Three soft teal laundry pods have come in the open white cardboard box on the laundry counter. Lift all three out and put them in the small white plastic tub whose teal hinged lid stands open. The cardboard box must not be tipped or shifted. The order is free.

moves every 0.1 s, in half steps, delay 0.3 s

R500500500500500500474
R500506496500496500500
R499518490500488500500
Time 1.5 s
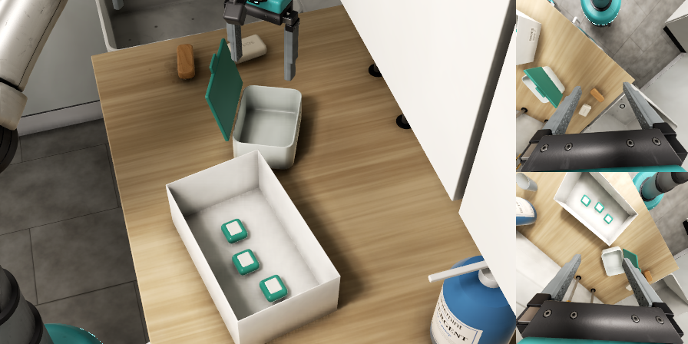C550 R495696464501600500413501550080e429648476 L420715531499600499413500549080e354665526

R500530482498480502500
R499540476496470502500
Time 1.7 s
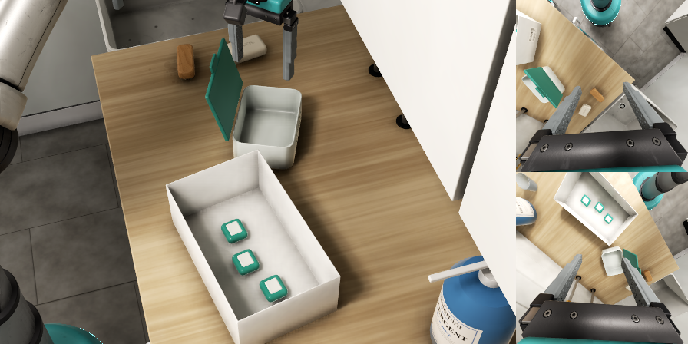C550 R495696464501600500413501550071e429648476 L420715531499600499413500549080e354665526

R499544472496464502500
R499544474498464502500
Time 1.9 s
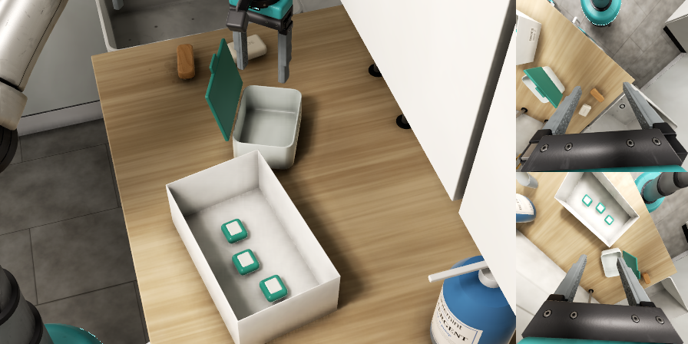C550 R495699463501600500411501545054e429648476 L420715531499600499413500549080e354665526

R501540474496464502500
R501538476496462500500
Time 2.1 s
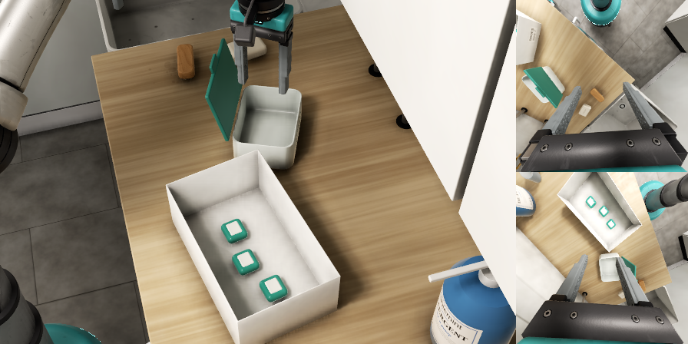C550 R495702460500600499407501537054e429649477 L420715531499600499413500549080e354665526

R501536478496462500500
R501536478496464500500
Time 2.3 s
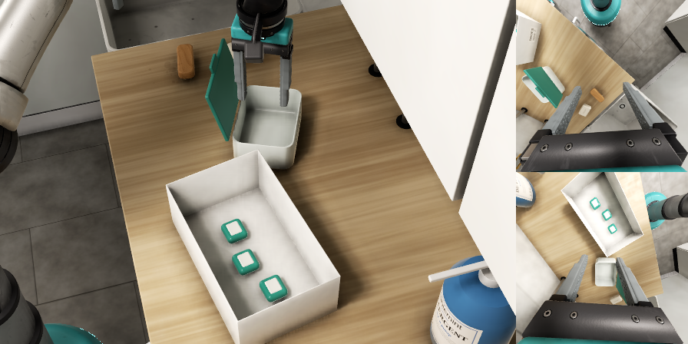C550 R495708457500600497402500520054e430650477 L420715531499600499413500549080e354665526

R501534478496464500500
R501534478496462500500e502500498
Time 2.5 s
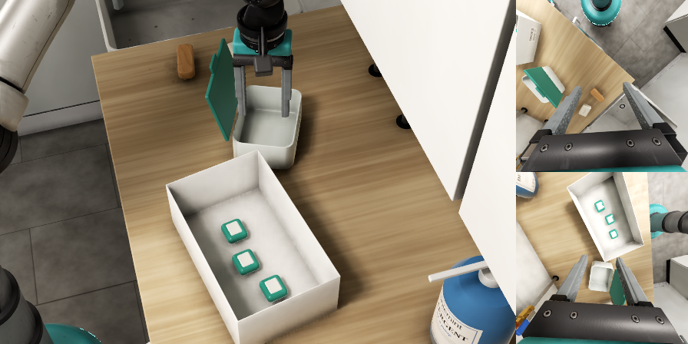C550 R495711455500600496400500509054e430651477 L420715531499600499413500549080e354665526

R500534480496462500500
R502532480496462498500
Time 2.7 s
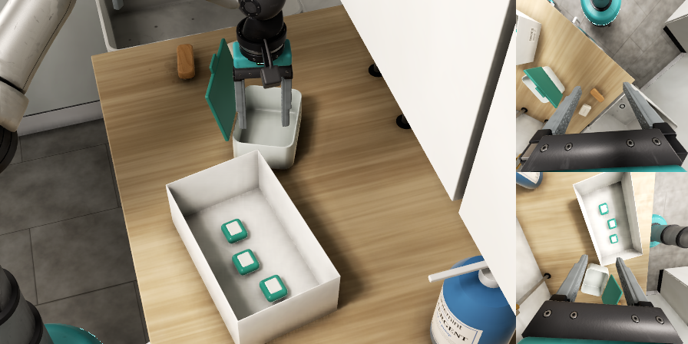C550 R495716452501600494400500492054e431652477 L420715531499600499413500549080e354665526

R502530482496464498500
R500530482496464500500
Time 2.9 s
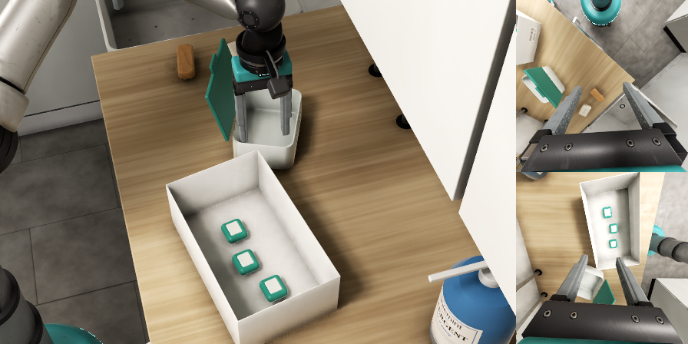C550 R495720450502600493403500478054e431653477 L420715531499600499413500549080e354665526

R502530482496462498500
R502532482498462498500
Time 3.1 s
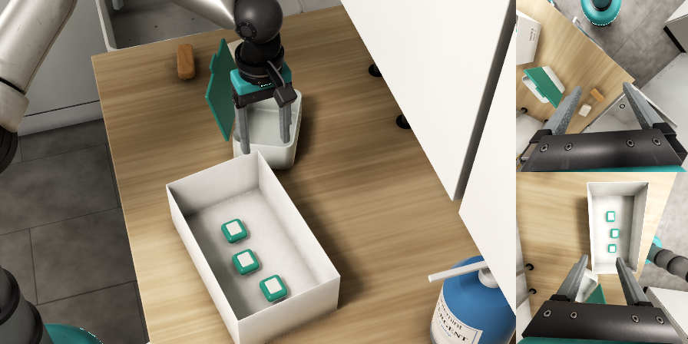C550 R495723447504600492407501464054e431653477 L420715531499600499413500549080e354665526

R502532482498462498500
R502530482496464498500
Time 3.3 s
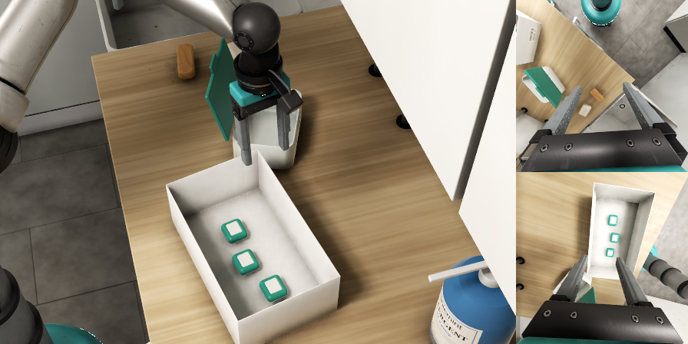C550 R495726446505600491411500455054e432653477 L420715531499600499413500549080e354665526

R502530482496464498500
R500530484498462498500
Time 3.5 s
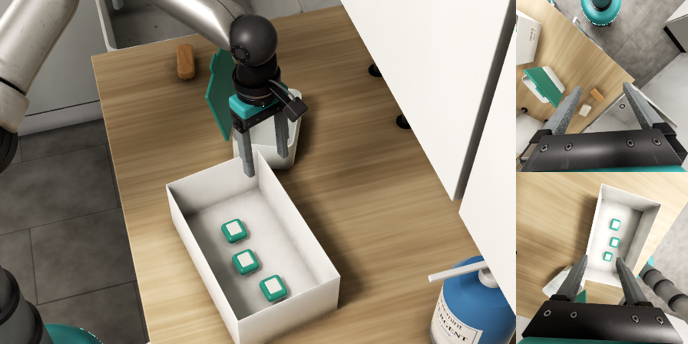C550 R496730443507599491421500439054e432654477 L420715531499600499413500549080e354665526

R502530484498462496500
R502530484498462496500e511490489
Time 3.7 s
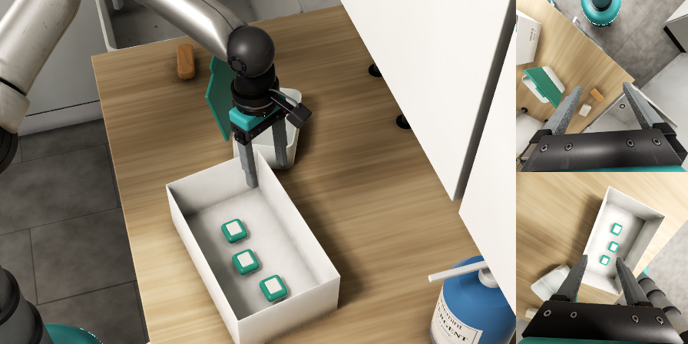C550 R496733442509599491430500429054e433654477 L420715531499600499413500549080e354665526

R502532484498462496500e516490486
R502532484498464496500e518494486
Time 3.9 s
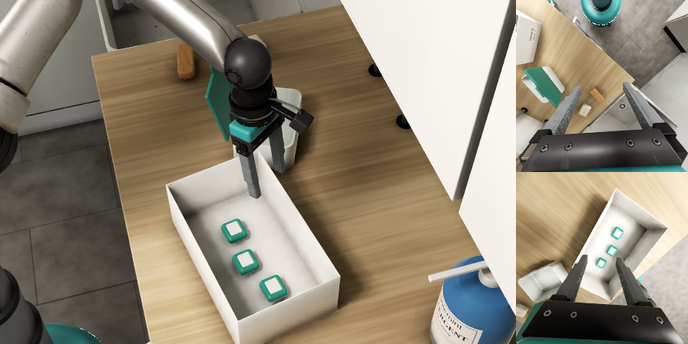C550 R496736440511599491438500422054e434654476 L420715531499600499413500549080e354665526

R502532484498464496500e520498484
R502532484498462496500e522496480
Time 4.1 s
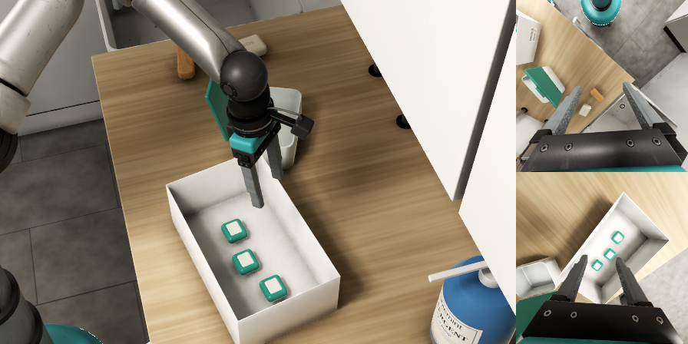C550 R496740438514599493453500412054e435653475 L420715531499600499413500549080e354665526

R500534482498462496500
R502534482500462496500
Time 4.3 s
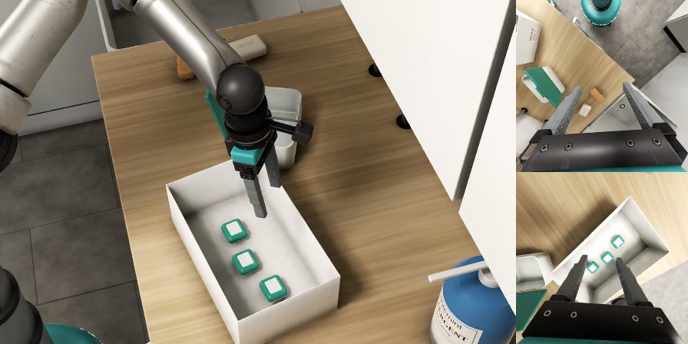C550 R496744436517598494465500406054e437653474 L420715531499600499413500549080e354665526

R502534484500462496500
R502536484500462496500
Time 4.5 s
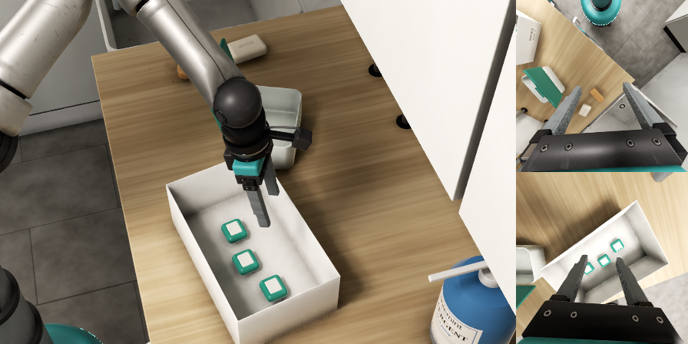C550 R497748434519598496479500402054e440652472 L420715531499600499413500549080e354665526

R500538482500462496500
R500540480500462496500
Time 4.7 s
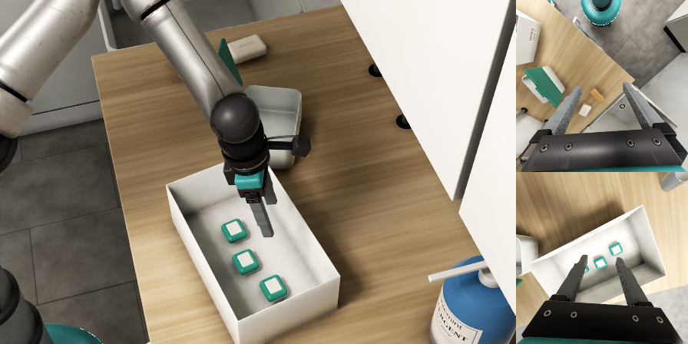C550 R497752432520598499493500400054e443652469 L420715531499600499413500549080e354665526

R502542480501462494500
R503546478501462494500
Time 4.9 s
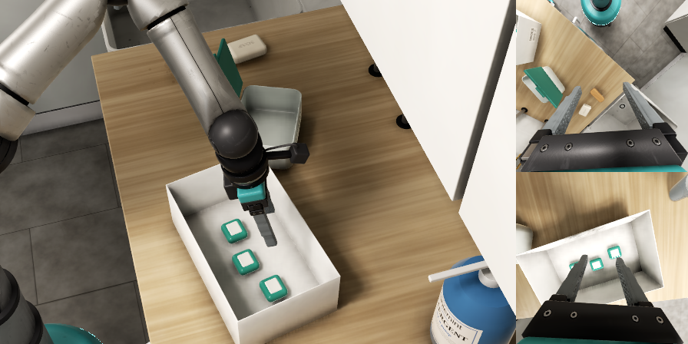C550 R497756431522598502507500400054e446653466 L420715531499600499413500549080e354665526

R501550474500468496500
R500554468500474498500
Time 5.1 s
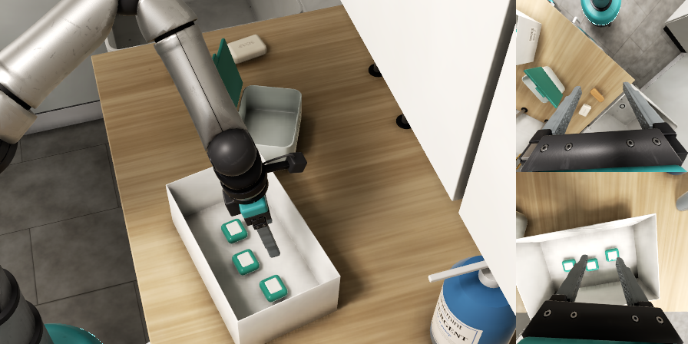C550 R497759429522597504517500402054e450655463 L420715531499600499413500549080e354665526

R500548470502484498500
R501534476
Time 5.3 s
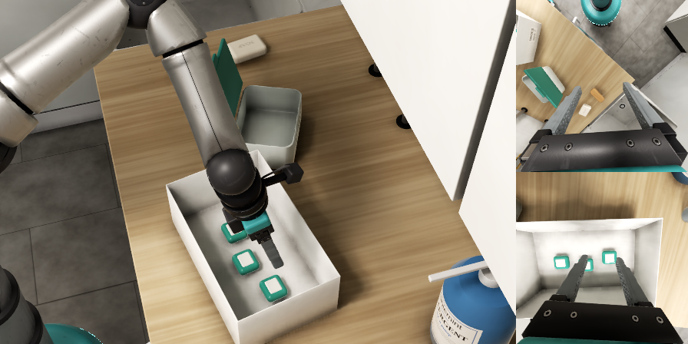C550 R497764426524597508531500405054e454659460 L420715531499600499413500549080e354665526

R500518484
hold
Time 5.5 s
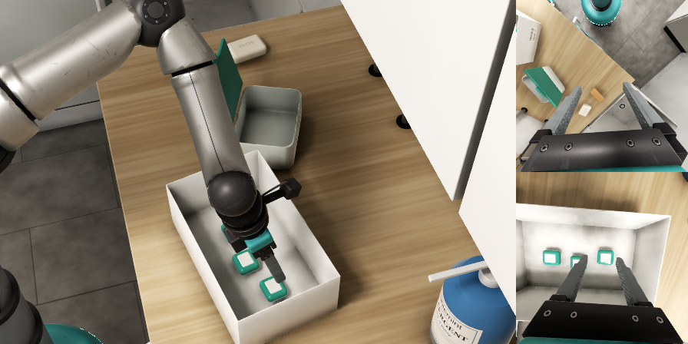C550 R497771422523597510542500409054e458664458 L420715531499600499413500549080e354665526

hold
R500504502498500500504
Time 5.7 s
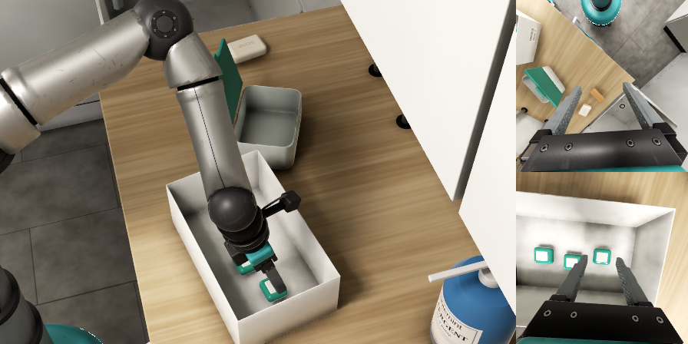C550 R497775420523597512543500410054e460668455 L420715531499600499413500549080e354665526

R502516504e502506498
R503530506
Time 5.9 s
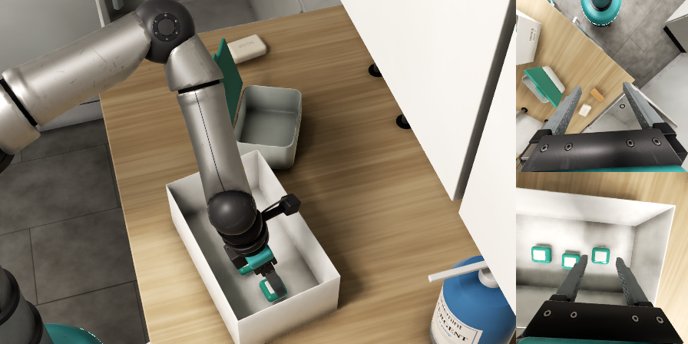C550 R497775419523597512543500410054e461669455 L420715531499600499413500549080e354665526

R502540504
R500540502500498502500
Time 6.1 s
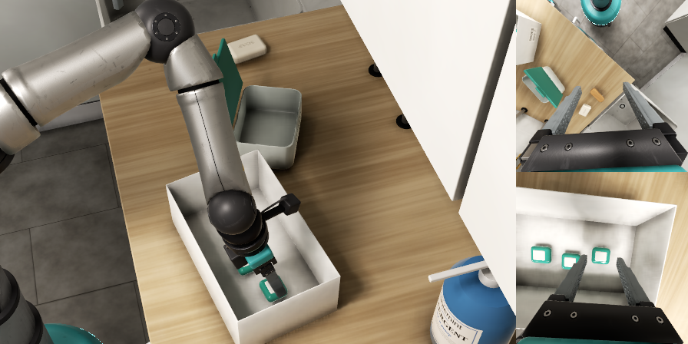C550 R497775419524597511543500410057e461669455 L420715531499600499413500549080e354665526

R500530500
R500518500500500500500
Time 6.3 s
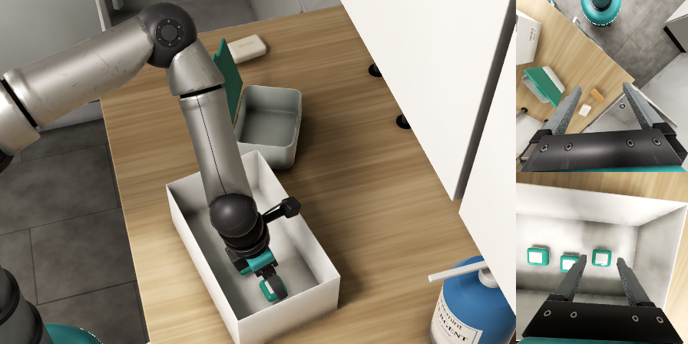C550 R497779420524597511543500410058e461671454 L420715531499600499413500549080e354665526

R500508500
hold
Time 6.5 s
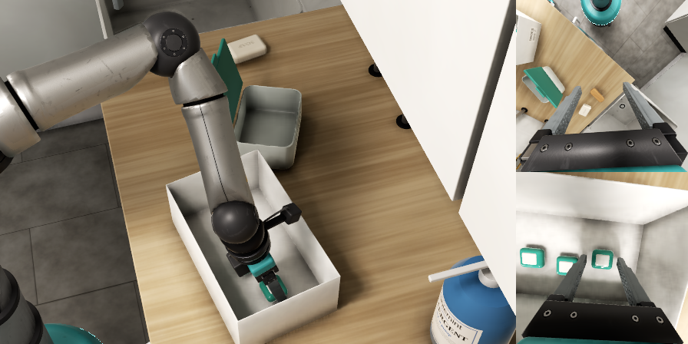C550 R497784420523597511544500410058e462675454 L420715531499600499413500549080e354665526

hold
R500500500500500500472
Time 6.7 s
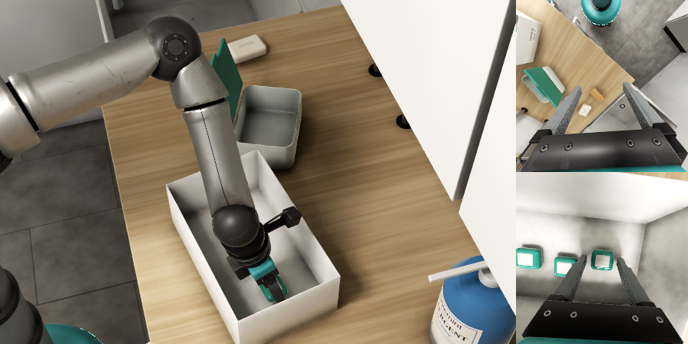C550 R497785420523597511544500410058e462677454 L420715531499600499413500549080e354665526

hold
hold
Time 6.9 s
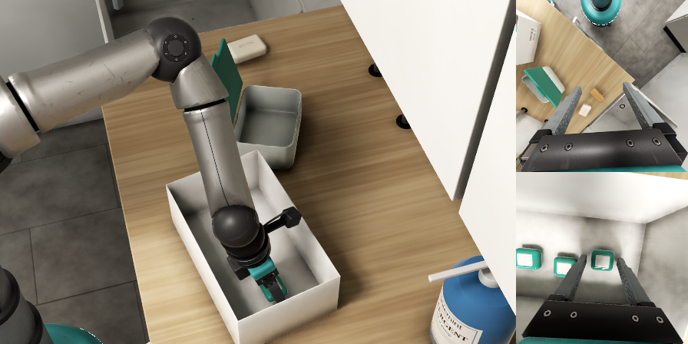C550 R497785420523597511544500410058e462677454 L420715531499600499413500549080e354665526

hold
hold
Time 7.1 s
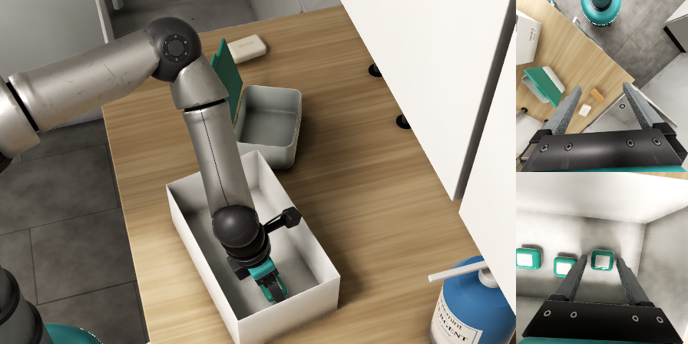C550 R497785420523597511543500410052e462677454 L420715531499600499413500549080e354665526

hold
hold
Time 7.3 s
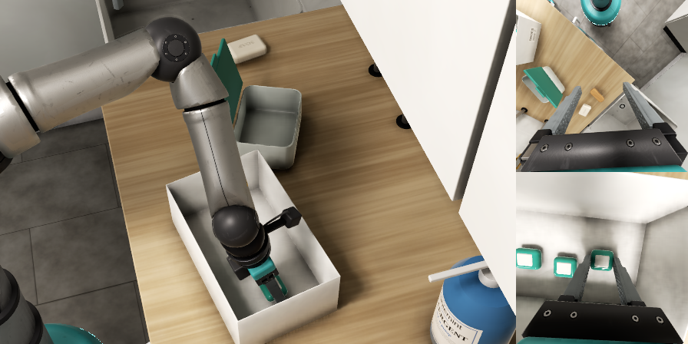C550 R497785420523597511543500410041e462677454 L420715531499600499413500549080e354665526

hold
R500482504
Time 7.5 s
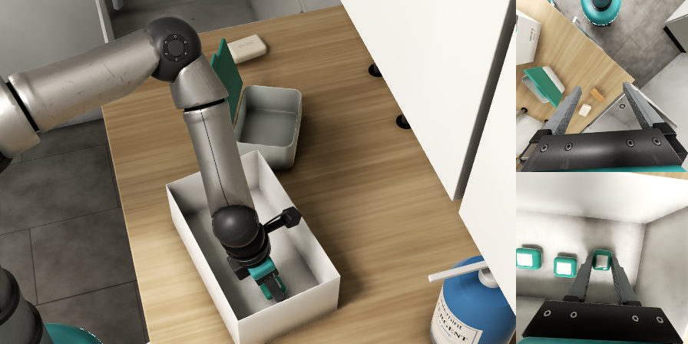C550 R497785420523597511543500410033e462677454 L420715531499600499413500549080e354665526

R501458508
R500434520e482440516
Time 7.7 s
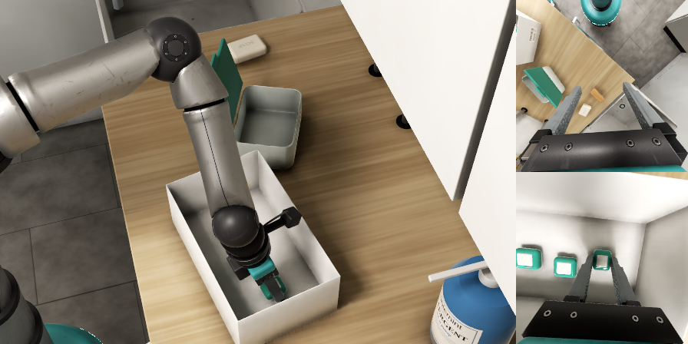C550 R497785420523597511543500410033e462677454 L420715531499600499413500549080e354665526

R500418534500496500500e469426527
R500412550500490498500e458426531
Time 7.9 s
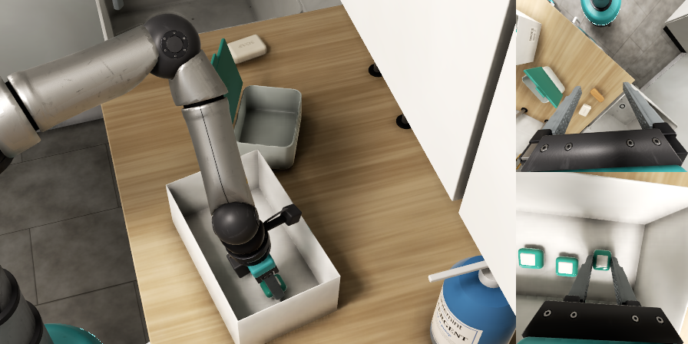C550 R497782421523597511543500410033e462676454 L420715531499600499413500549080e354665526

R501416563500484498500e452432533
R501426575500480498500
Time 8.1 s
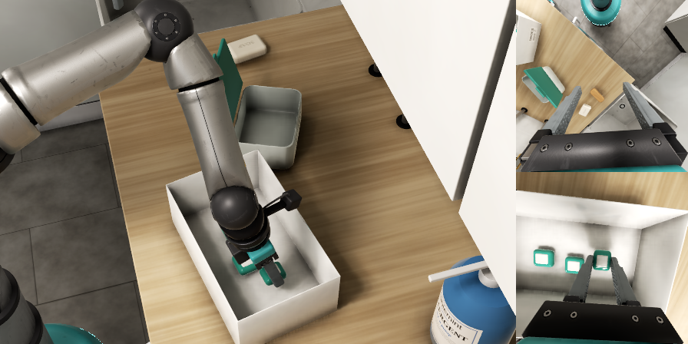C550 R497777423523597511543500410033e460670456 L420715531499600499413500549080e354665526

R500440585502478498500
R501458595502474498500
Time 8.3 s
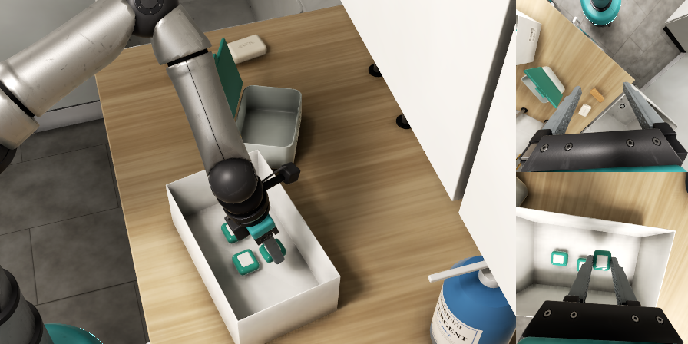C550 R498767428523597512547500412033e456661459 L420715531499600499413500549080e354665526

R502474601502472498500
R500492605502472498500
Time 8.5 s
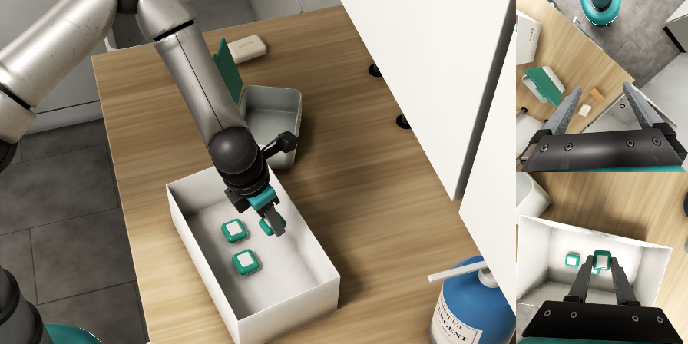C550 R498757438523596514555499416033e450655463 L420715531499600499413500549080e354665526

R500502607504472498500
R499506609504472498500e477512522
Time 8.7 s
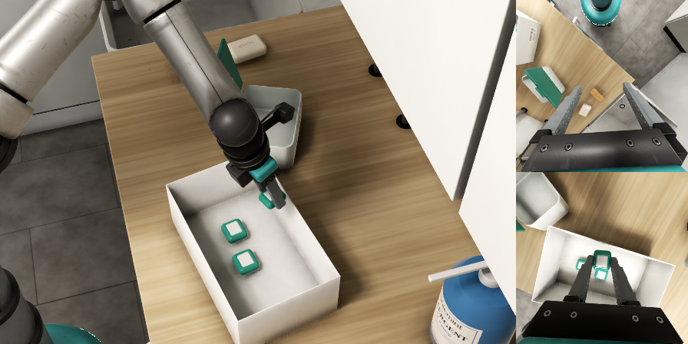C550 R498753449523596517563499422033e444652467 L420715531499600499413500549080e354665526

R502506607502472498500e475522527
R500506607502472498500e474538533
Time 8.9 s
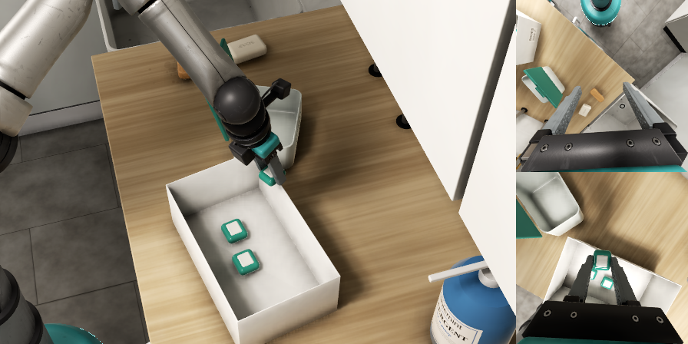C550 R498753460521596520571499429033e440652471 L420715531499600499413500549080e354665526

R498508606504472498500e479536528
R500510605504474498500e488536521
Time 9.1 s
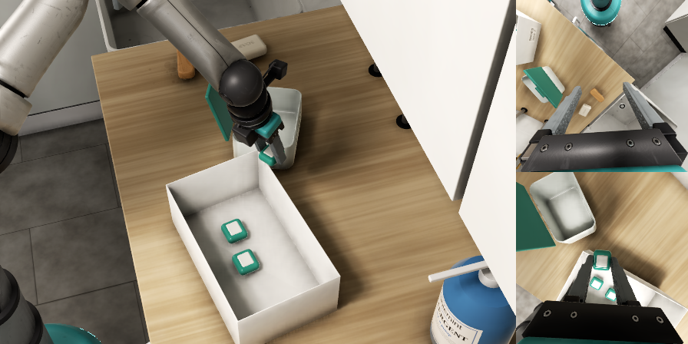C550 R498753472519595524578500437033e437653474 L420715531499600499413500549080e354665526

R502512605504476498500e490548521
R500516605504478498500e494552517
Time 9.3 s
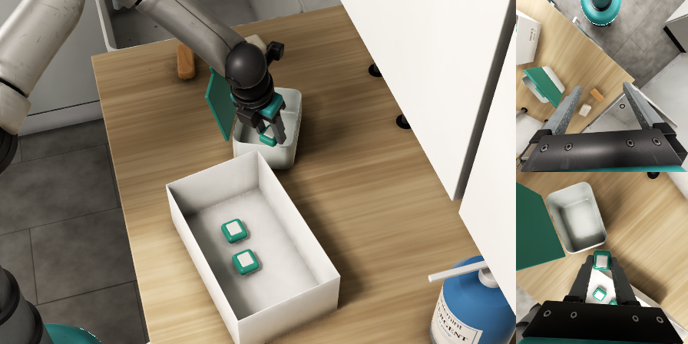C550 R498754484517595526584500446033e434657478 L420715531499600499413500549080e354665526

R498520602504480498500e501550510
R499526591502488498500
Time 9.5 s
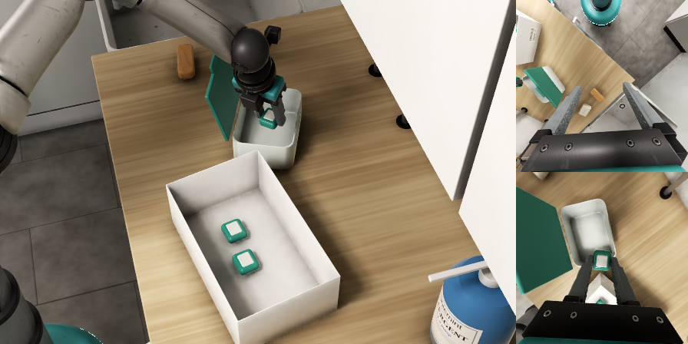C550 R499755496515595529589500454033e433661480 L420715531499600499413500549080e354665526

R501530575502494500500
R502528549
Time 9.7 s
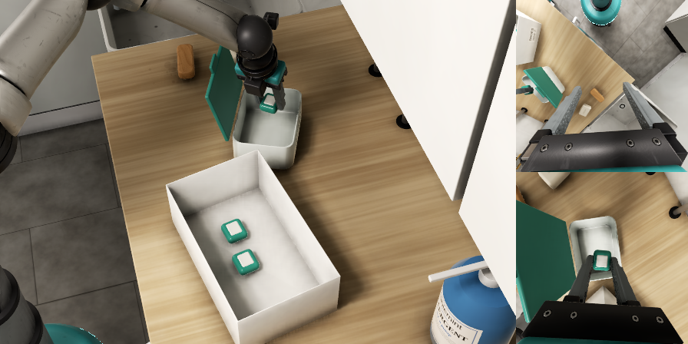C550 R499757507513594531592500462033e432667482 L420715531499600499413500549080e354665526

R503524525
R501514508
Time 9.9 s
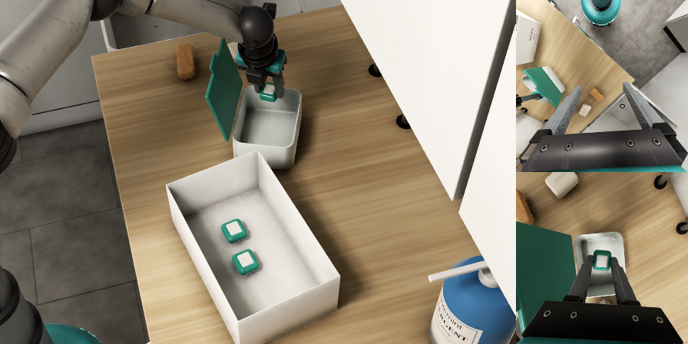C550 R498760517512594532594500466033e432673483 L420715531499600499413500549080e354665526

hold
hold
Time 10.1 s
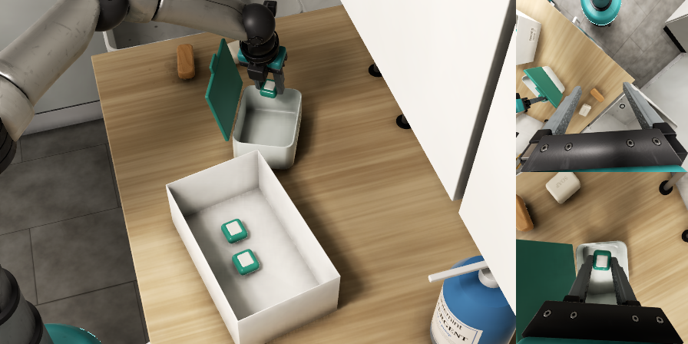C550 R499763520511594532594500466033e434678482 L420715531499600499413500549080e354665526

hold
hold
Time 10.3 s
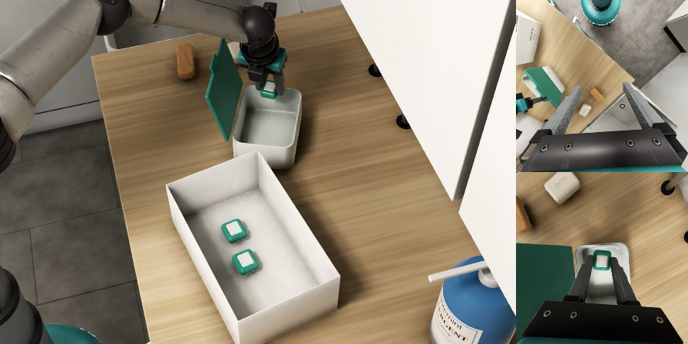C550 R499764522511594532594500466033e434679482 L420715531499600499413500549080e354665526

R502518502
R504538502
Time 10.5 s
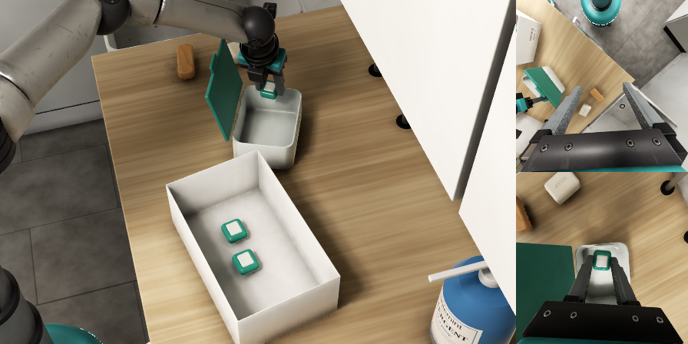C550 R499764522511594532594500466033e434679482 L420715531499600499413500549080e354665526

R504560498500498500500e509552491
R502570500e512560487
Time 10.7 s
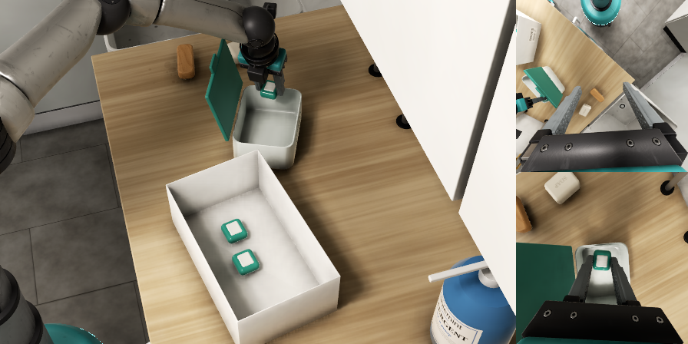C550 R499765522511594532594500466033e434679482 L420715531499600499413500549080e354665526

R500566500e512556485
R502552500e510546485
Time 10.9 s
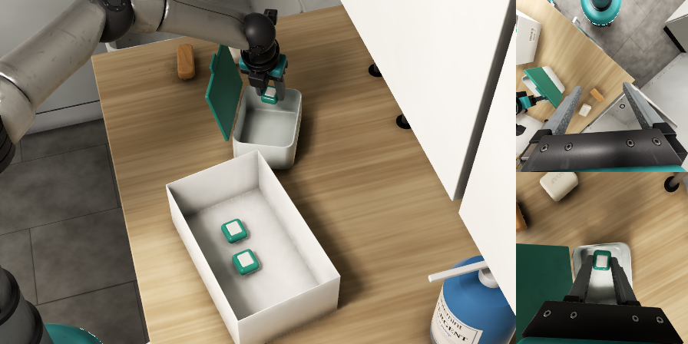C550 R499770522511594532594500466033e435682482 L420715531499600499413500549080e354665526

R502534500e505530489
R500520500500500500520e505512491
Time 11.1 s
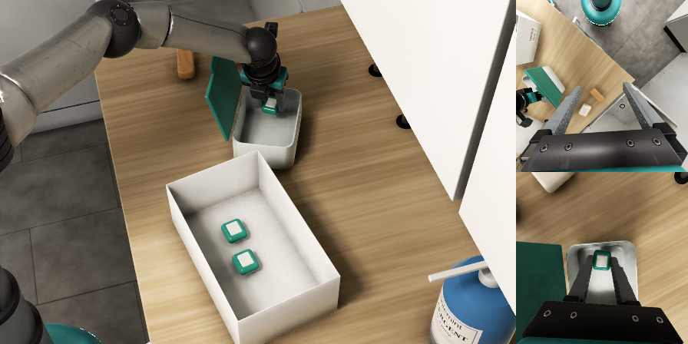C550 R499778522511594532595500467033e436689480 L420715531499600499413500549080e354665526

R500510500
hold
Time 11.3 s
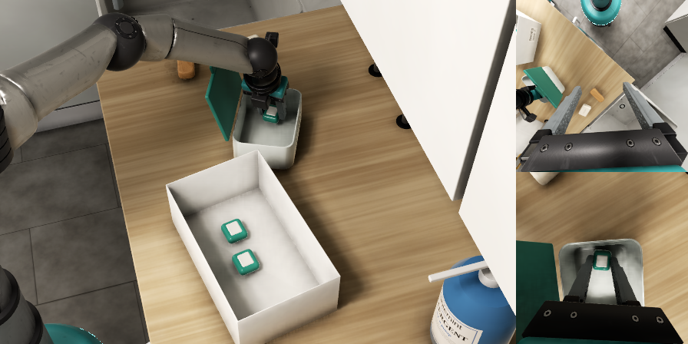C550 R499783522511594532595500467033e438695479 L420715531499600499413500549080e354665526

R500500500
hold
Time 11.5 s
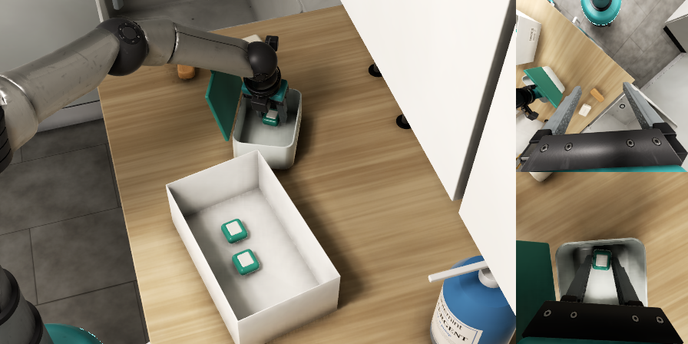C550 R499784522511594532594500467041e438696478 L420715531499600499413500549080e354665526

hold
hold
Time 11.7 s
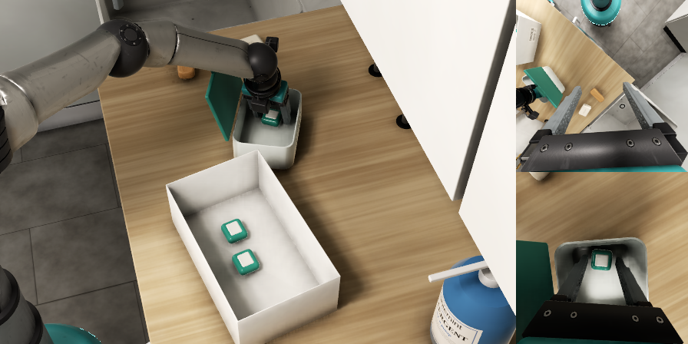C550 R499785522511594532594500467053e439697477 L420715531499600499413500549080e354665526

R500480498
R499458494
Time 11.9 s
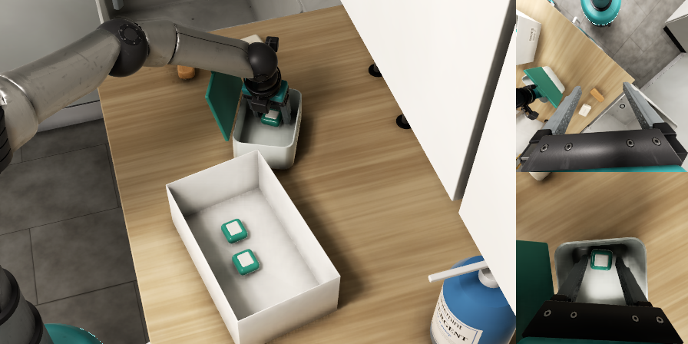C550 R499785522511594532594500467053e439697477 L420715531499600499413500549080e354665526

R496432481500502500500
R494416463498506500500
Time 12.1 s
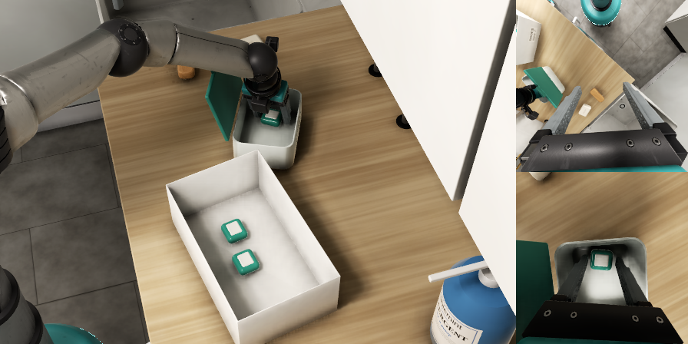C550 R499785522511594532594500467053e439697477 L420715531499600499413500549080e354665526

R492414445496512502500
R490422430494518503500
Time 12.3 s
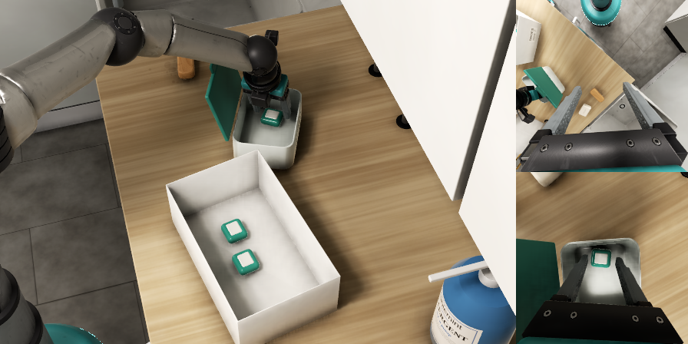C550 R499779521511594532594500467053e437692479 L420715531499600499413500549080e354665526

R490436416492524503500
R487450406489528505500
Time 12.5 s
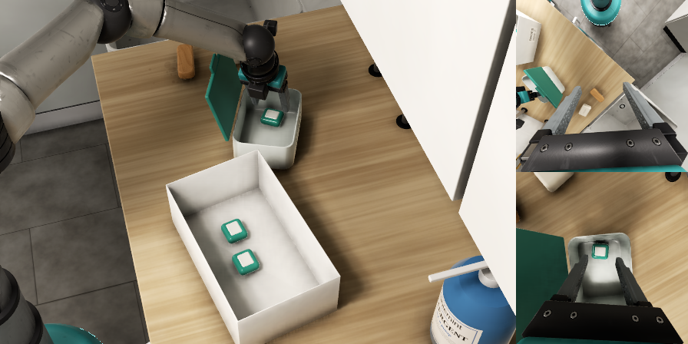C550 R499769516512594532593500464053e434684482 L420715531499600499413500549080e354665526

R486470396489530507500
R484488391489532507500
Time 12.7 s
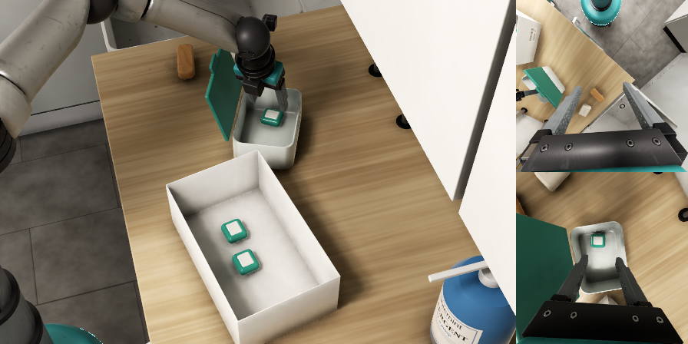C550 R498763510513595530591500459053e430675484 L420715531499600499413500549080e354665526

R485498389489532507500
R485498389491532507500
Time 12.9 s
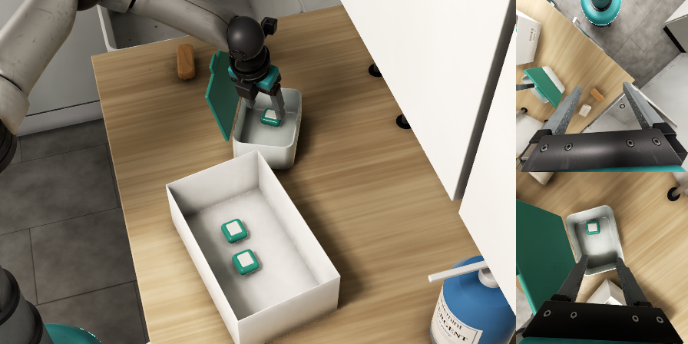C550 R496756498515596524585500448053e427669485 L420715531499600499413500549080e354665526

R483500389491532509500e515484490
R483504391491532509500e526488485
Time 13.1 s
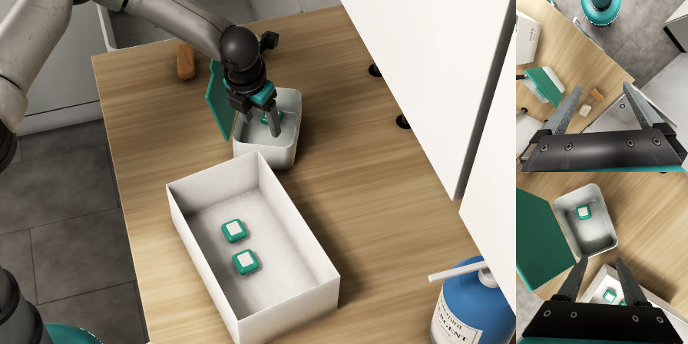C550 R494755486515597519578500438053e426667485 L420715531499600499413500549080e354665526

R484512393493530509500
R484524395493530507500
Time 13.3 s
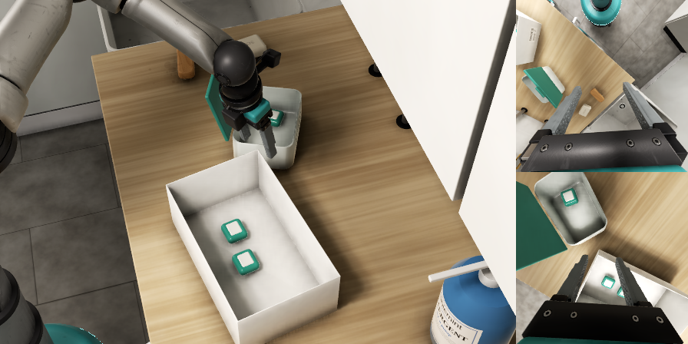C550 R492755473515598514570500429053e426665484 L420715531499600499413500549080e354665526

R485540402493526507500
R486554412495522507500
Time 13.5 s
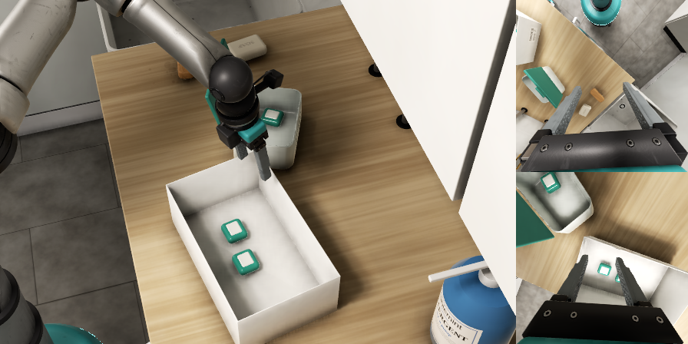C550 R491755465513599511563500423053e429664483 L420715531499600499413500549080e354665526

R488562426498516504500
R491562443498508502500
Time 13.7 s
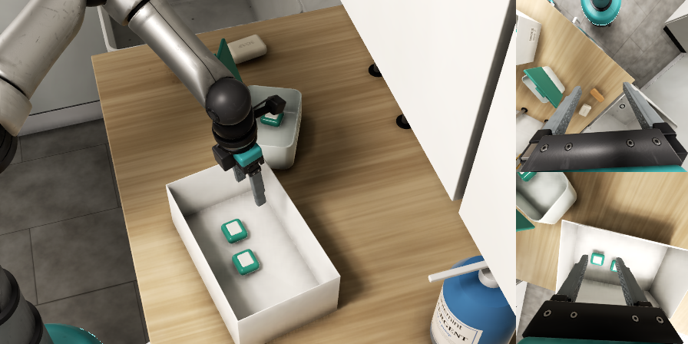C550 R488759451511599506552500415053e433664481 L420715531499600499413500549080e354665526

R494550465
R498534484
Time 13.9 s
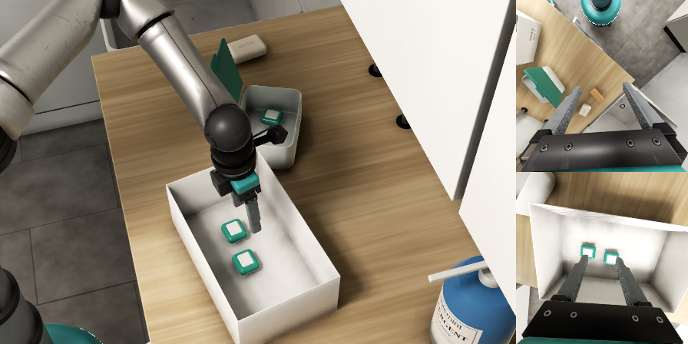C550 R487765441509600505545500411053e438668478 L420715531499600499413500549080e354665526

R499516494
R500504498500502500500
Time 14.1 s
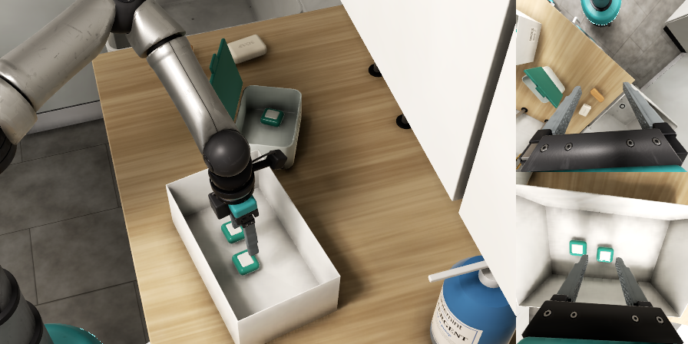C550 R486771437508600504544500410053e443673476 L420715531499600499413500549080e354665526

hold
hold
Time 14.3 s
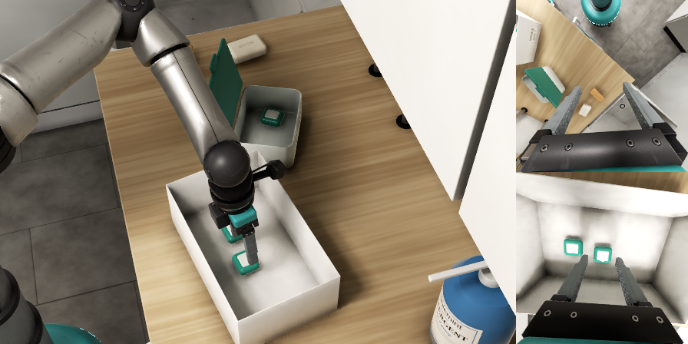C550 R486775435508600504544500410053e445677475 L420715531499600499413500549080e354665526

R500516500500500500506
R500534500
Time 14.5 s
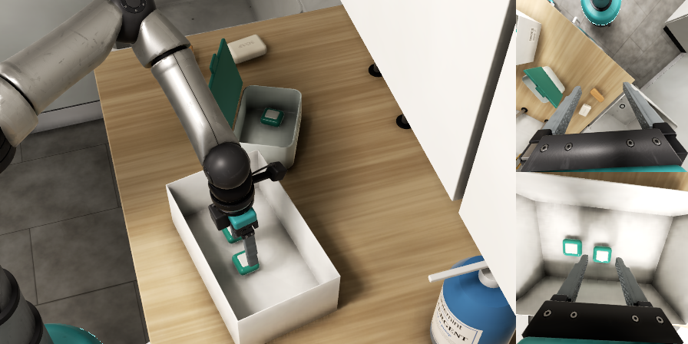C550 R486775434508600504543500410053e445677475 L420715531499600499413500549080e354665526

R500542500
R500538500e507522495
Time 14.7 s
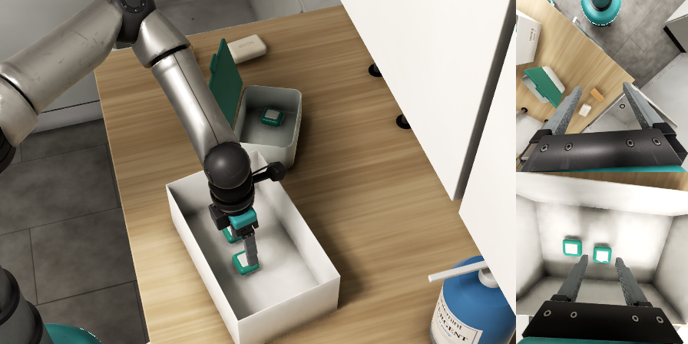C550 R486775434508600504543500410053e445677475 L420715531499600499413500549080e354665526

R498528500e509516491
R500518500
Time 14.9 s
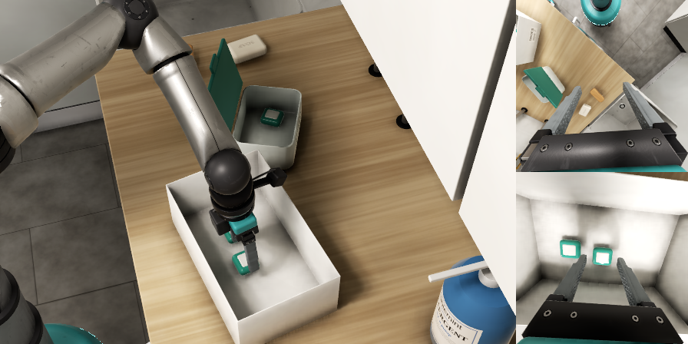C550 R486780435508600504543500410059e445680474 L420715531499600499413500549080e354665526

hold
hold
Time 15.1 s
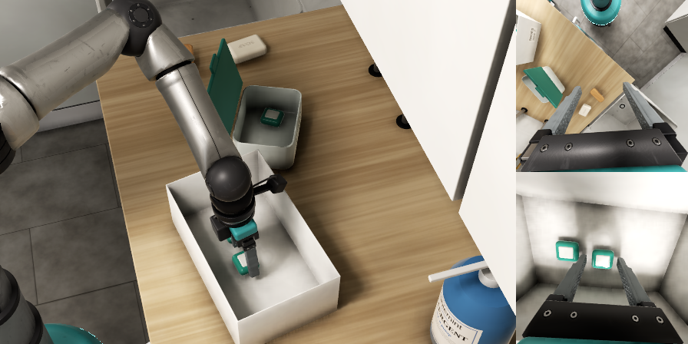C550 R486783435508600504543500410059e446683474 L420715531499600499413500549080e354665526

hold
R500500500500500500472
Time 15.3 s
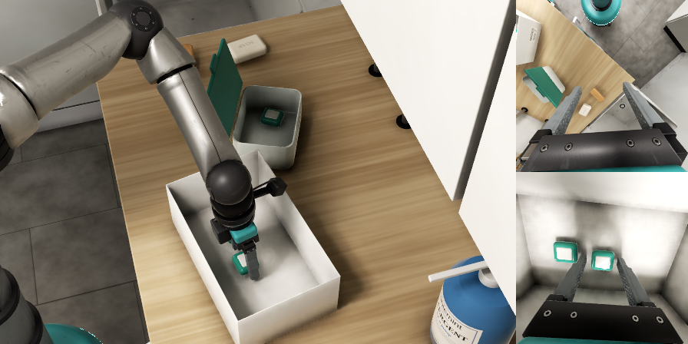C550 R486785434508600504543500410059e447684473 L420715531499600499413500549080e354665526

hold
hold
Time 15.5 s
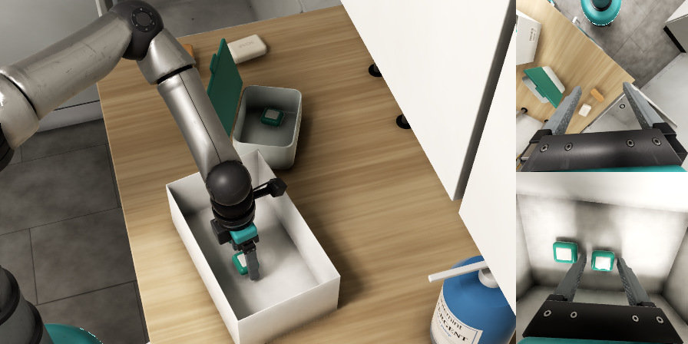C550 R486785435508600504543500410059e447684473 L420715531499600499413500549080e354665526

hold
hold
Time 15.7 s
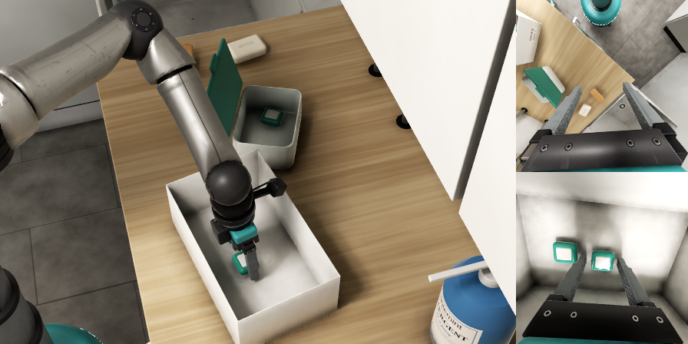C550 R486785434508600504543500410054e447684473 L420715531499600499413500549080e354665526

hold
hold
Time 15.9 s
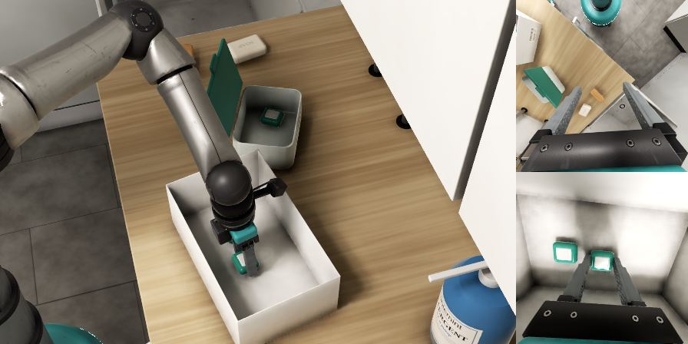C550 R486786435508600504543500410040e447684473 L420715531499600499413500549080e354665526

hold
R500480502
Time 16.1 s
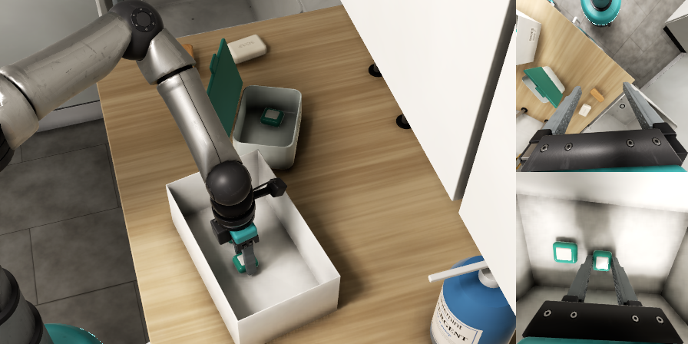C550 R486785435508600504543500410034e447684473 L420715531499600499413500549080e354665526

R501458506500500500497
R504432519500496500500
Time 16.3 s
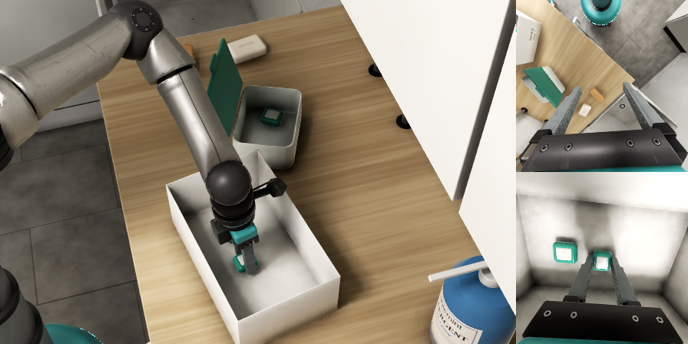C550 R486785435508600504543500410033e447684473 L420715531499600499413500549080e354665526

R504414531500492500500
R506410549502484498500
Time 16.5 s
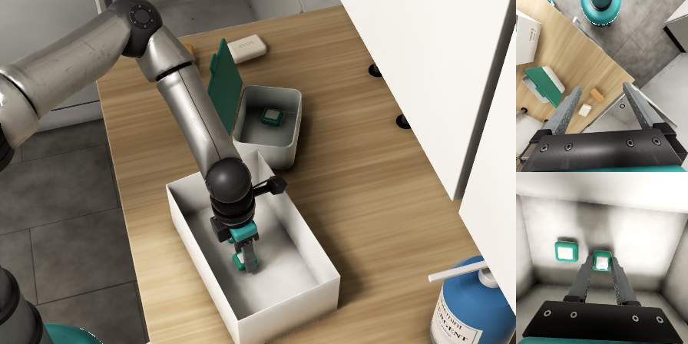C550 R486782435508600504543500410033e446683473 L420715531499600499413500549080e354665526

R509416561502476498500
R511430576500472498500
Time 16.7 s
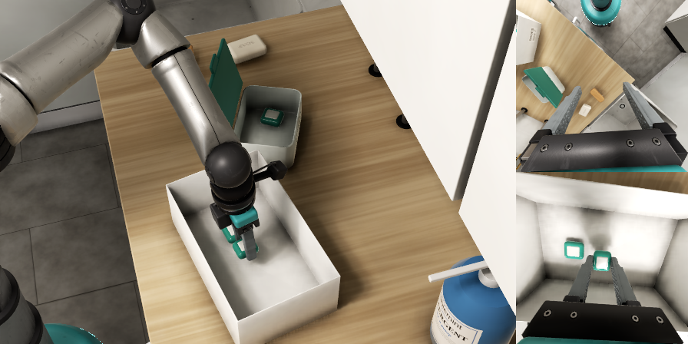C550 R486774437508600504545500411033e445678475 L420715531499600499413500549080e354665526

R514446588502468498500
R515466596502466498500
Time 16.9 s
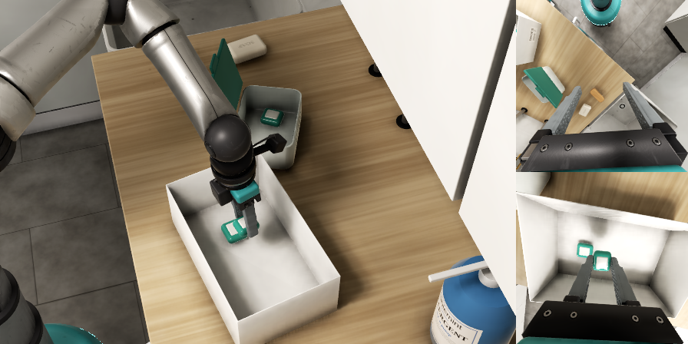C550 R487765443509599505551500414032e440671478 L420715531499600499413500549080e354665526

R516482603502464496500e473492511
R516490605504464496500e477498509
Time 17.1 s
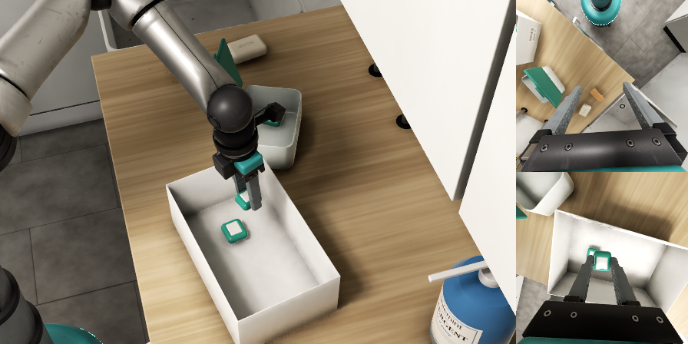C550 R488759449509599506558500418032e435666480 L420715531499600499413500549080e354665526

R516490607504464498500e487506507
R514494606504466498500
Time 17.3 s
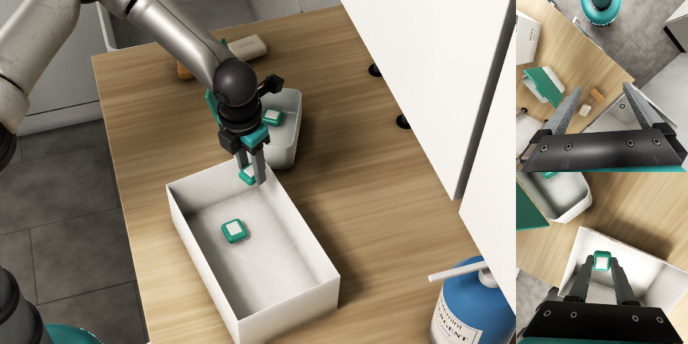C550 R490754463509599508570500429032e431664482 L420715531499600499413500549080e354665526

R514500606504466498500
R514512602504470498500
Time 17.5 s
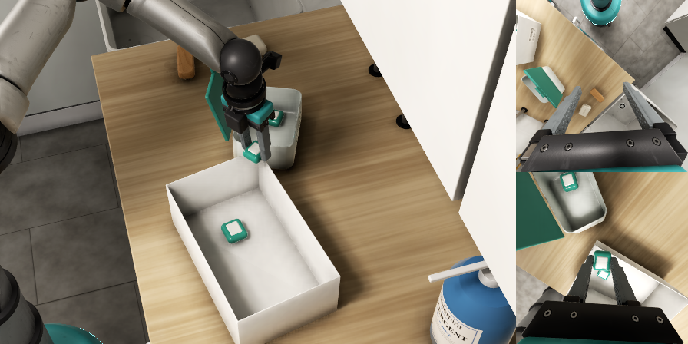C550 R492753474509599511579500439032e428664483 L420715531499600499413500549080e354665526

R515526598504474498500
R512540584504482498500
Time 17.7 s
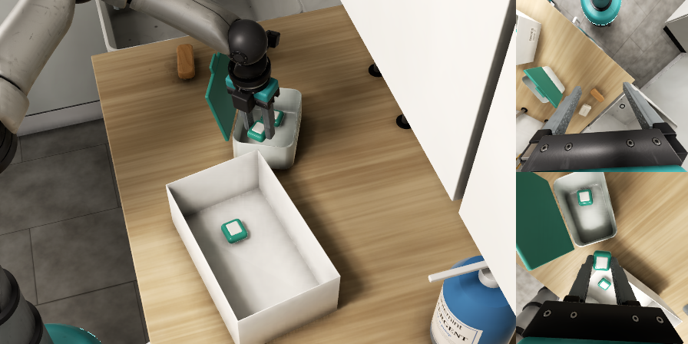C550 R494752486508599513587500450032e427665484 L420715531499600499413500549080e354665526

R510548566502490500500
R507542541502496500500
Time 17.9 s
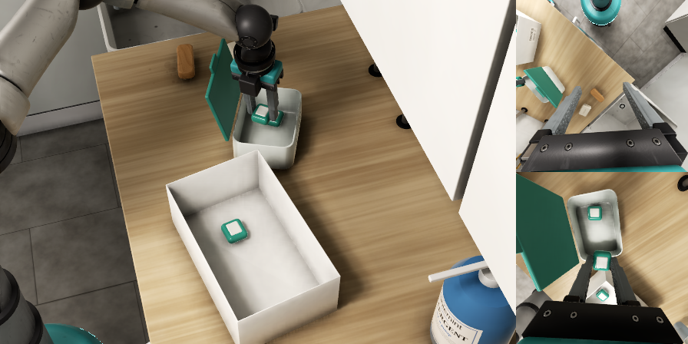C550 R495754497507599515592500460032e428668484 L420715531499600499413500549080e354665526

R504530519
R503516506502500498500
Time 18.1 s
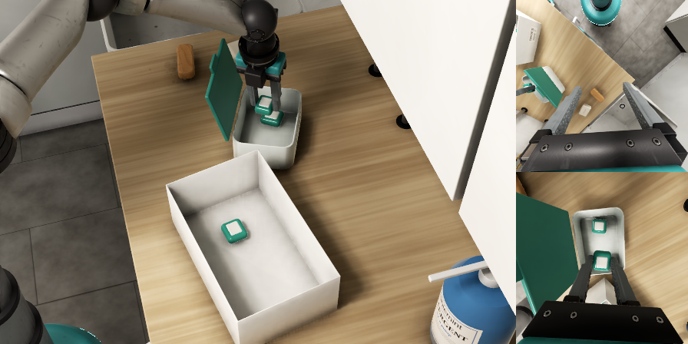C550 R496757504506599515594500465032e431674484 L420715531499600499413500549080e354665526

hold
hold
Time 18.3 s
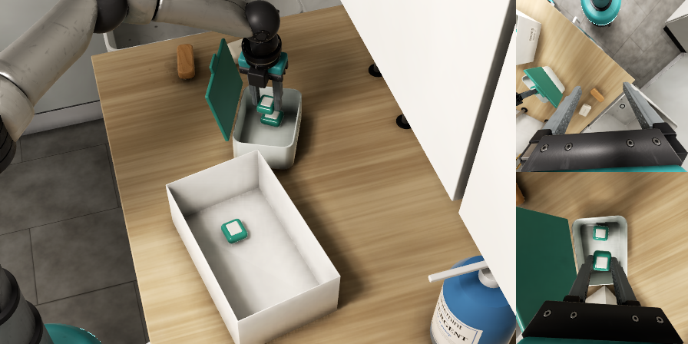C550 R497763510505599516594500467032e433679483 L420715531499600499413500549080e354665526

hold
R498518502
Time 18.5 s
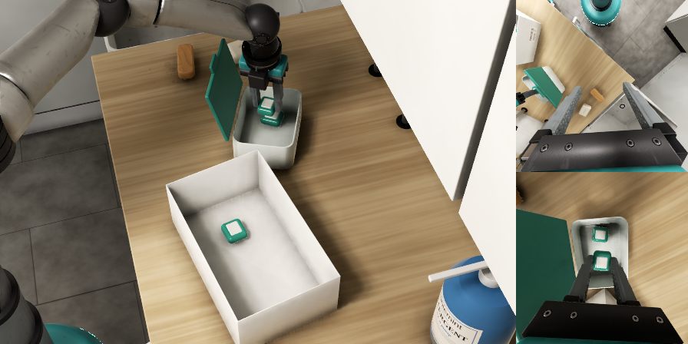C550 R497764510506599516594500467032e434680483 L420715531499600499413500549080e354665526

R496538504
R496558504
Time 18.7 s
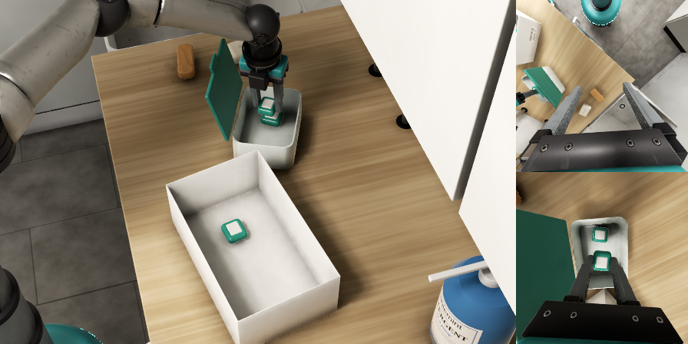C550 R497764510506598516594500467032e434680483 L420715531499600499413500549080e354665526

R498568502
R498564500
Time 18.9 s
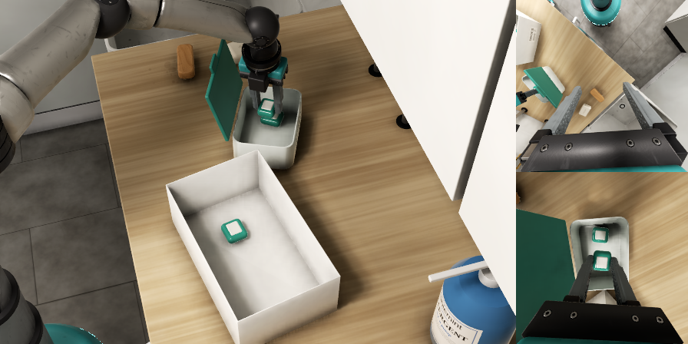C550 R497767510506598516594500467032e434681483 L420715531499600499413500549080e354665526

R500550500
R500532502
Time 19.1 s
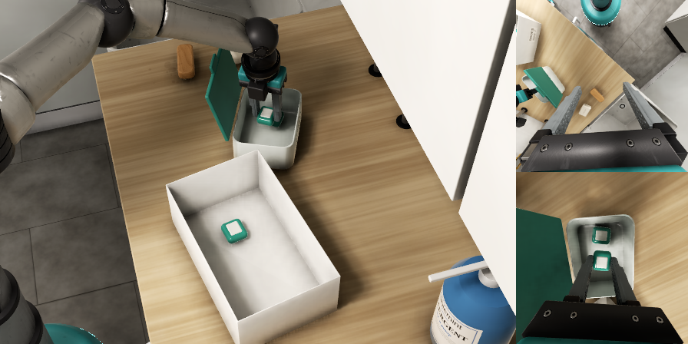C550 R496774511506598516594500467032e434685482 L420715531499600499413500549080e354665526

R500520500502500500520
hold
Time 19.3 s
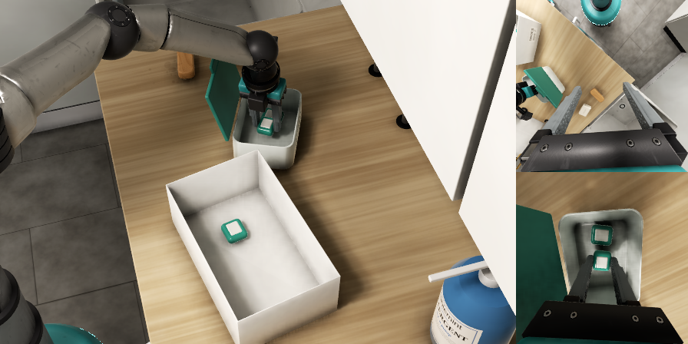C550 R496780511506599516594500467032e436690481 L420715531499600499413500549080e354665526

R500504500
hold
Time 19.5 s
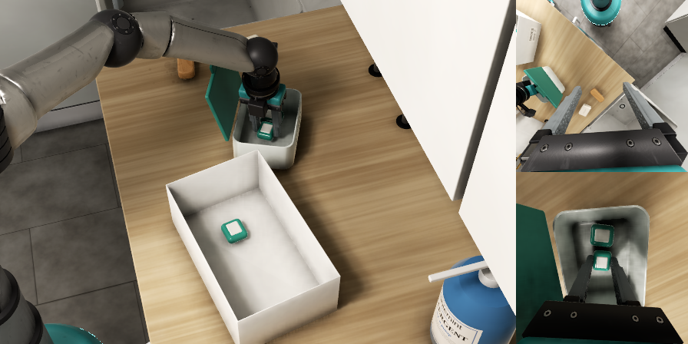C550 R497783511506598517594500467032e437693480 L420715531499600499413500549080e354665526

R500500500
hold
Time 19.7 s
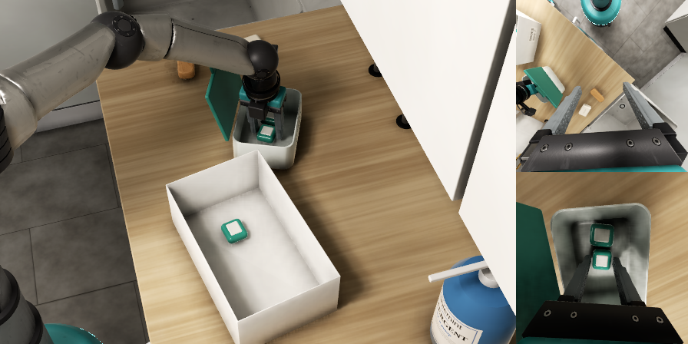C550 R497784511506598517594500467046e437694479 L420715531499600499413500549080e354665526

hold
hold
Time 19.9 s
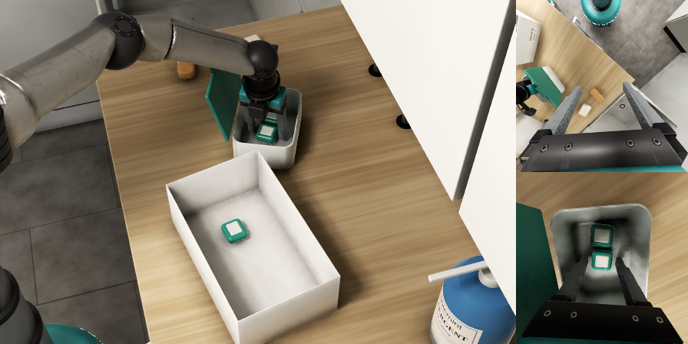C550 R497784511506598517594500467052e437694479 L420715531499600499413500549080e354665526

R500482500
R498460496
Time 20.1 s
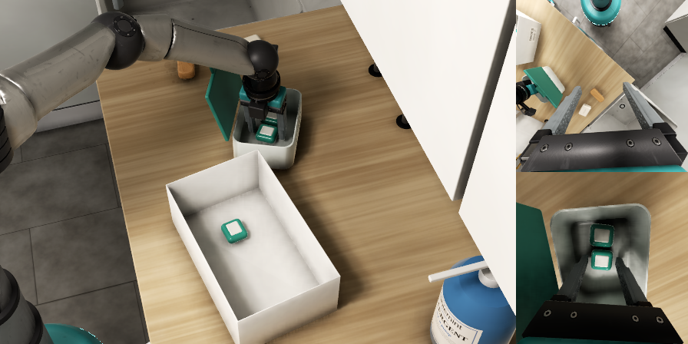C550 R497784511506598517594500467052e437694479 L420715531499600499413500549080e354665526

R494434483498504500500
R492416469498508500500
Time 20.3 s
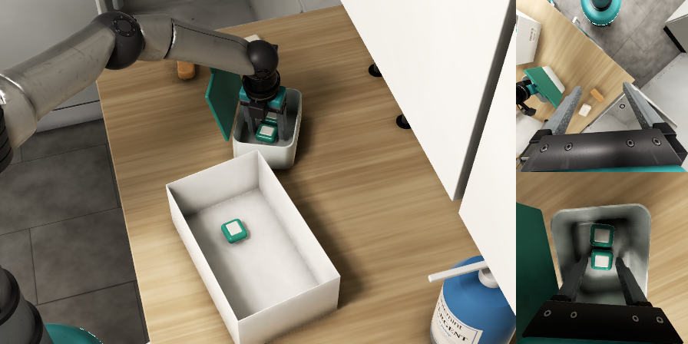C550 R497784511506598517594500467052e437694479 L420715531499600499413500549080e354665526

R488412450498516502500
R484422434496526502510
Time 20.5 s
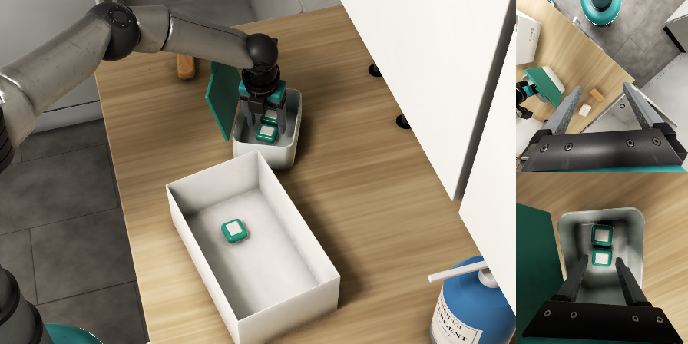C550 R496778510506598517594500467052e436691480 L420715531499600499413500549080e354665526

R481436421496532502500
R478450413496534504500e473444503
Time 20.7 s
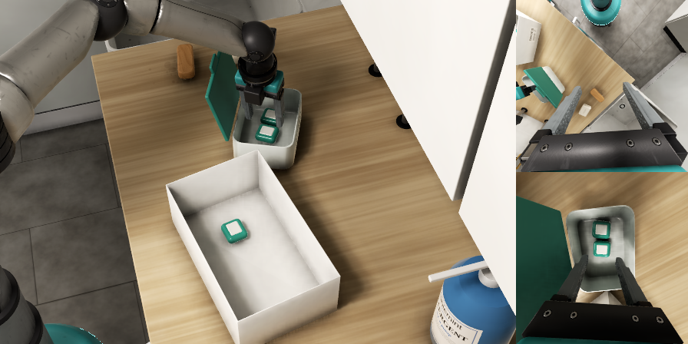C550 R495769506507598517593500463052e432683483 L420715531499600499413500549080e354665526

R477462407494534503500e480454500
R477468407494536503500
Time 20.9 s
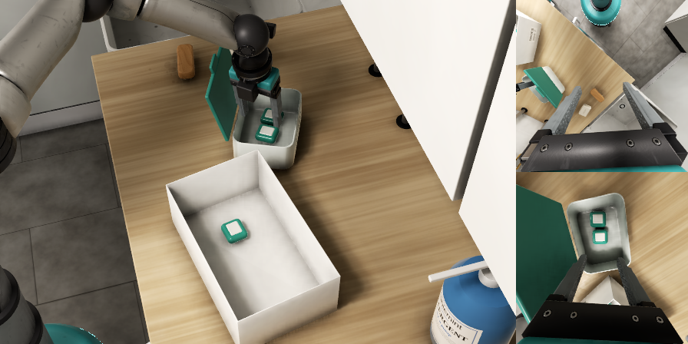C550 R494762500507599515590500456059e428675485 L420715531499600499413500549080e354665526

R477472407496536504500
R476480409496534504500
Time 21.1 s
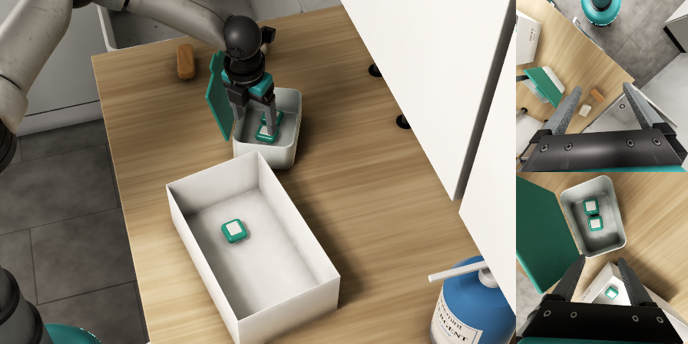C550 R491756489509599513582500442062e425669485 L420715531499600499413500549080e354665526

R480502415496532504500
R481528423496530504500
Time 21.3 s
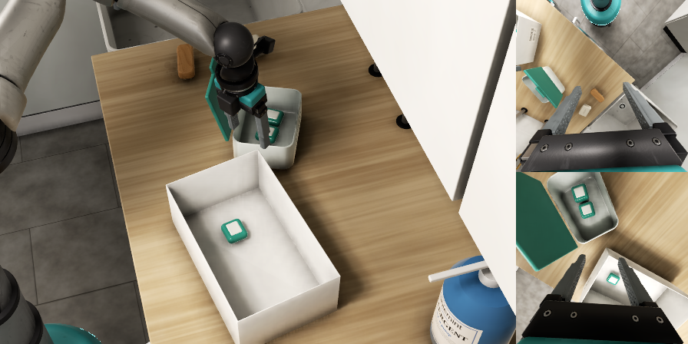C550 R488752479509599510573500432062e423665485 L420715531499600499413500549080e354665526

R484558434498528504500
R484578444498526504500
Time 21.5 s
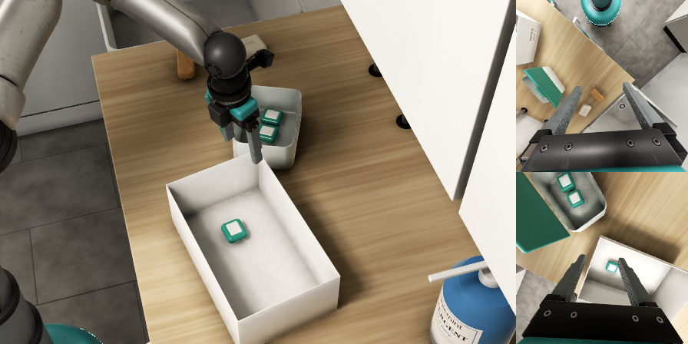C550 R485751469509599508564500423062e422662485 L420715531499600499413500549080e354665526

R487582456498520502500
R490576467498512502500e529542493
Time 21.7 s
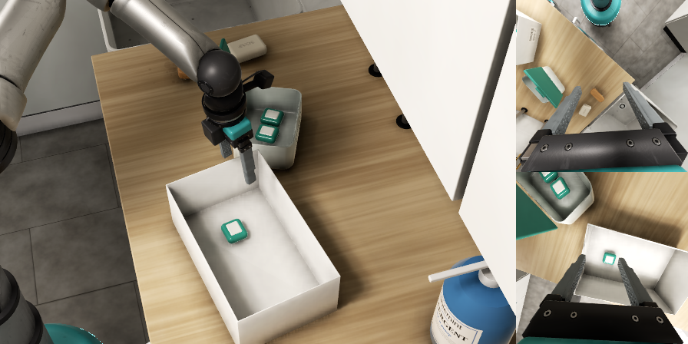C550 R484753463509599506557500418062e424663484 L420715531499600499413500549080e354665526

R494556479500506500500
R499534490500502500500
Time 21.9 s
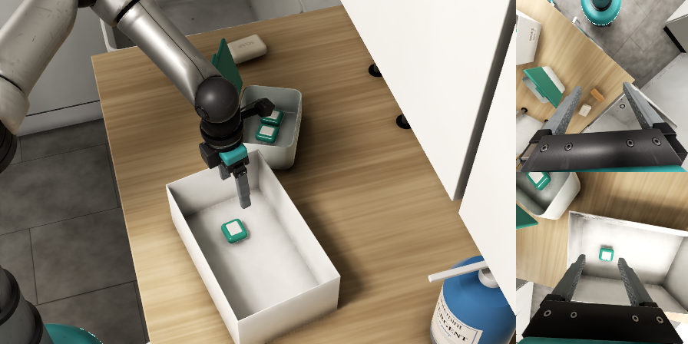C550 R482762456508600505549500413062e428667484 L420715531499600499413500549080e354665526

R500516498
hold
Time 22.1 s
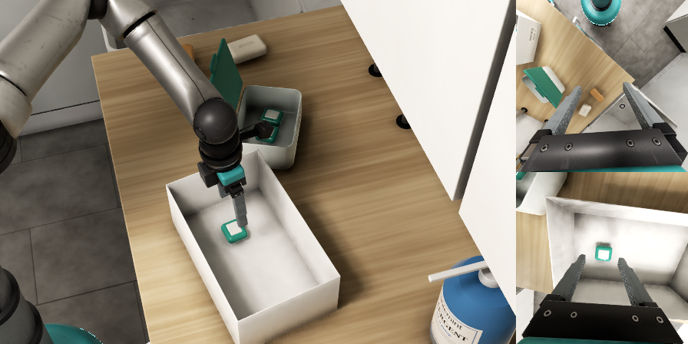C550 R481772452507600503544500410062e431672483 L420715531499600499413500549080e354665526

hold
hold
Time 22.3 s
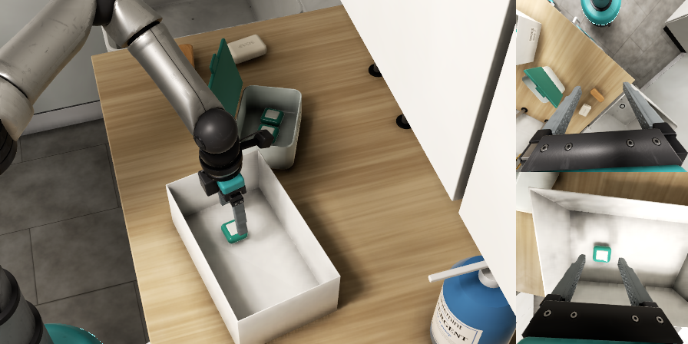C550 R481775451507600503544500410062e433675483 L420715531499600499413500549080e354665526

R500516500
R498532500
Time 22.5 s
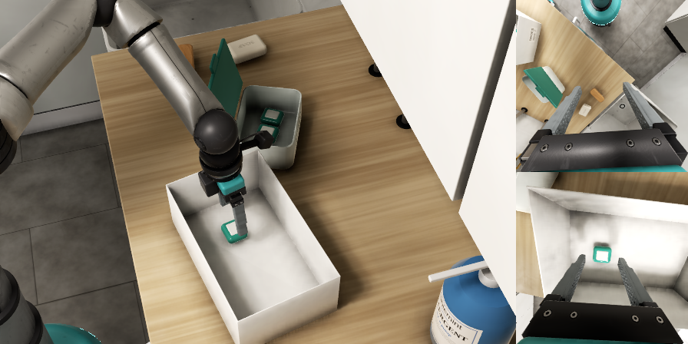C550 R481775451507600503543500410062e433676483 L420715531499600499413500549080e354665526

R498540498500502498500
R502538500
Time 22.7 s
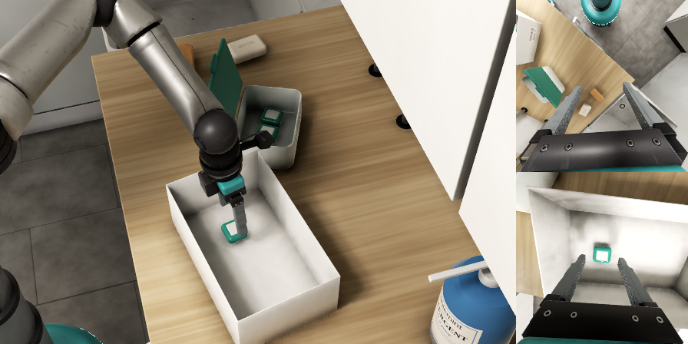C550 R481775451507600503544500410062e433676483 L420715531499600499413500549080e354665526

R500530500
R500518500
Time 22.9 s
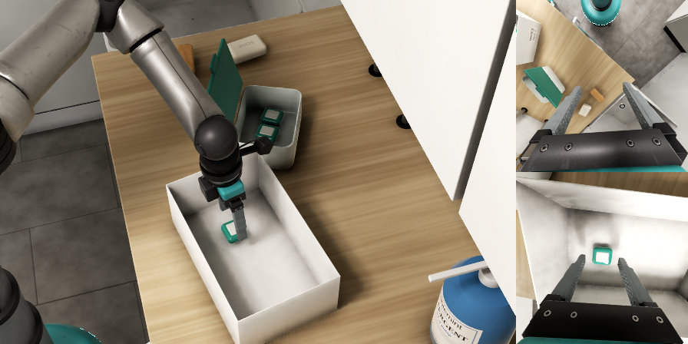C550 R480779451508600503543500410062e433678483 L420715531499600499413500549080e354665526

R500508500
hold
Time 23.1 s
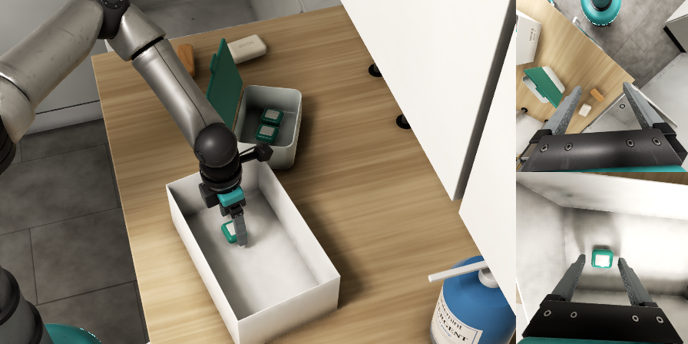C550 R481784451508600503543500410062e434681482 L420715531499600499413500549080e354665526

hold
R500500500500500500468
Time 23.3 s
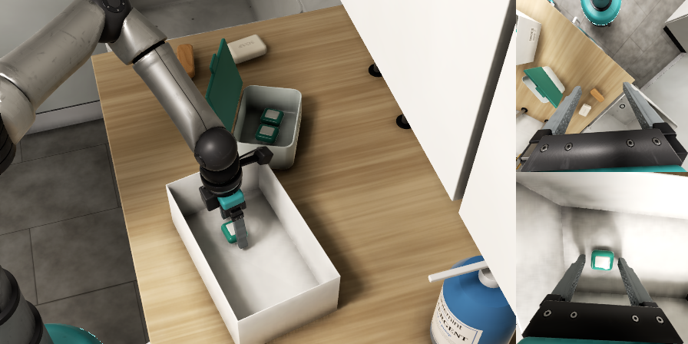C550 R481785451508600503543500410062e434683482 L420715531499600499413500549080e354665526

hold
hold
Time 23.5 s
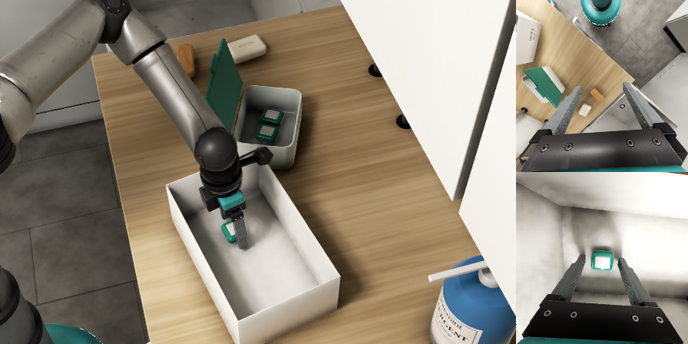C550 R481785451508600504543500410062e434683482 L420715531499600499413500549080e354665526

hold
hold
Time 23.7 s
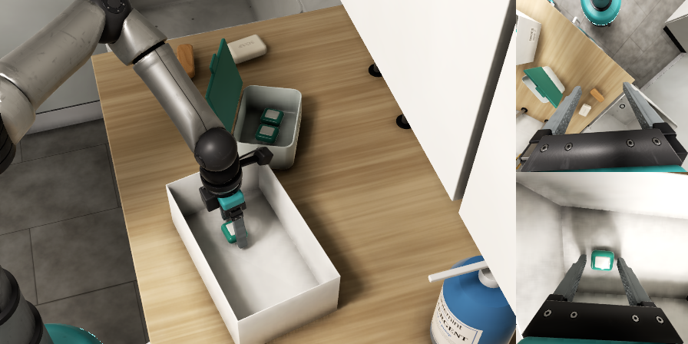C550 R481785451508600504543500410055e434683482 L420715531499600499413500549080e354665526

hold
hold
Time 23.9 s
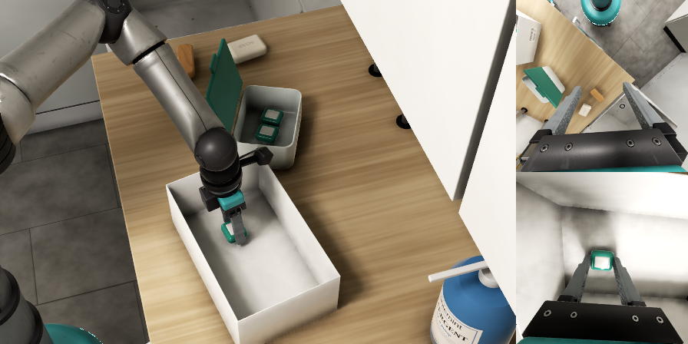C550 R481785451508600503543500410041e434683482 L420715531499600499413500549080e354665526

hold
R500482502
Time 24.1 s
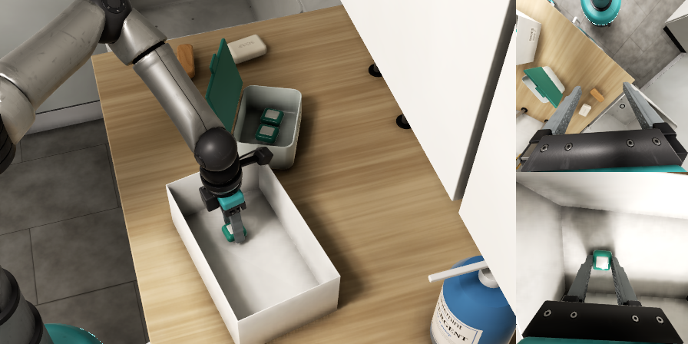C550 R481785451508600503543500410034e434683482 L420715531499600499413500549080e354665526

R502458504500498500497
R505430511500492500500
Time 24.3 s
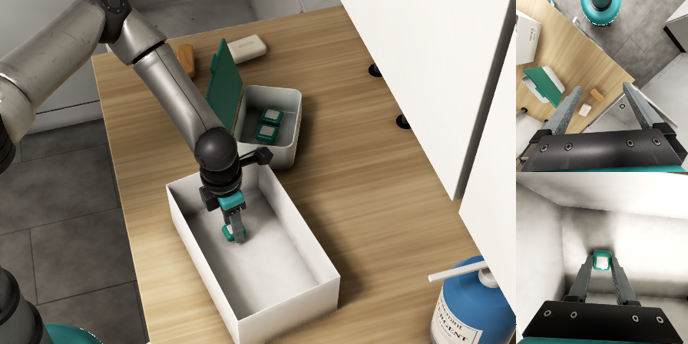C550 R481785451508600503543500410033e434683482 L420715531499600499413500549080e354665526

R506410519500486500500e479434506
R509404529500476502500e473430505
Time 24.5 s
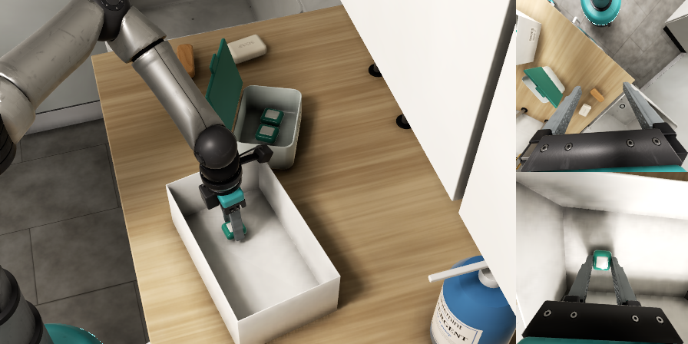C550 R481783452508600504543500410033e434682482 L420715531499600499413500549080e354665526

R510408537500468502500e471438503
R513422546500464500500
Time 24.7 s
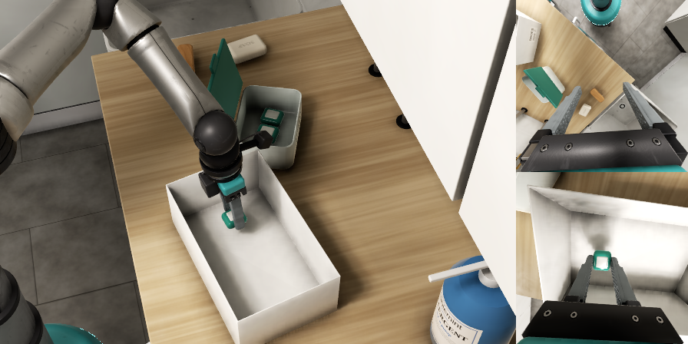C550 R481774453508600504546500411032e432677483 L420715531499600499413500549080e354665526

R518436554500464500500
R519462565500464502500
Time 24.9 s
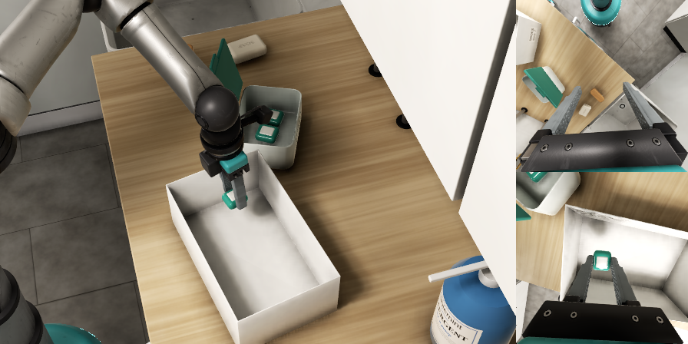C550 R482763456507600505555500417032e429669484 L420715531499600499413500549080e354665526

R521484575500464502500
R523496581502464500500
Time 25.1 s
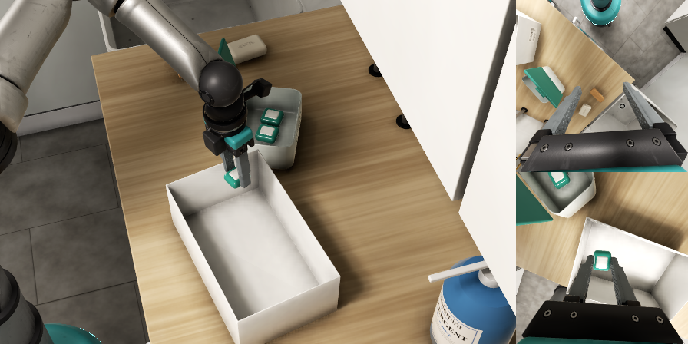C550 R483755462507600506566500425032e426664484 L420715531499600499413500549080e354665526

R524500585502464500500
R524512587500466500500
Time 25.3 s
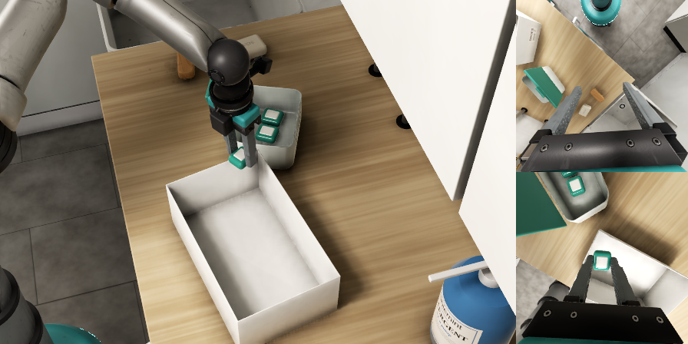C550 R485752467506600506573500432032e425662484 L420715531499600499413500549080e354665526

R526524588500466500500
R523542577502474500500
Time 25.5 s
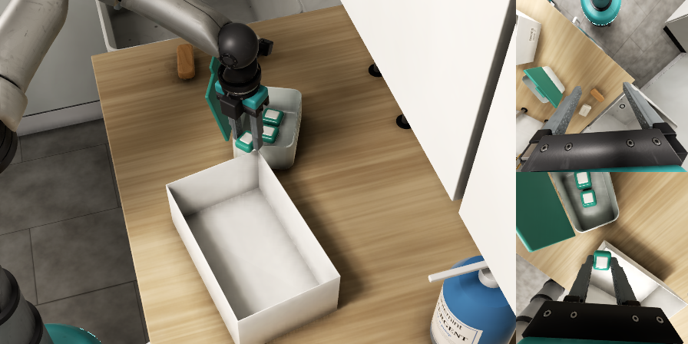C550 R488751476505600507582500443032e425664485 L420715531499600499413500549080e354665526

R517552558502484500500
R510548535502492500500
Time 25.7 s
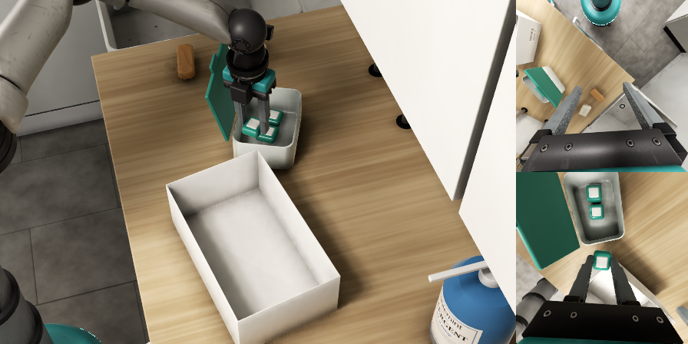C550 R491753488503600507590500457032e426667485 L420715531499600499413500549080e354665526

R504534517
R502516504
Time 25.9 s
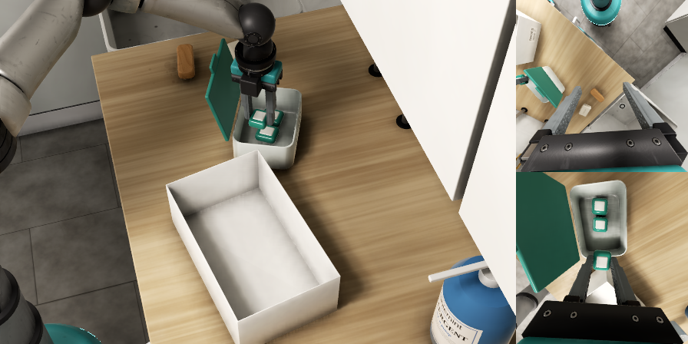C550 R494758496502600507594500466032e429672484 L420715531499600499413500549080e354665526

hold
hold
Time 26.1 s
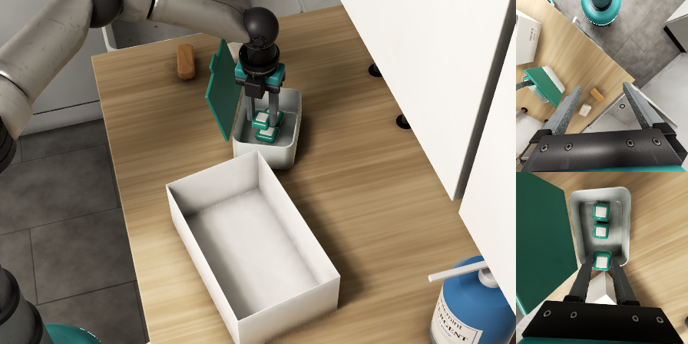C550 R494763499502600507595501468032e431677484 L420715531499600499413500549080e354665526

hold
R500518500500500498500
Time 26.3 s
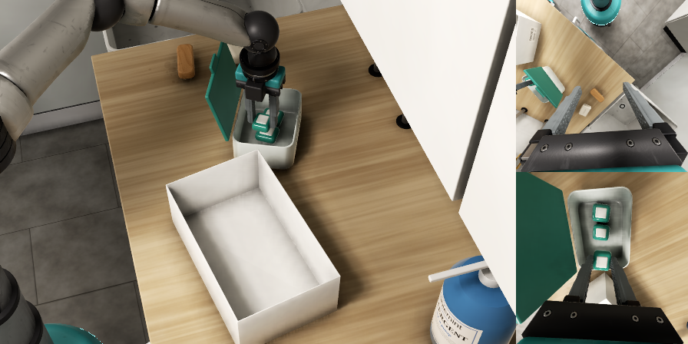C550 R495764499502600508595501468032e432678483 L420715531499600499413500549080e354665526

R498540500
R494562499500502498500
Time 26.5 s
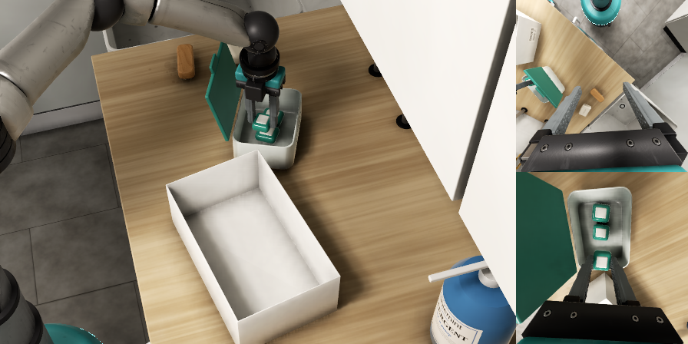C550 R495764499502600508595501468032e432678483 L420715531499600499413500549080e354665526

R496574500
R496568500
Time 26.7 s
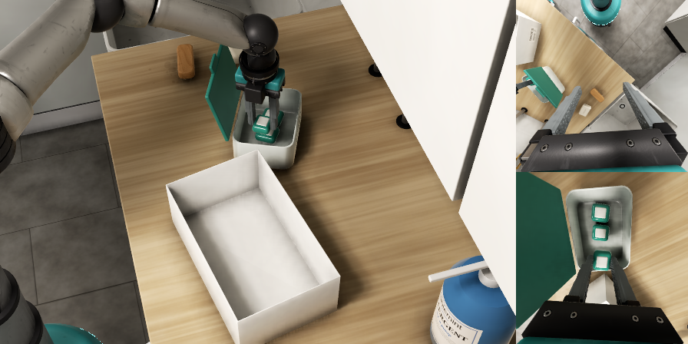C550 R494767499503600508595500468032e432679483 L420715531499600499413500549080e354665526

R498554500
R500536500
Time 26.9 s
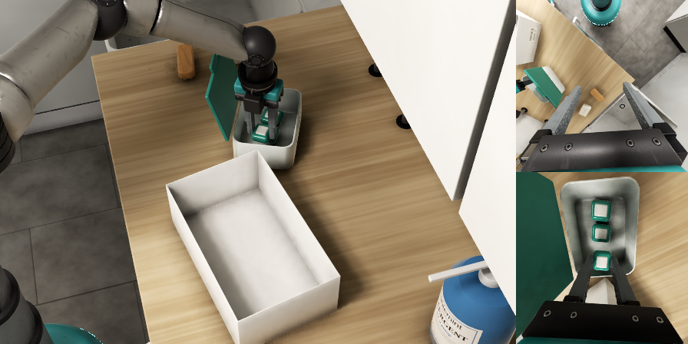C550 R494774499503600508594499467032e432683483 L420715531499600499413500549080e354665526

R500522500502500500520
hold
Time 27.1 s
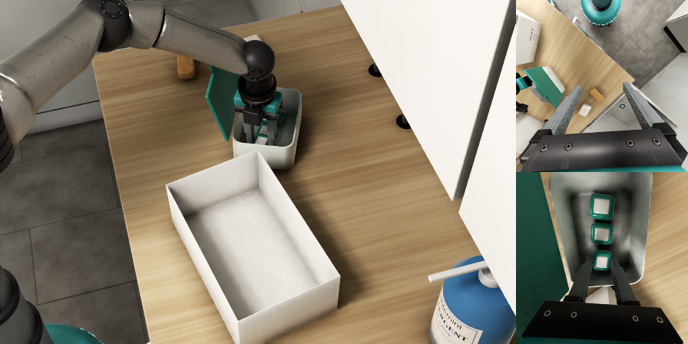C550 R494781499504600508594499467032e433688482 L420715531499600499413500549080e354665526

hold
R500500500
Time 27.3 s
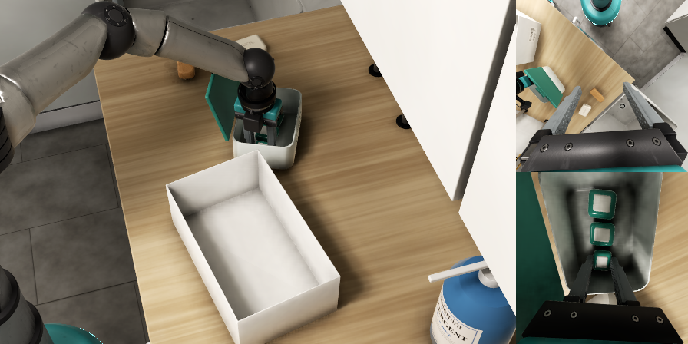C550 R494784499503600508594499467033e434691481 L420715531499600499413500549080e354665526

hold
hold
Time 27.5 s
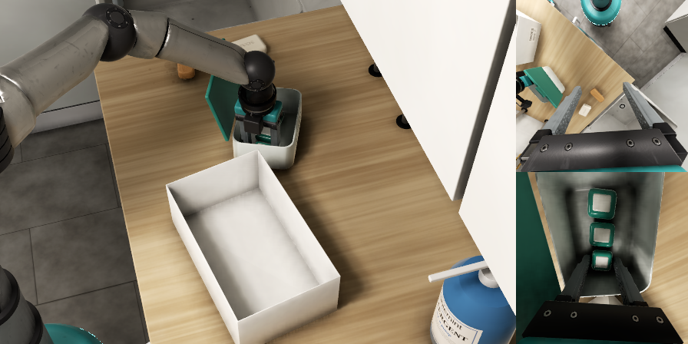C550 R494785499503600509594500467050e434692481 L420715531499600499413500549080e354665526

R500484500
R500464500
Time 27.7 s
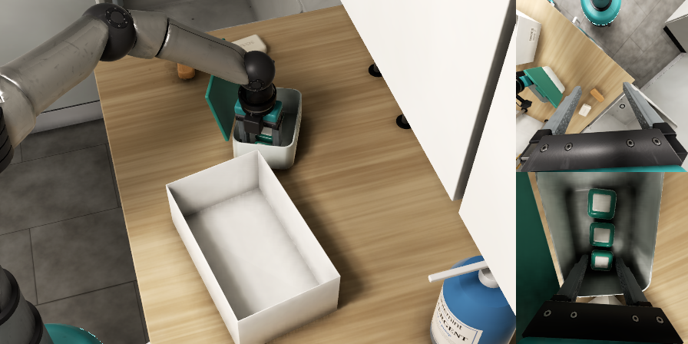C550 R494785499503600509594500467052e434692481 L420715531499600499413500549080e354665526

R500436500
R500416500498500500528
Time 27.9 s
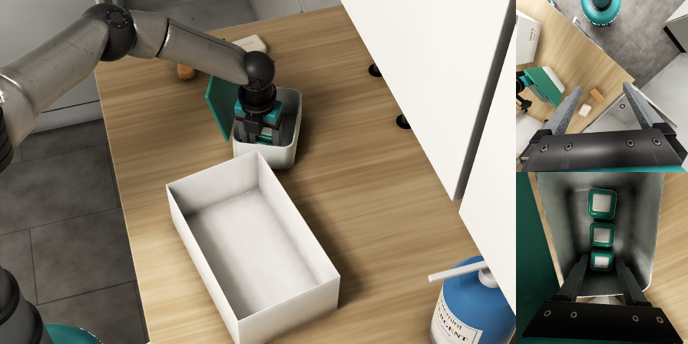C550 R494785499503600509594500467052e434692481 L420715531499600499413500549080e354665526

R500408500
R498410496
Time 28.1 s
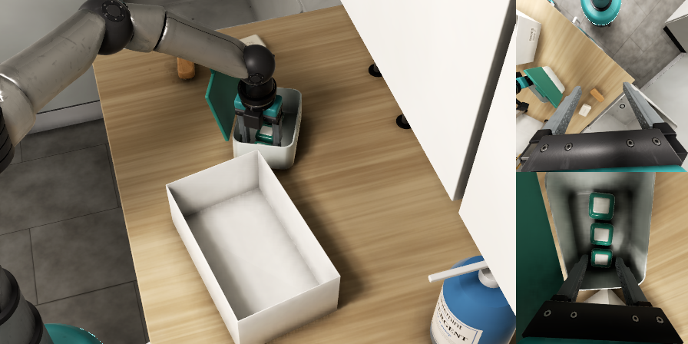C550 R494780499504600509594500467052e434689482 L420715531499600499413500549080e354665526

R498414482e490436501
R498420466e490436497
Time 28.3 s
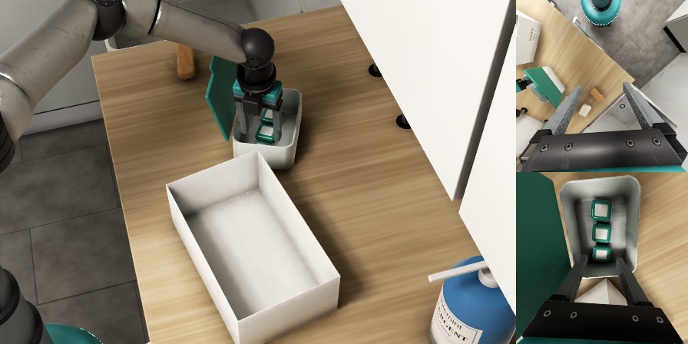C550 R494770499504600508594499467059e432683484 L420715531499600499413500549080e354665526

R497434453e486448496
R496446451
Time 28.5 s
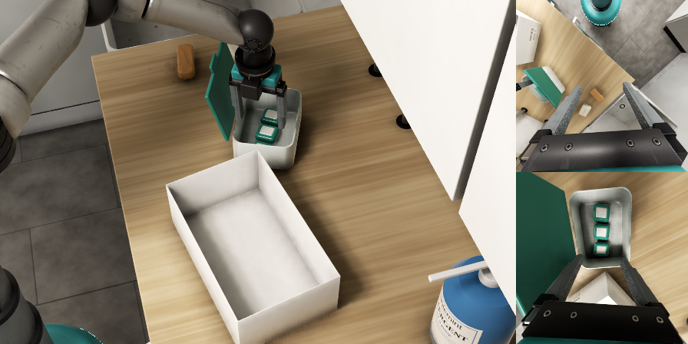C550 R494760498504600508594499467077e429677484 L420715531499600499413500549080e354665526

R496464463
R499480478
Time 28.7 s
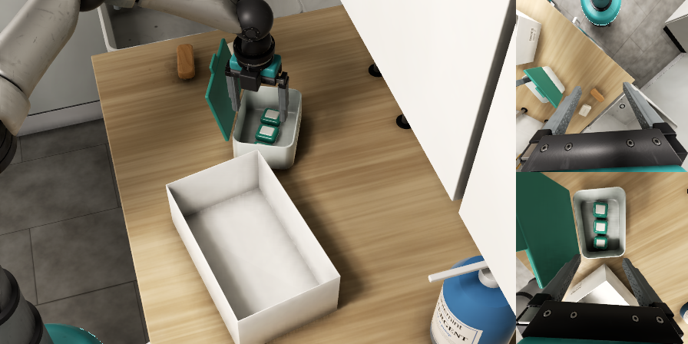C550 R493752494504600509594499467080e428669484 L420715531499600499413500549080e354665526

R499492490
hold
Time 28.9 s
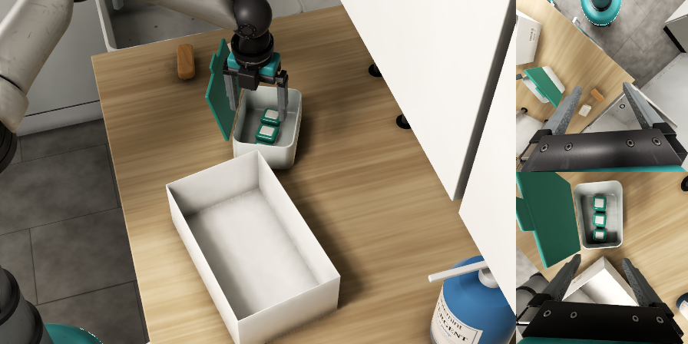C550 R493746489504600508594499467080e427665484 L420715531499600499413500549080e354665526

hold
R500500500
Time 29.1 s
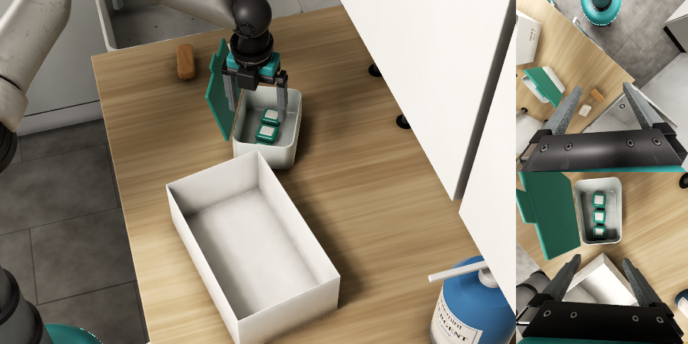C550 R493745487504600508594499467080e427663483 L420715531499600499413500549080e354665526

hold
hold
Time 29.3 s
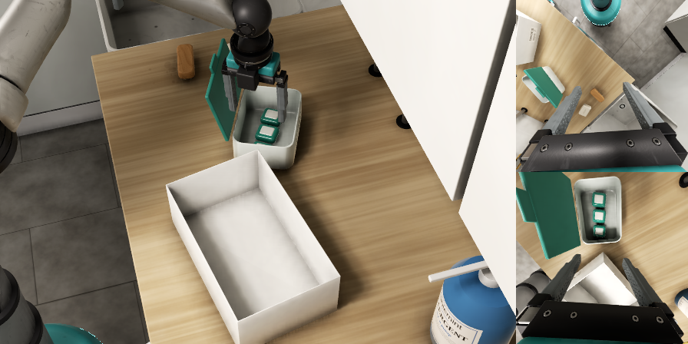C550 R492745487504600508594499467080e426663483 L420715531499600499413500549080e354665526

hold
hold
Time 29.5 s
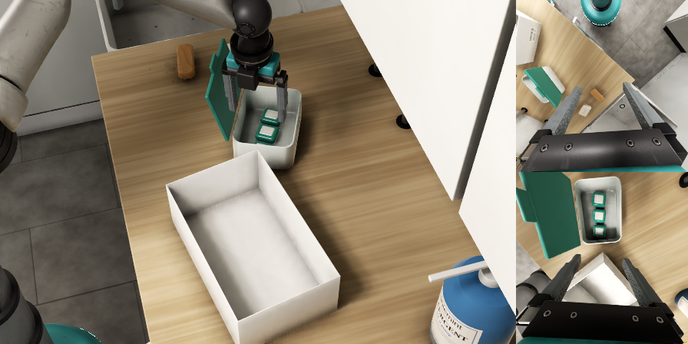C550 R492745487504600508594499467080e426663483 L420715531499600499413500549080e354665526

hold
hold
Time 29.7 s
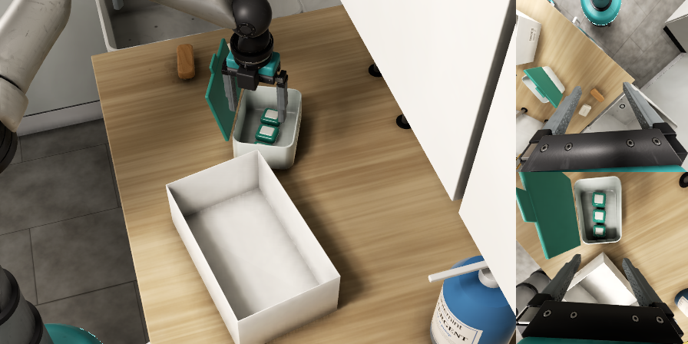C550 R492745487504600508594499467080e426663483 L420715531499600499413500549080e354665526

hold
hold
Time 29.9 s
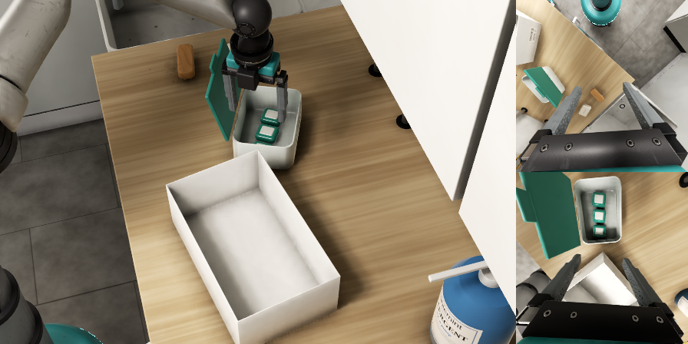C550 R492745487504600508594499467080e426663483 L420715531499600499413500549080e354665526

hold
hold
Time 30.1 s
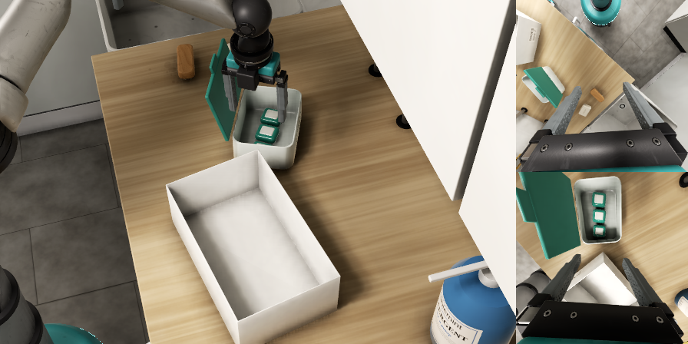C550 R492745487504600508594499467080e426663483 L420715531499600499413500549080e354665526

hold
hold
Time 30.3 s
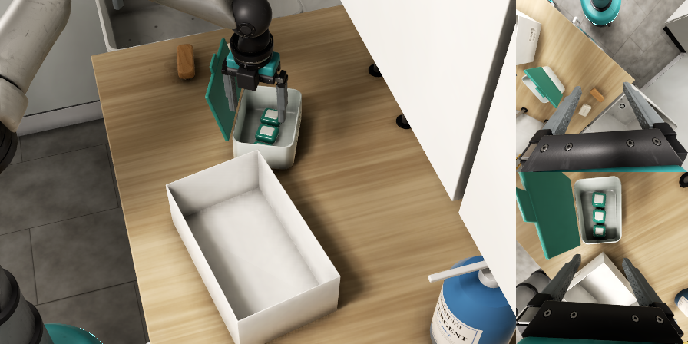C550 R492745487504600508594499467080e427663483 L420715531499600499413500549080e354665526

hold
hold
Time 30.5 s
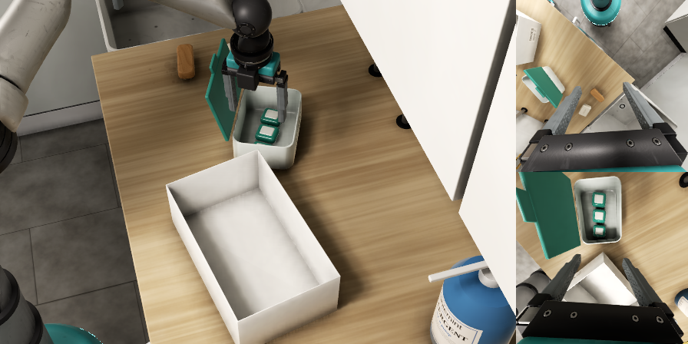C550 R492745487504600508594499467080e427663483 L420715531499600499413500549080e354665526

done
